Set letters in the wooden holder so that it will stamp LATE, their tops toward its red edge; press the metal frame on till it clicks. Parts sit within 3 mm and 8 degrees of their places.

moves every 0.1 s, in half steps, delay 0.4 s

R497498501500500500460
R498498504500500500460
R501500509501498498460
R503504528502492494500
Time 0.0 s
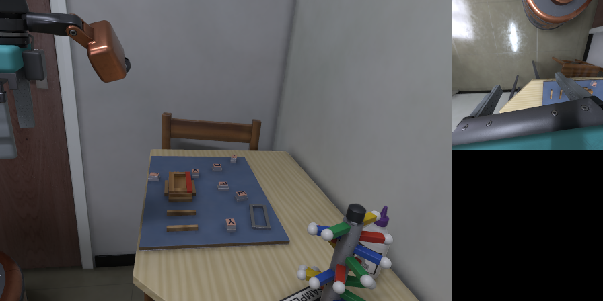C522 R428543353500600500466500594110

R509512550504484491460
R516520579506474487461
R523530603507466483500
R526534622511462481500
R526536631513458480500
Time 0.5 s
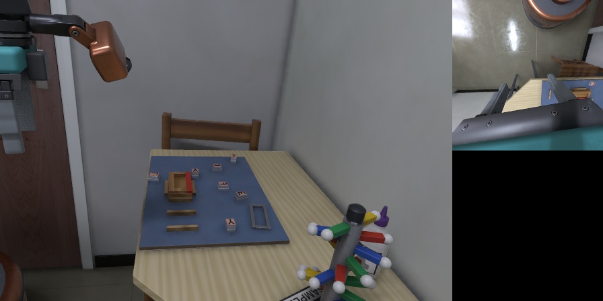C522 R429544356501600501463500593070

R529538634516456478500
R531538635518456479500
R531538635519456480500
R529538634520456483500
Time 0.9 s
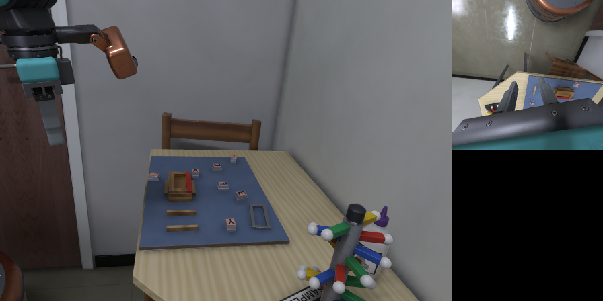C522 R433549372510599506446500584041

R529538634522456483500
R529540634522456485500
R529538634523456486500
R529538634525456487500
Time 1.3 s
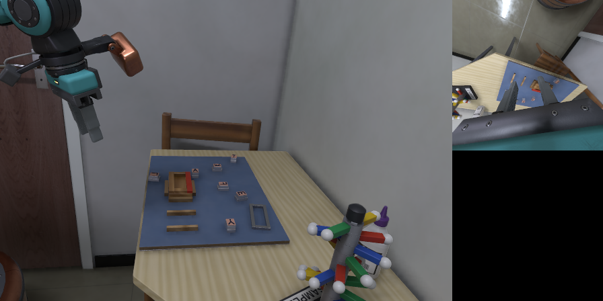C522 R438556395518597518427500568041

R530540633524456489500
R530540633525456491500
R530540633525456491500
R530544633527456494500
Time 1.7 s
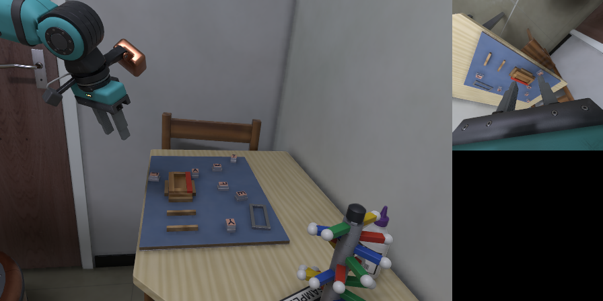C522 R443562417519592534412500547041

R529554626526458496500
R527568614523462497500
R521580592520470500500
R514586565513478499500
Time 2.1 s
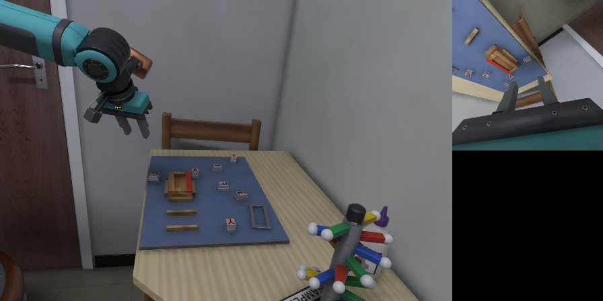C522 R449569439512585550403500524041

R508580538509486499500
R501568518
R499548506
R497528501
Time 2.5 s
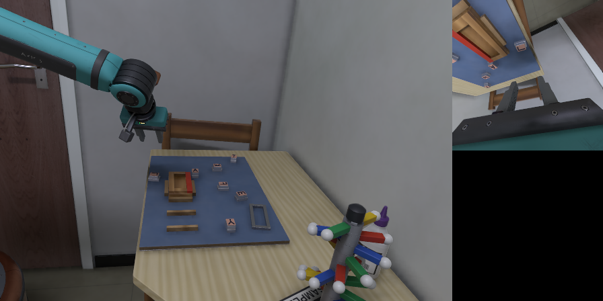C522 R453579456503579561400500505041

R500512500
hold
R498500499
hold
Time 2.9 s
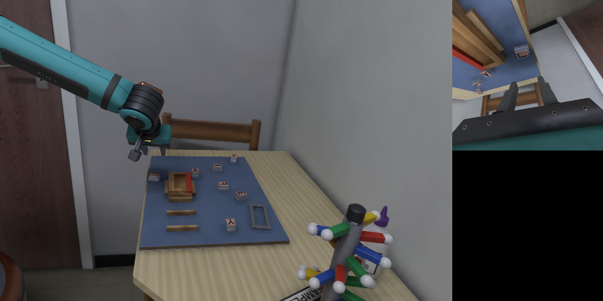C522 R454592461499577564400500498041

R498498499
hold
hold
hold
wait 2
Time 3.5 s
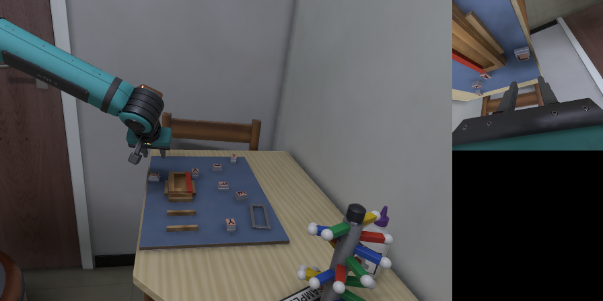C522 R454594460499577564400500498041

R496496500
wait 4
R498504499
R499516497500502500500
R498538495498502499500
R497560492497504501500
R496568494
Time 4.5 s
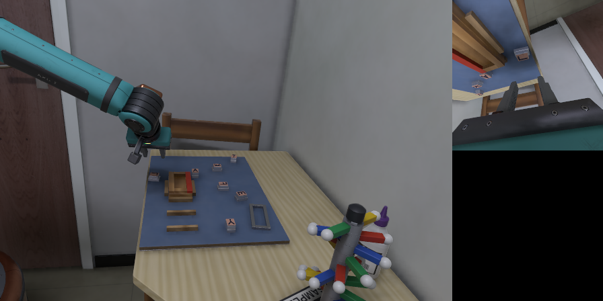C522 R454593461499577564400500498041

R497562497
R498544499
R498526499
hold
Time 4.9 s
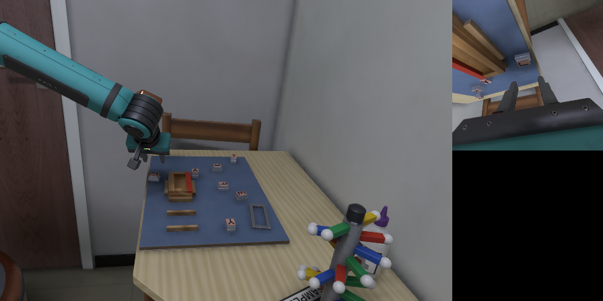C522 R454599460500577564400500500041

R498502499498500499500
hold
hold
hold
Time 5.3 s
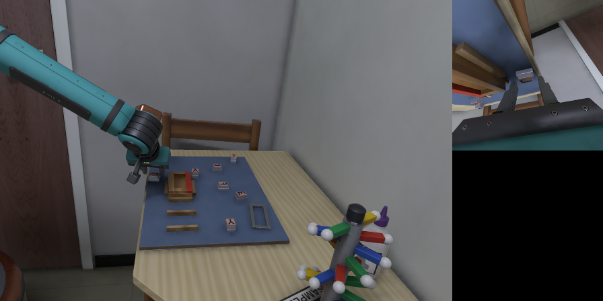C522 R454608459500577563400499500041

R498498499500500500479
hold
hold
hold
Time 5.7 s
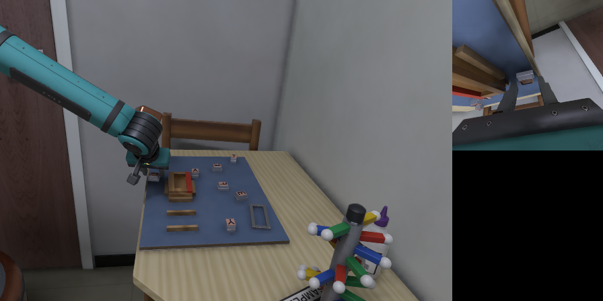C522 R454608459500578563400500500041

R497490501
R497476501500502500494
R503456499500510500500
R507436494500524500500
R514434488501544498500
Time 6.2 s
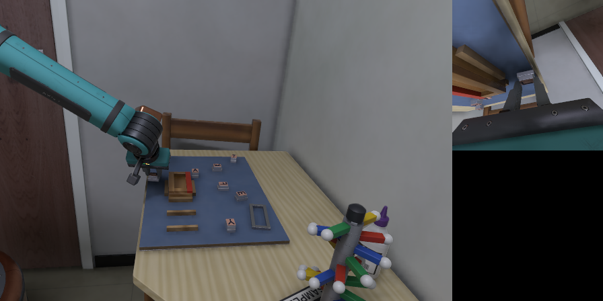C522 R454608459500578563400500500025

R520450485501562498500
R523472482501576498500
R526488481501582498500
R524496480501584498500
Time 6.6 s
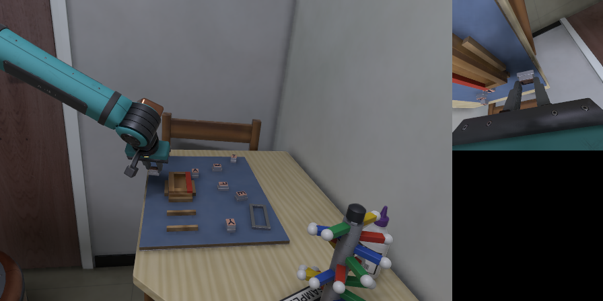C522 R455601459505578562400499508025

R525498478499586497500
R523498477498582499500
R522498479498576499500
R519496480499568497500
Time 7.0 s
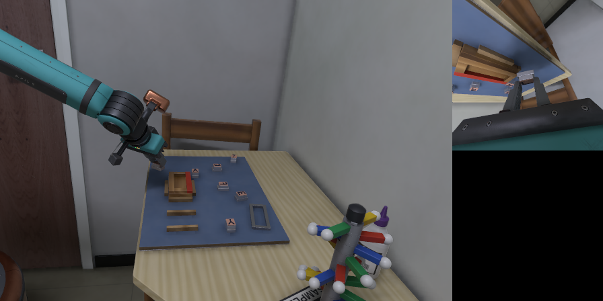C522 R459597456530578555413499548025

R518496484499562497500
R515496485499558497500
R515496485501554498500
R514498487501554498500
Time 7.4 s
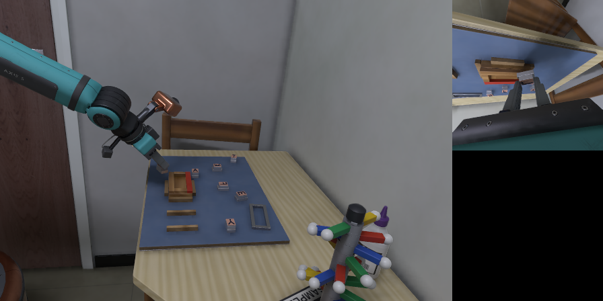C522 R463597452551578536443499582025

R513498484500554500500
R513498484498558499500
R517496481498564499500
R518494479499570497500
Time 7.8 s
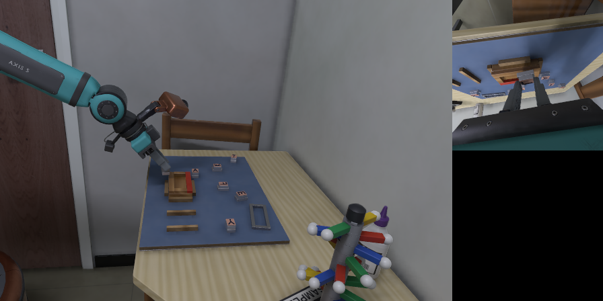C522 R466597450560578517473499596025

R519496476499576497500
R519496476499582497500
R519496476498584499500
R519496476500586500500
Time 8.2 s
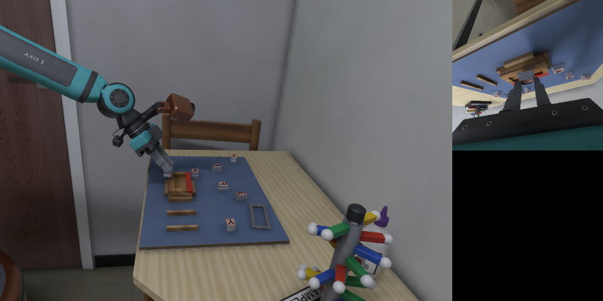C522 R468597447562578496507500600025

R517498475500586500500
R517498477499586502500
R514498478499586502500
R514498478499584502500
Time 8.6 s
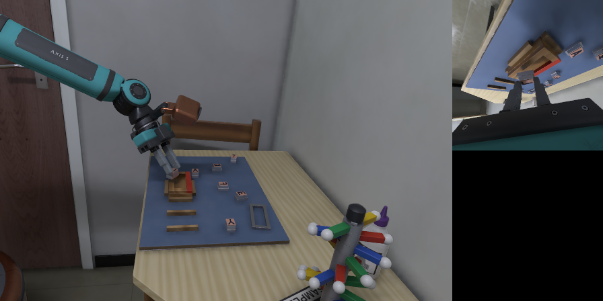C522 R472597443554578469551499586025

R513500480499578502500
R512502483499566502500
R507506490499544502500
R502510494499524502500
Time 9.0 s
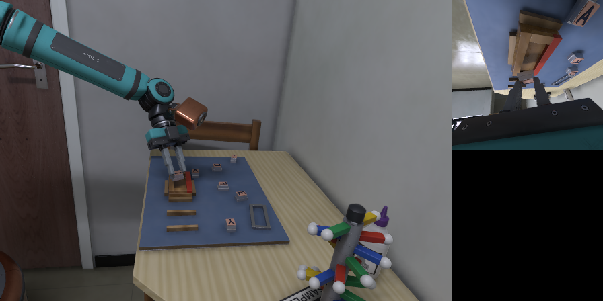C522 R475597439533578447585499552025

R497510497
R499508497500504500500
hold
hold
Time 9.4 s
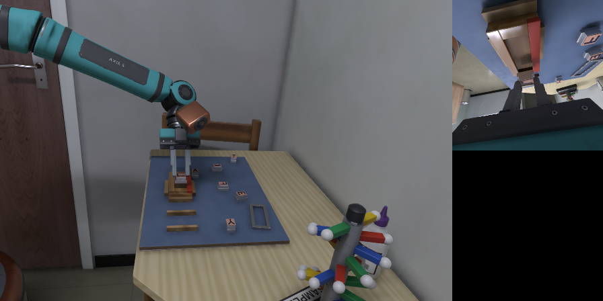C522 R477597437513578439598500519025

hold
R498498499
hold
hold
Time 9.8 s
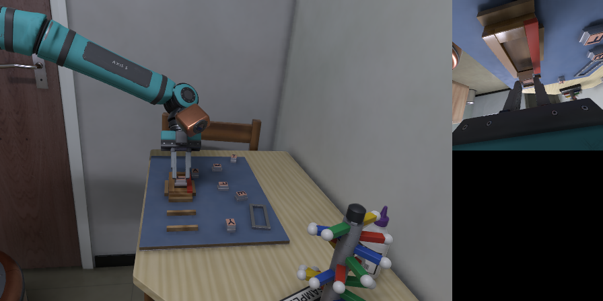C522 R477599437511578438599500517025

hold
R496500500
R496502500
R496506500
R498508499
R498510499
R499510497
R499510497
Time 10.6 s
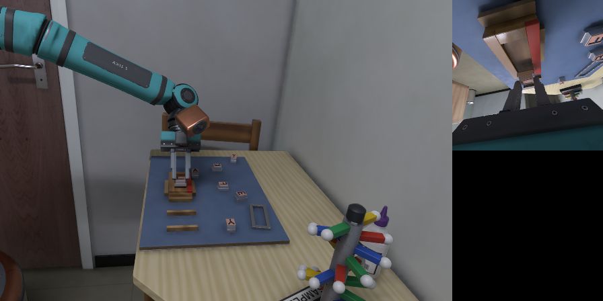C522 R477599437511578438599500517025

R499512497
hold
R499504497
hold
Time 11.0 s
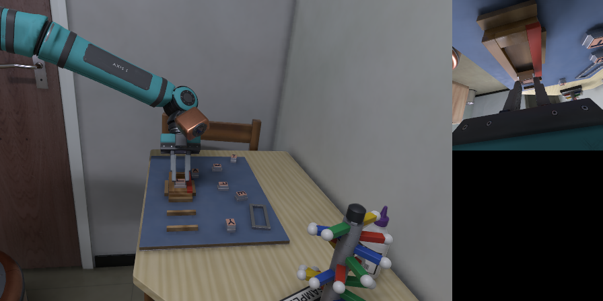C522 R477601437511578438599500517025

hold
R499498497500500500516
R499494497
R498486499
R499474502500496500500
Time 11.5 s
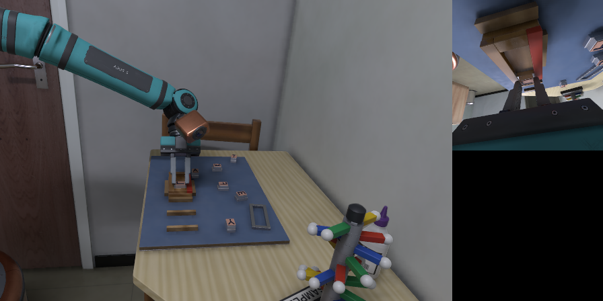C522 R477603436511578438599500517025

R502468512500484500500
R506468522502466501500
R510478537502446501500
R514488549504430502500
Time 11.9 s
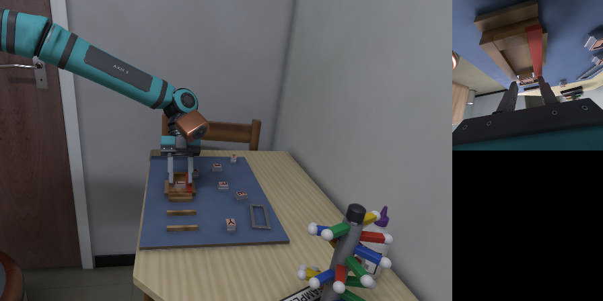C522 R477602436511578438599500517041

R517494557504420502500
R516498559504416502500
R515498561504416502500
R514498563504416502500
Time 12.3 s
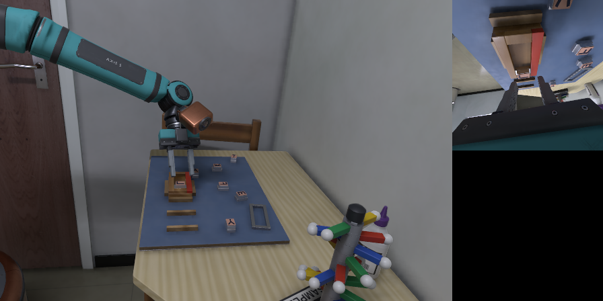C522 R478598440522578442593500537041

R514498563504416502500
R514498563504414502500
R514498563504414502500
R513498562504416502500
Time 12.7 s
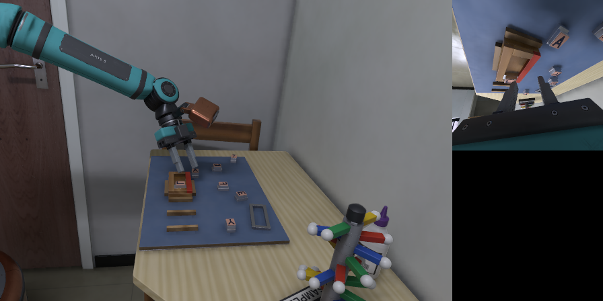C522 R481598450545580460566501575041

R512500558503422503500
R512506549501432503500
R507518534502452501500
R503528519502472501500
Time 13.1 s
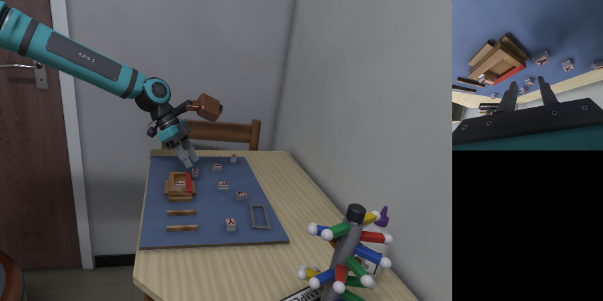C522 R483598461557581486523501597041

R499528508
R499520502
hold
hold
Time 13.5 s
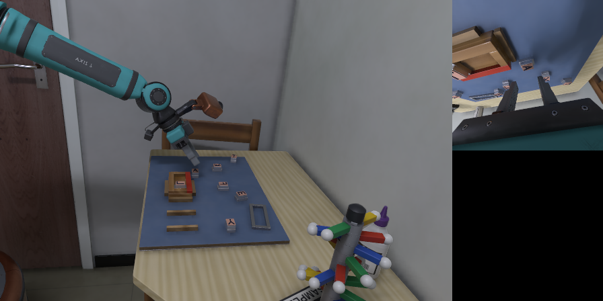C522 R485600469557582507487501599041

hold
R498498499
hold
hold
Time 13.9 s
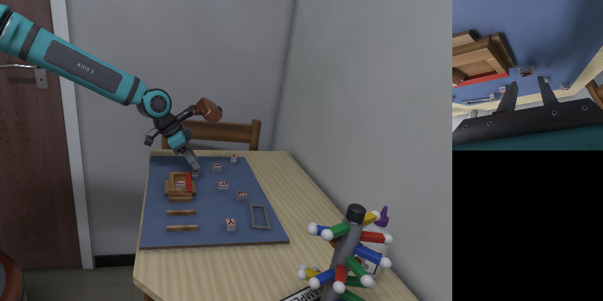C522 R485603469556582509484501599041

R499502502501500498500
R499508502503502499500
R499520502
R498526499
R498524499
R498516499
hold
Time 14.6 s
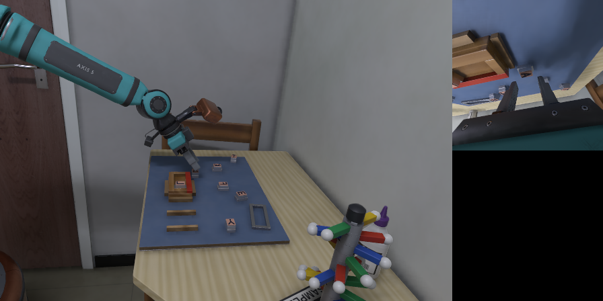C522 R486604469557582509484500599041

hold
hold
hold
hold
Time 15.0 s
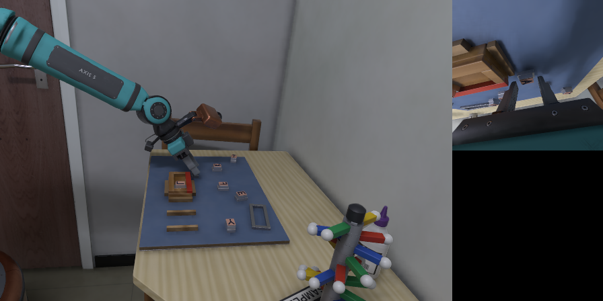C522 R486608470557582509485499599041

R498498499501500498479
hold
hold
hold
R498490499
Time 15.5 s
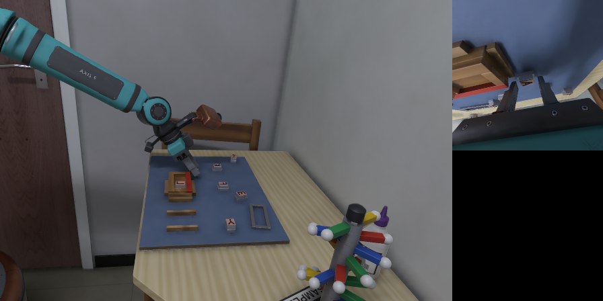C522 R486609470556582509485499599039

R498476499500500500494
R498452495500510500500
R494428484500524500500
R490424472500544500500
R487438460500562500500
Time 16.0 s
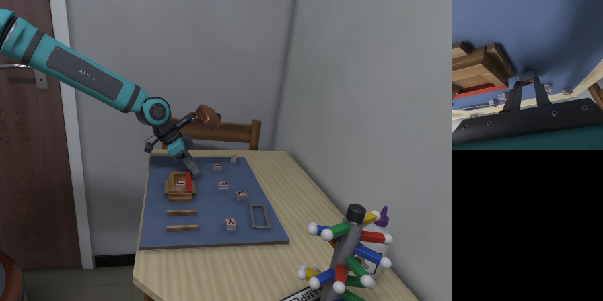C522 R485609470557582509485499599025

R486462452498574499500
R483480447498582499500
R482490446498584499500
R482496446498586499500
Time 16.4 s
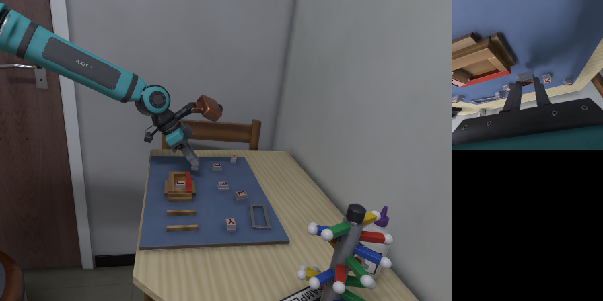C522 R485599468557582503496499600025

R481498448497584501500
R481498448497584501500
R479498447499584502500
R479498447499586502500
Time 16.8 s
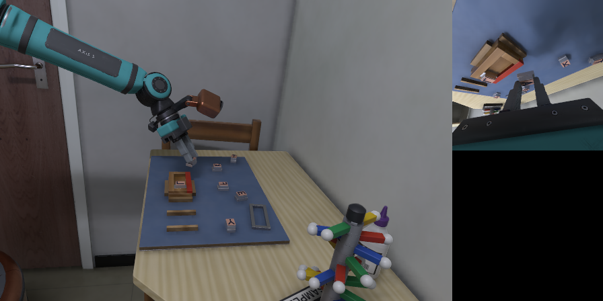C522 R482595459553582479539499592025

R477500451499582502500
R480500456499574502500
R484504467497558501500
R488508477499538502500
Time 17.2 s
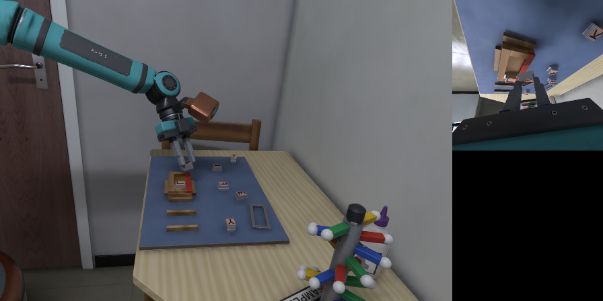C522 R479595451537582456577499563025

R494512489
R496510494
R496506498500502500500
R498504499
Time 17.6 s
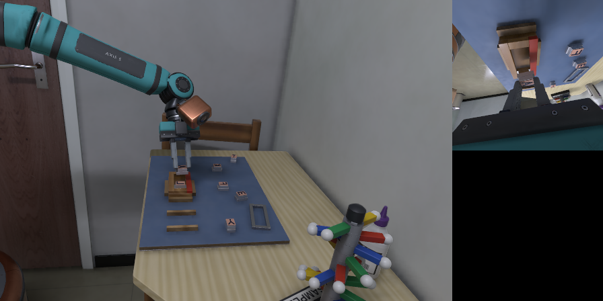C522 R476595443515582445597499525025

hold
hold
hold
hold
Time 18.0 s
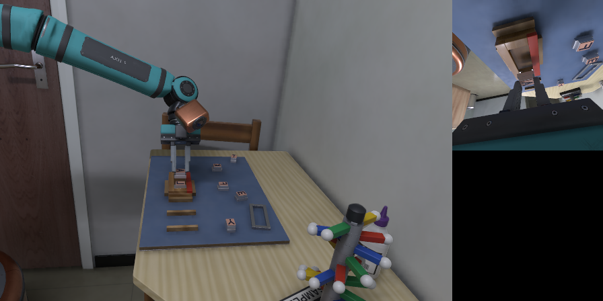C522 R476597442510582444599499517025

hold
R499502502
R499506502499500502500
R499510502
R498510499
R499510497
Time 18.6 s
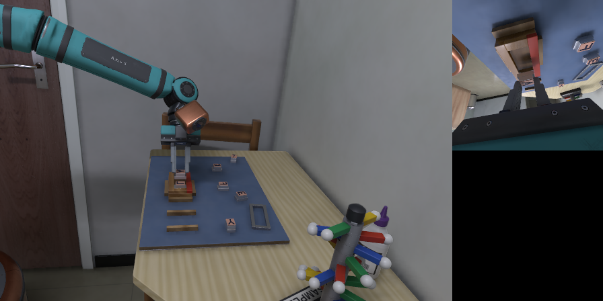C522 R476597442510582444599499516025

R499510497
R499512497
R499512497
R499512497
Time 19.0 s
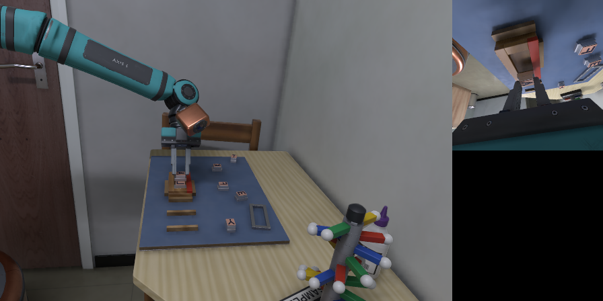C522 R476599442509582443599500516025

R498512499
R498510499
R498506499
hold
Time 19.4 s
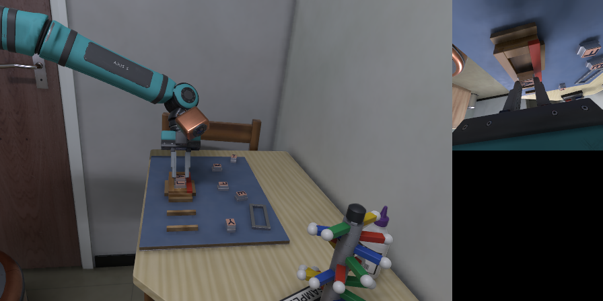C522 R476601442509582443599500516025

hold
R498498499500500500516
hold
R498494499
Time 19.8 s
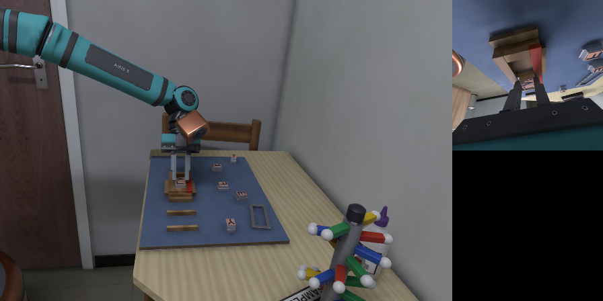C522 R476603442509582443599500516025

R498484499
R501474503500498500500
R513462521498488499500
R528456542498474499500
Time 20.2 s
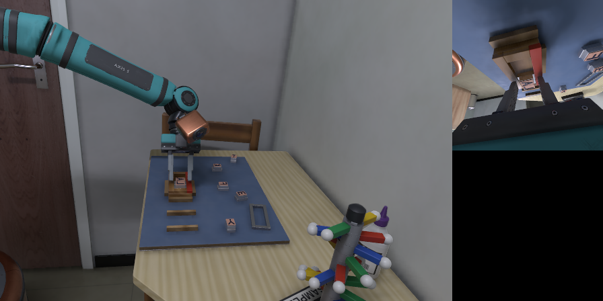C522 R476604442509582443599500516041

R550464571496456498500
R565478593494444498500
R575490608495434496500
R578496616495430496500
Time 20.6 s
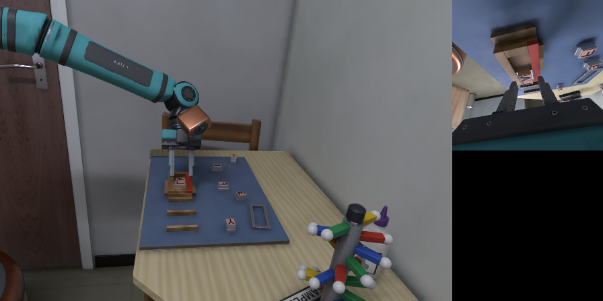C522 R476600443510582443598501518041

R580496617496428494500
R581498620496428494500
R581496620497428492500
R581498622497426492500
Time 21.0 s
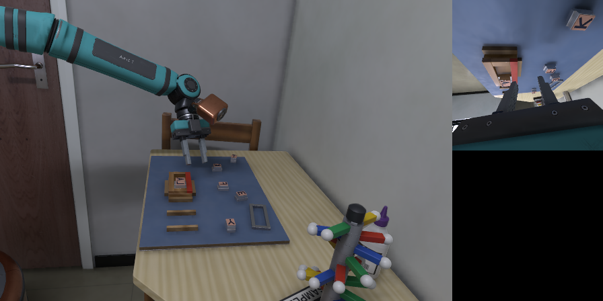C522 R486596456526580446589501545041

R580496619499426493500
R578498618499428493500
R570506606501436492500
R558516588501446492500
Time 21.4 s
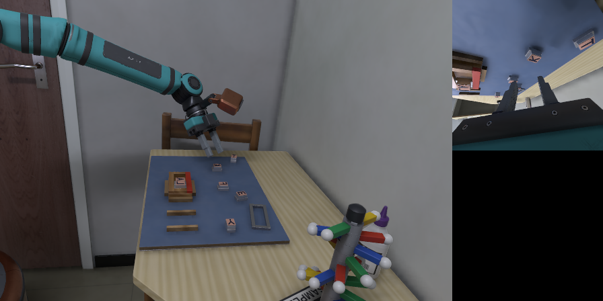C522 R501596479550578462560501580041

R538528558502464494500
R522534531502478496500
R508530512
R502522501
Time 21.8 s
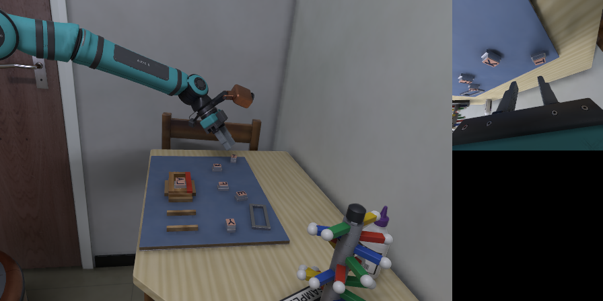C522 R514597498564575483524501597041

hold
R499502497
hold
hold
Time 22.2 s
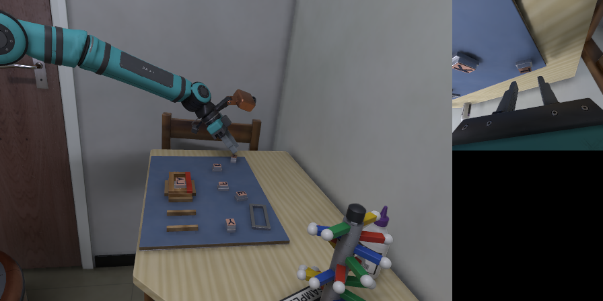C522 R518602504567574492511500599041

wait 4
R499496497
hold
hold
R499502497
R499510497
R499520497499502502500
R501526498
R501524498
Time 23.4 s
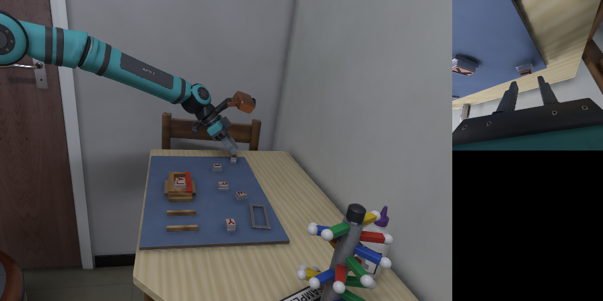C522 R518603504567574492511500599041

R499516497
hold
hold
R498498499
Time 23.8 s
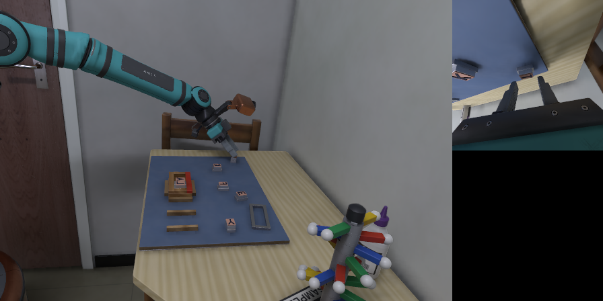C522 R518606504566574492512500599041

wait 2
R499498497503500499479
hold
R499496497
R500496500500500500500
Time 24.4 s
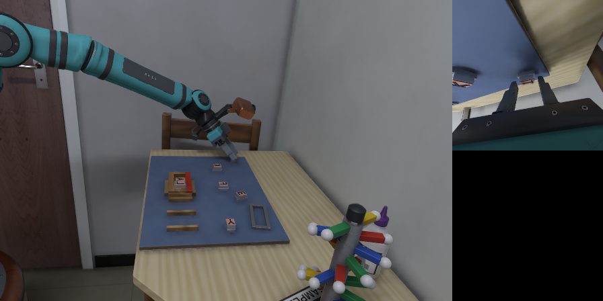C522 R518608504566575491512501599041

R499488497
R497474497500500500494
R488452482500510500500
R471426461500524500500
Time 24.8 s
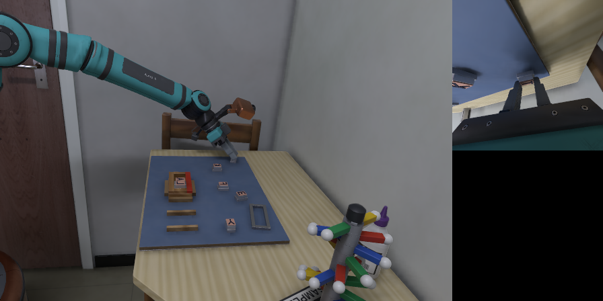C522 R518609504566574492512500599025

R449424432500542500500
R428438404500560500500
R415464383500572500500
R410484374499580502500
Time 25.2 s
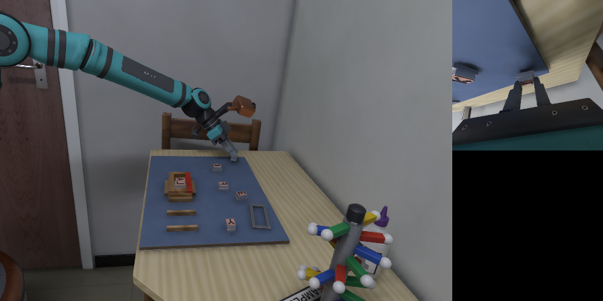C522 R518606503566574491513500599025

R407492373499582502500
R405498372499584502500
R402498373497584501500
R402500373497584501500
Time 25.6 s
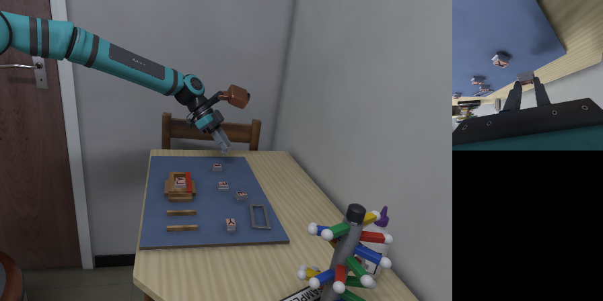C522 R508595490561575474541499591025

R406500379498580504500
R413498389499572502500
R431502412499558502500
R453508443497538501500
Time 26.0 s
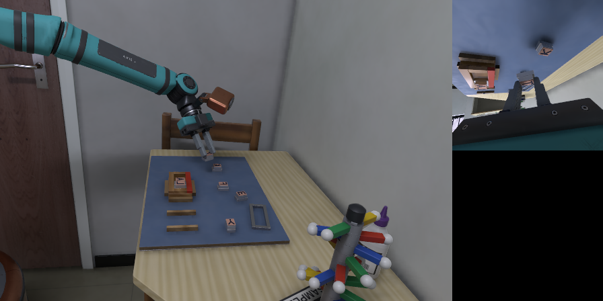C522 R494595471545575452574498567025

R476512470499520502500
R490512489499508502500
hold
hold
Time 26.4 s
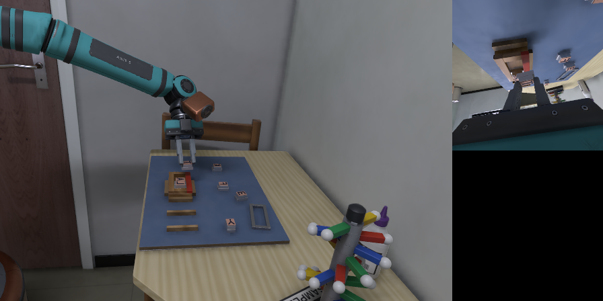C522 R478595450518575437597499526025

hold
hold
hold
hold
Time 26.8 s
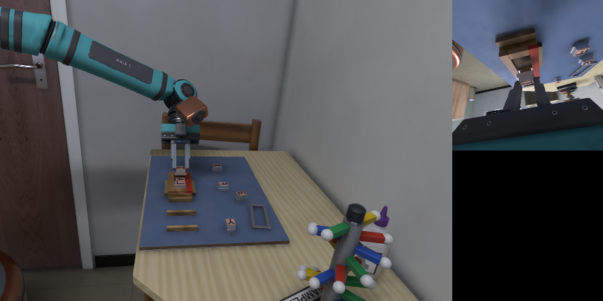C522 R475597447511575435599500517025

R498500499
R496502500498502499500
R496506500
R497510501
R498512499
R499512497
R500512496
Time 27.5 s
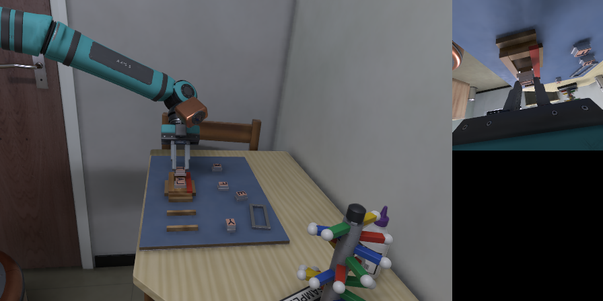C522 R475598447511575434599499516025

R500512496
R499512497
R498512499
R498510499
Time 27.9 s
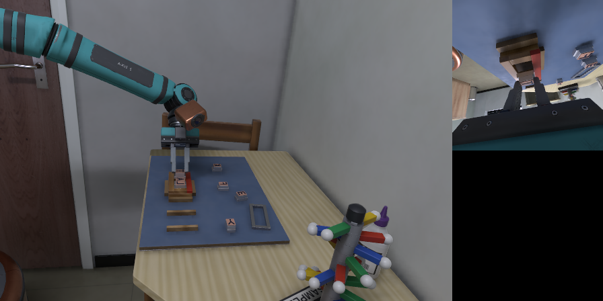C522 R475600447511574434599500516025

R498508499
R498504499
hold
hold
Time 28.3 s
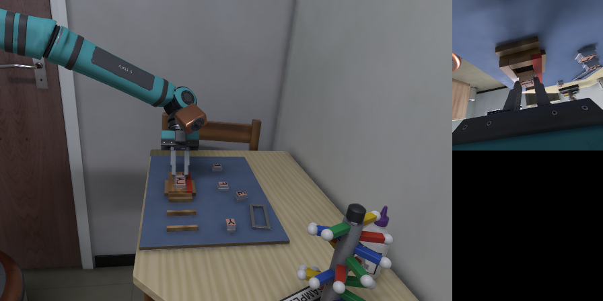C522 R475602447511574434599499516025

hold
R498498499500500500516
R498494499
R499486497
R501476498
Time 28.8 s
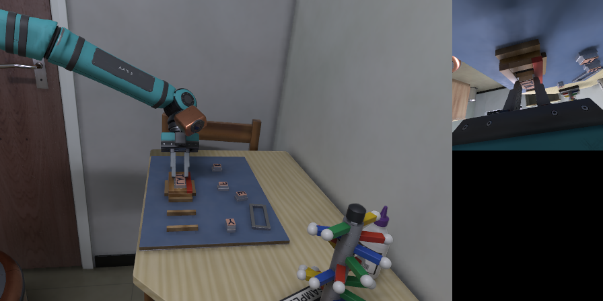C522 R475603447511574434599499516025

R508470497500498500500
R521470496500496500500
R553478488500492500500
R587488481500488500500
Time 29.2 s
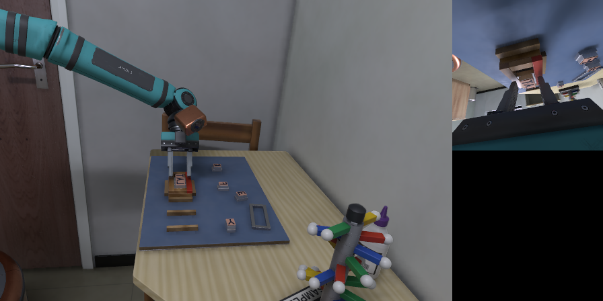C522 R475603447511574434599500516041

R616494474500482500500
R632496472500480500500
R639498470500478500500
R639498470500478500500
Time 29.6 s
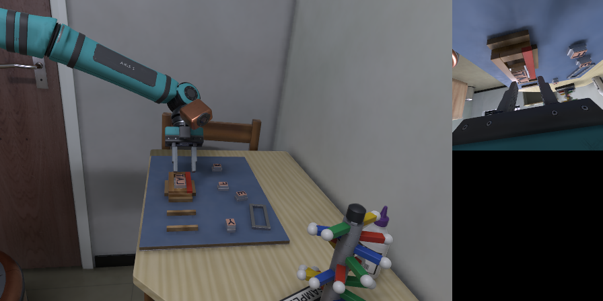C522 R478598446512574434598500518041

R627502472500480500500
R611506476501482498500
R574516484
R543524490
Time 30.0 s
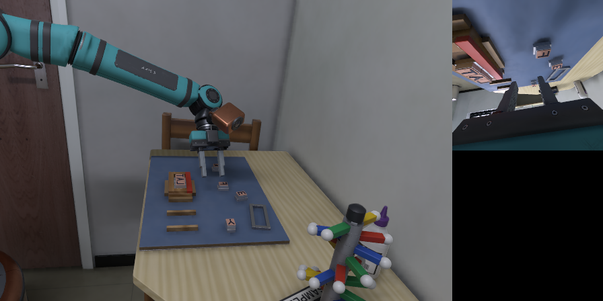C522 R502598441519575436596501529041

R516522498
R505518498
hold
R498502499500498500500
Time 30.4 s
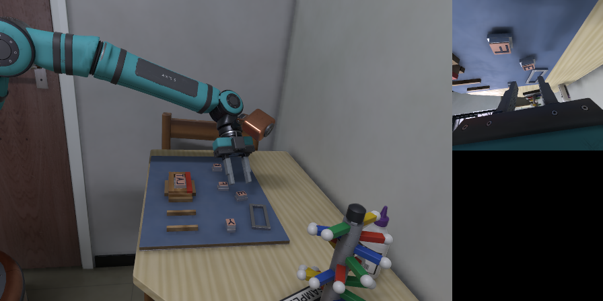C522 R519600437524575439593501538041

hold
hold
hold
hold
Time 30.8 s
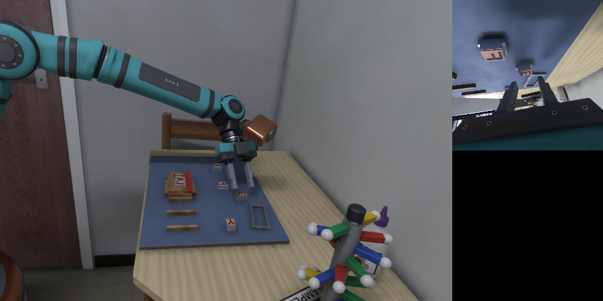C522 R521603437525575439592500538041

hold
hold
R497498501
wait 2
R497502501
R497508501499502497500
R498518499
R498524499
R498522499
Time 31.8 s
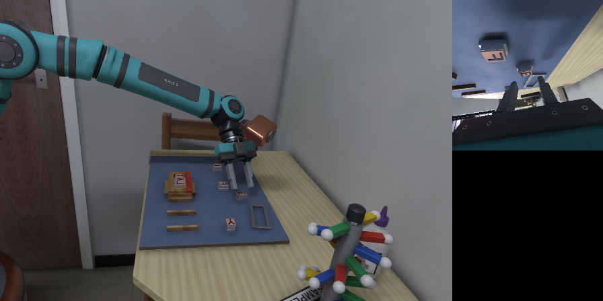C522 R520604437526575439592500539041

R498516499
hold
hold
hold
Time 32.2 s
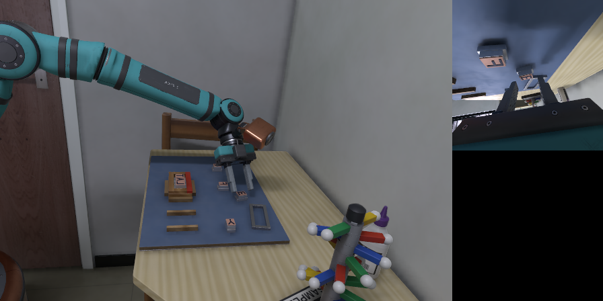C522 R520606437526574438592500538041

hold
hold
R499496502500500500479
hold
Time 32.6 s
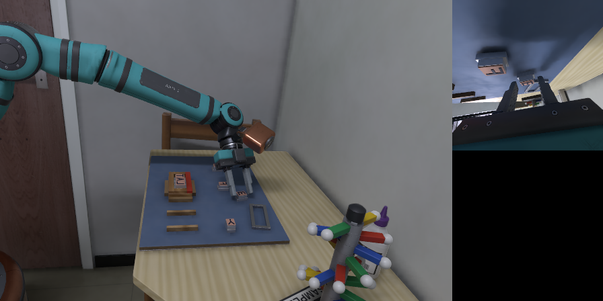C522 R520609437526574438592500538041

hold
R498498499
R498490499
R498476499500498500494
R493452501500490500500
R485428504500476500500
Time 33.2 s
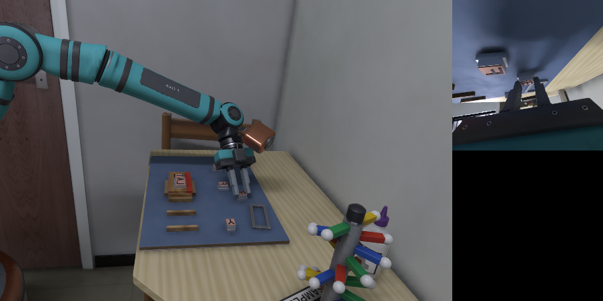C522 R521609438526574438592500538025

R475422509500456500500
R467436512501438498500
R461460516501426498500
R458482517501418498500
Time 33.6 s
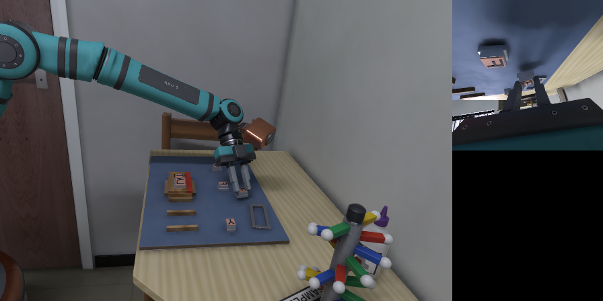C522 R520604438527574439591500541025

R457492519500416500500
R455498520502416501500
R455498520502418501500
R455498518503420499500
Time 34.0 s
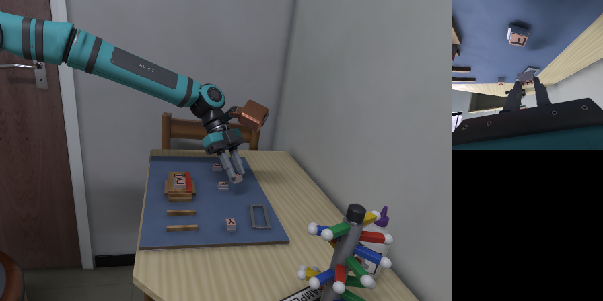C522 R515595440547574452572500570025

R458498517503424499500
R461498514503430499500
R466498514503438499500
R471496512501446498500
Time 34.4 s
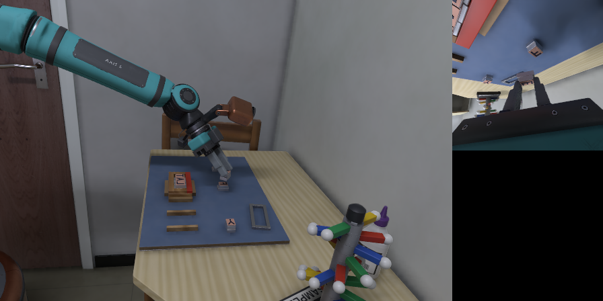C522 R508595443563575479531501595025

R471496512500450500500
R471496512500450500500
R469496511500448500500
R468498513500444500500
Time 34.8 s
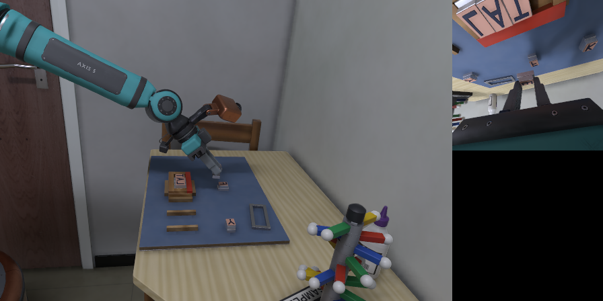C522 R502595445567574503496500600025

R464498513502440501500
R460496518502430501500
R455494520503422499500
R450494520503418499500
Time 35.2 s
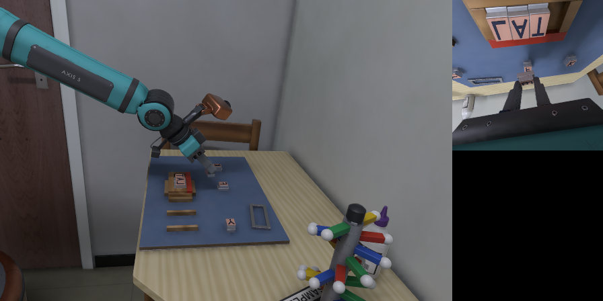C522 R497595447562574524464500593025

R448496519502416501500
R446498518500414500500
R447498517500414500500
R447498517500414500500
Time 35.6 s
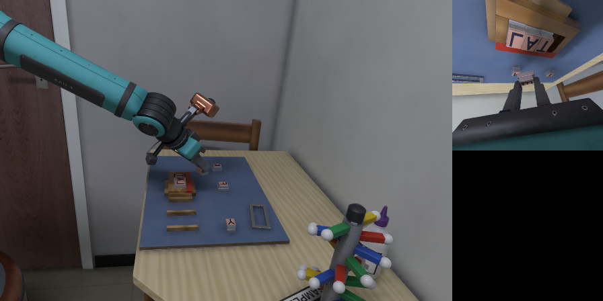C522 R490595450548574546431500572025

R448498515501418503500
R451498514498424504500
R459500510498436504500
R471506507499458502500
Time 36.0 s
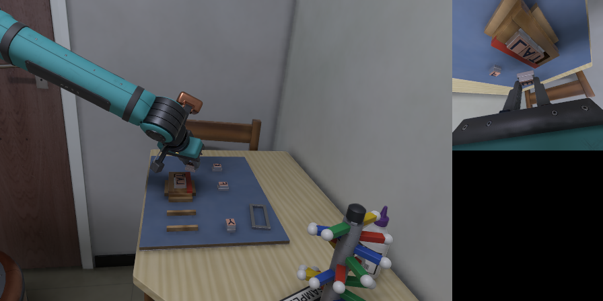C522 R482595453522574563405501531025

R483510504499476502500
R491512501
R496508500
R497504501
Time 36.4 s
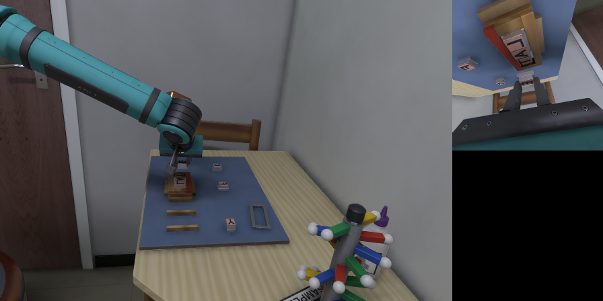C522 R475595455494574567400501491025

hold
hold
hold
hold
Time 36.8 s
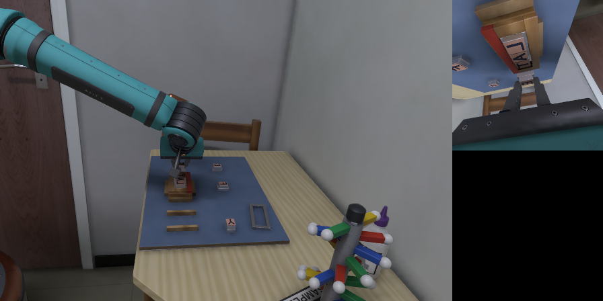C522 R474597455489574566401500484025

R498498499
R498500499
R498504499
R497508501
R497510501
R498510499
R498510499
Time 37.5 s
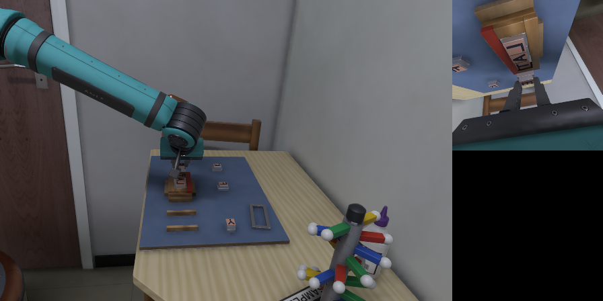C522 R474597455489574566401500484025

R499510497
R498510499
R498510499
R498510499
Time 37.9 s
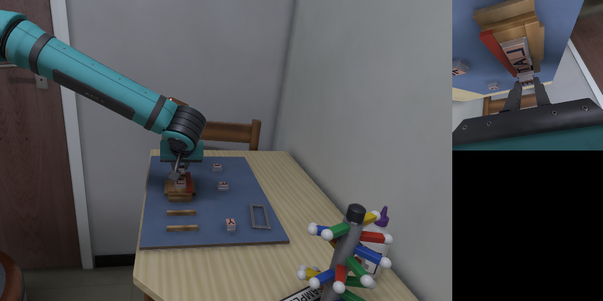C522 R474599455489574566401500484025

R498510499
R497510501
R497508501
hold
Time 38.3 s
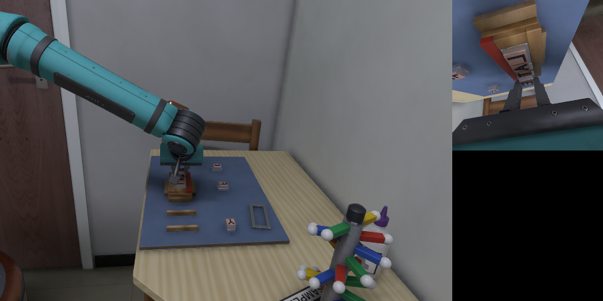C522 R474601455489574566401500484025

hold
hold
R500498500500500500536
R500494500
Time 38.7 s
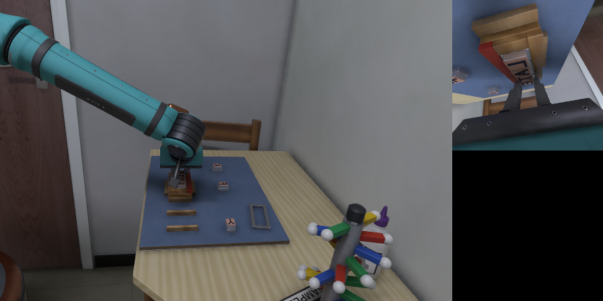C522 R474603455489574566401500484025

R500486500
R503476497
R522470485498502499500
R548468470498504499500
R580478450496508498500
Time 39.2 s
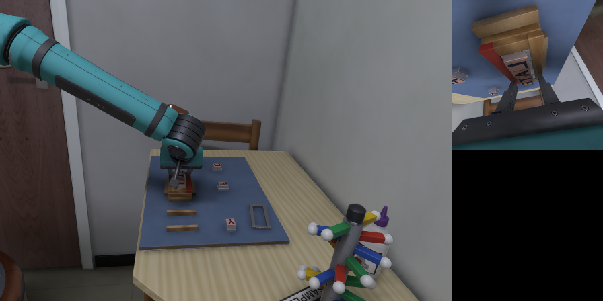C522 R474603455489574566401500484055

R604488436494508498500
R617494426494510499500
R623498422494510499500
R625498423494512499500
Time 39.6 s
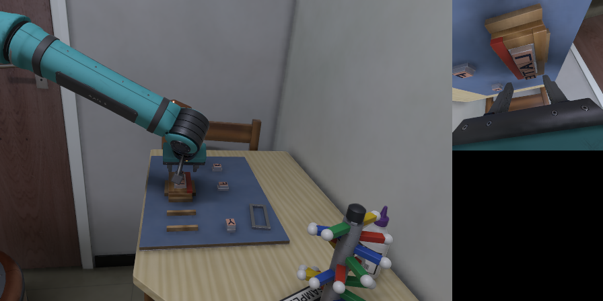C522 R477599453490575566401500485061

R625498423492512499500
R625498423493512497500
R622498424493510497500
R613502429494510498500
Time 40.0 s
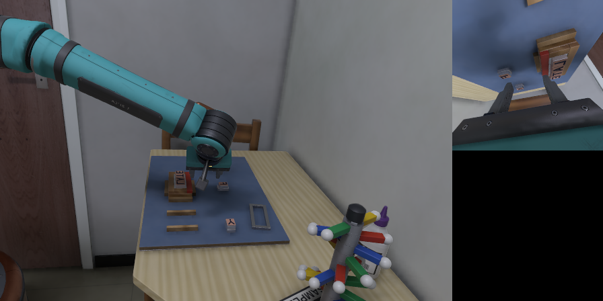C522 R496598441493577564401499490061

R599508438494508499500
R568520457496506498500
R538530477498504499500
R513528490
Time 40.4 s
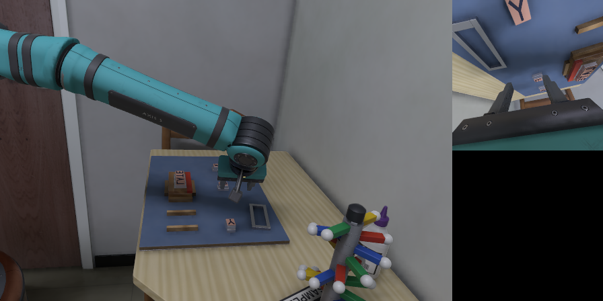C522 R517598428497579561400500496061

R503520497
hold
R497502501
hold
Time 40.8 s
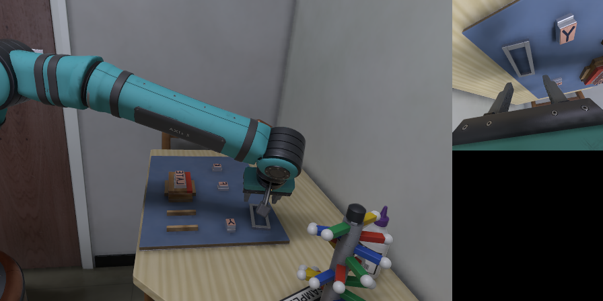C522 R530601420500581559400500500061

hold
hold
hold
hold
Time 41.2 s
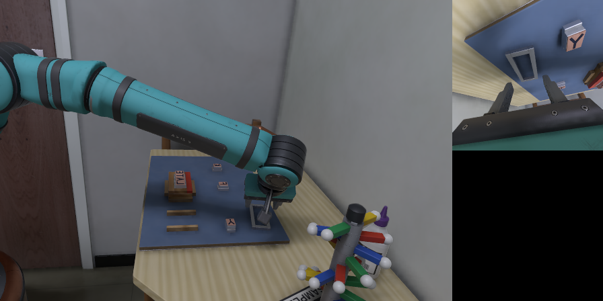C522 R531604419500581559400500500061

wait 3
R497504503
R497512503498500499500
R497524503
R497532501
R497530501
R498520499
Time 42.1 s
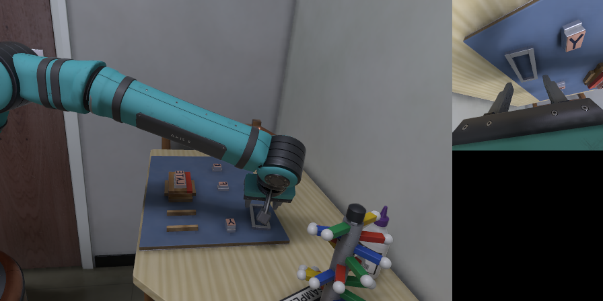C522 R531605419500581559400500500061

hold
hold
R497498501
hold
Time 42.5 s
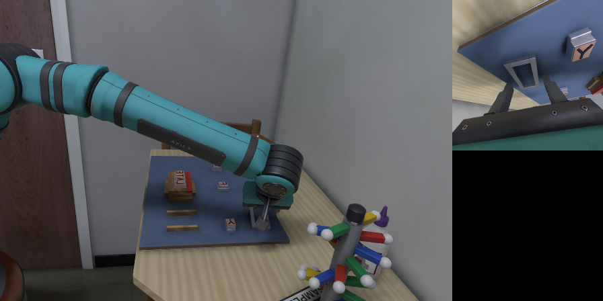C522 R531610420500581559400500500061

hold
R497496501500500500460
R497496501500500500460
R497496501500500500460
R497496501500500500490
R497490501500500500490
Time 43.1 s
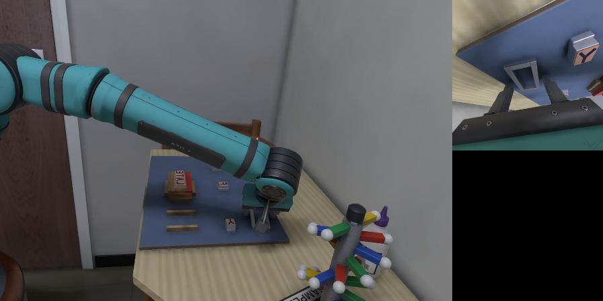C522 R531611419500581559400500500061

R497478501500500500490
R486456507
R464430517500498500500
R434422533501494498500
R406434547500492500500
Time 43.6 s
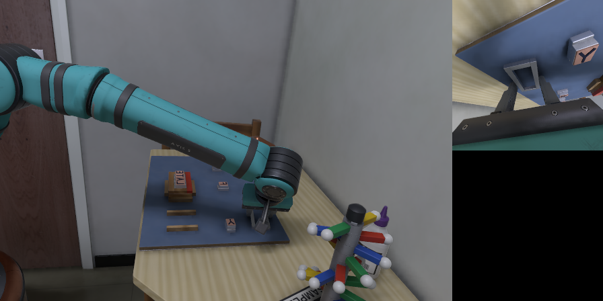C522 R531611420500581559400500500045

R386456558500490500500
R375476564500490500500
R370488564500488500500
R370494564500488500500
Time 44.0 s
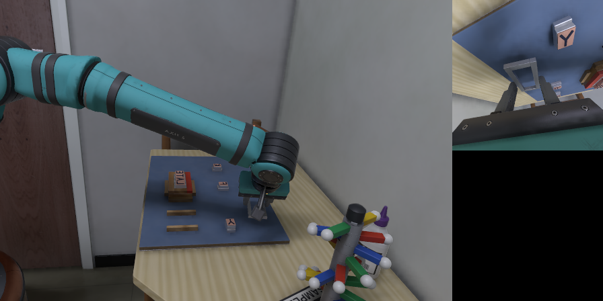C522 R526602422500581559400500499045

R370496564499488502500
R370498564499490502500
R378498561500490500500
R392498554500490500500
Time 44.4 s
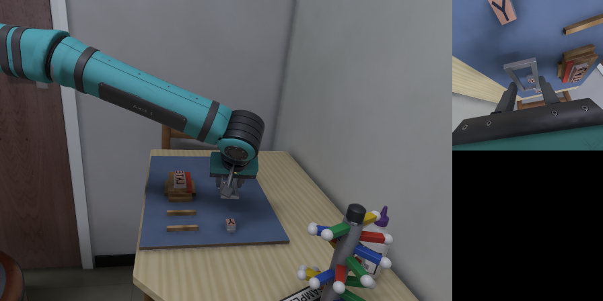C522 R507597432497581559400501494045

R417500541
R448506525
R476510511
R489510504
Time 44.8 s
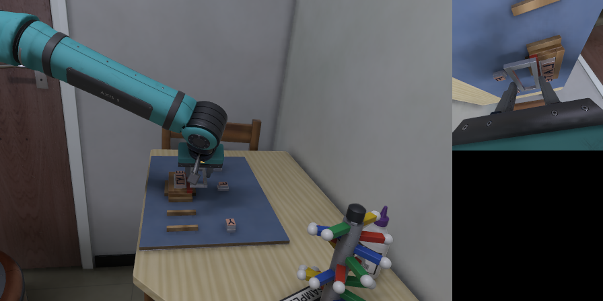C522 R486597442493581558401500488045

hold
R497500501500498500500
hold
hold
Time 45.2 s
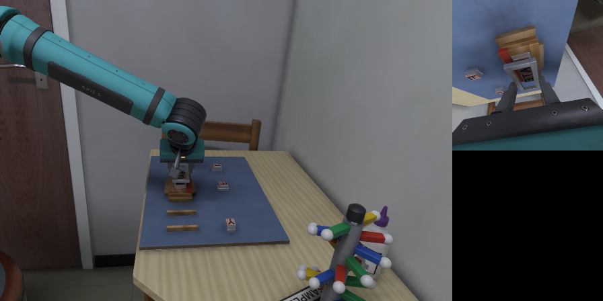C522 R475598448491581558401500485045

hold
hold
R498498499
R500502500
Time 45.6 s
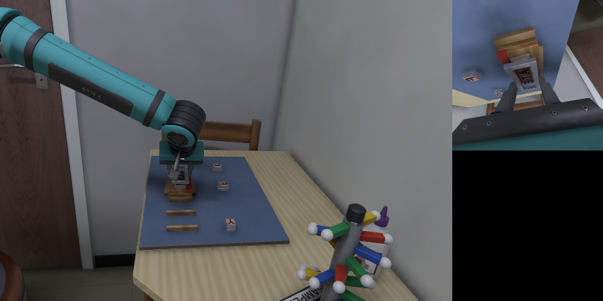C522 R475599448491581558401500484045

R500506500
R500508500
R499510502
R497510501
R497512501
R498510499
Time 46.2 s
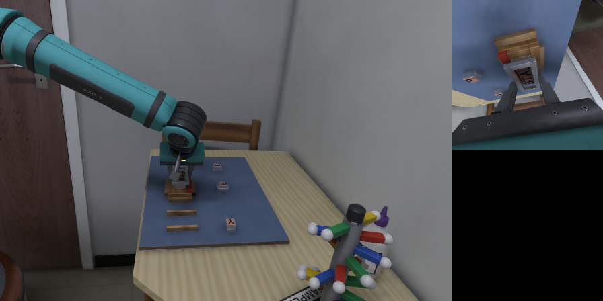C522 R475600448490581558401500484045

R498510499
R497510501
R497510501
R499512502
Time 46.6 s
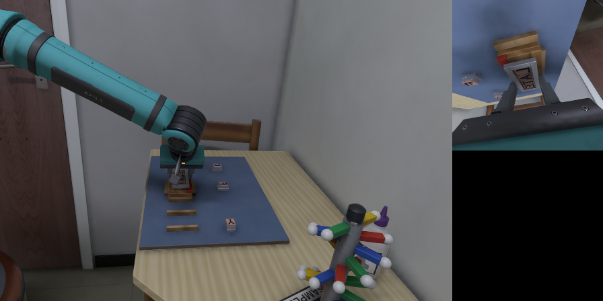C522 R475602448490581558401500484045

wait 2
R499516502
R499520502
R497524501
R497530501
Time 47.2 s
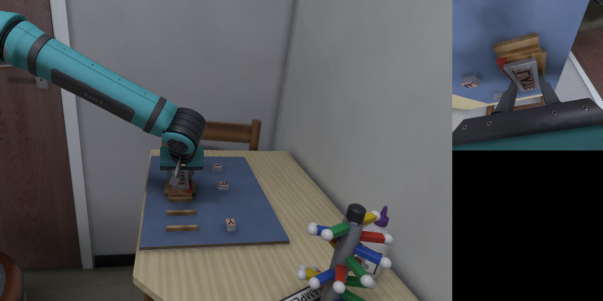C522 R475603447491581558401500484045

R497532501
R499534502
hold
R499534502497500501500
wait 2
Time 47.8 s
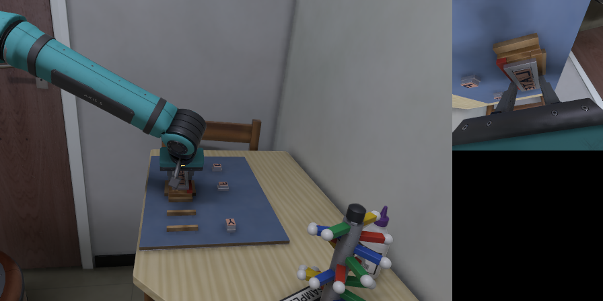C522 R475603448491580559401500484045

R499530502
R499526502
R499520502
R499514502
R499508502
R499502502
R499498502
R499496502
hold
R497496501
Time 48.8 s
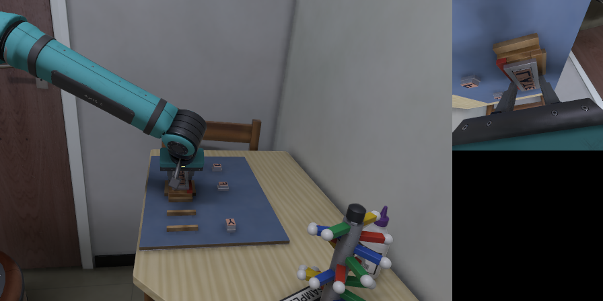C522 R475603448490580559401500484045

hold
hold
R497496501498500499516
R497492501
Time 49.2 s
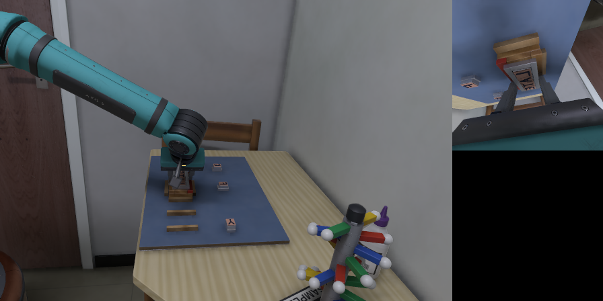C522 R475603448490580558401499483045

R497484501
R499470497
R501442487
R502414470
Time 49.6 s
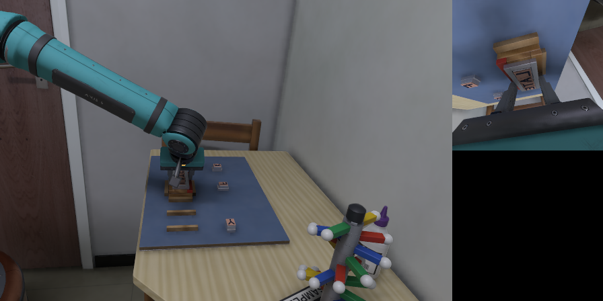C522 R475603448490581558401500484049

R507398444
R511398420
R516404402
R516412396
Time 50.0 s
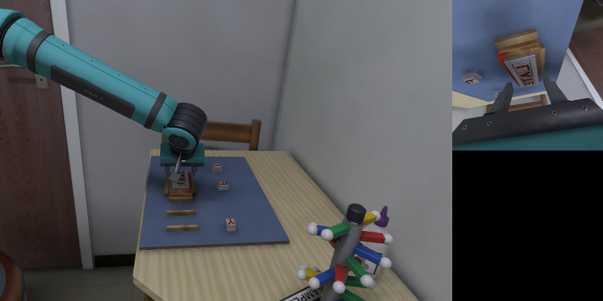C522 R475599447490581558401500484061

R514420402
R511432413
R507450438500500500500
R503468462
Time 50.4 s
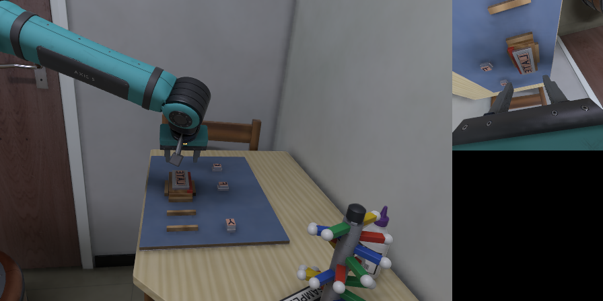C522 R477583436490581558401500484061

R501484483
hold
R498496499
hold
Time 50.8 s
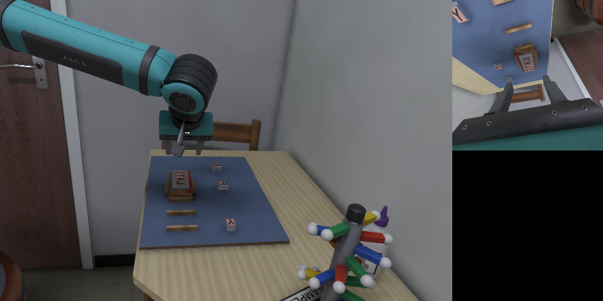C522 R480571420490581558401500484061

hold
hold
hold
hold
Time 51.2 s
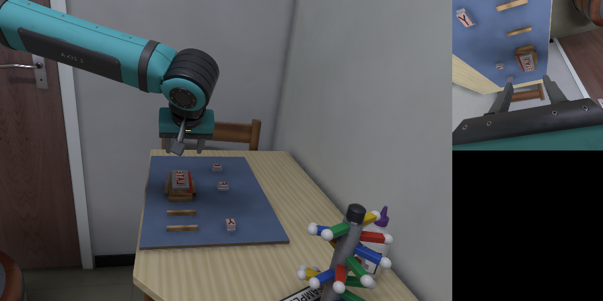C522 R480569418490581558401500484061

hold
hold
hold
hold
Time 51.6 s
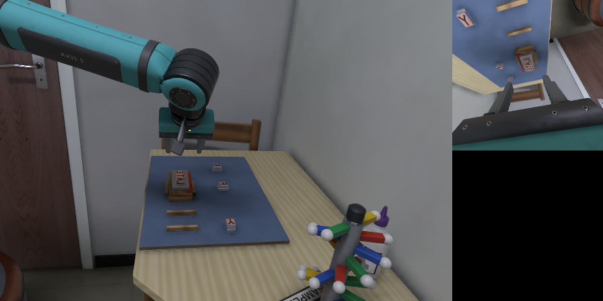C522 R480569418490581558401500484061

hold
hold
hold
hold
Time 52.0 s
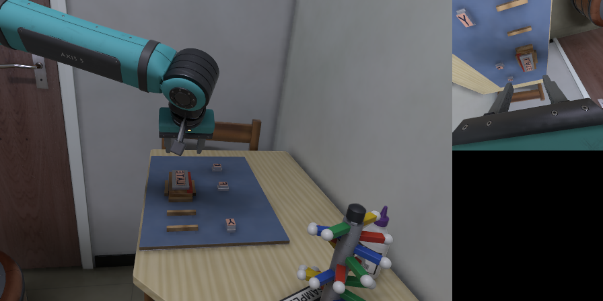C522 R480569418490581558401500484061

done
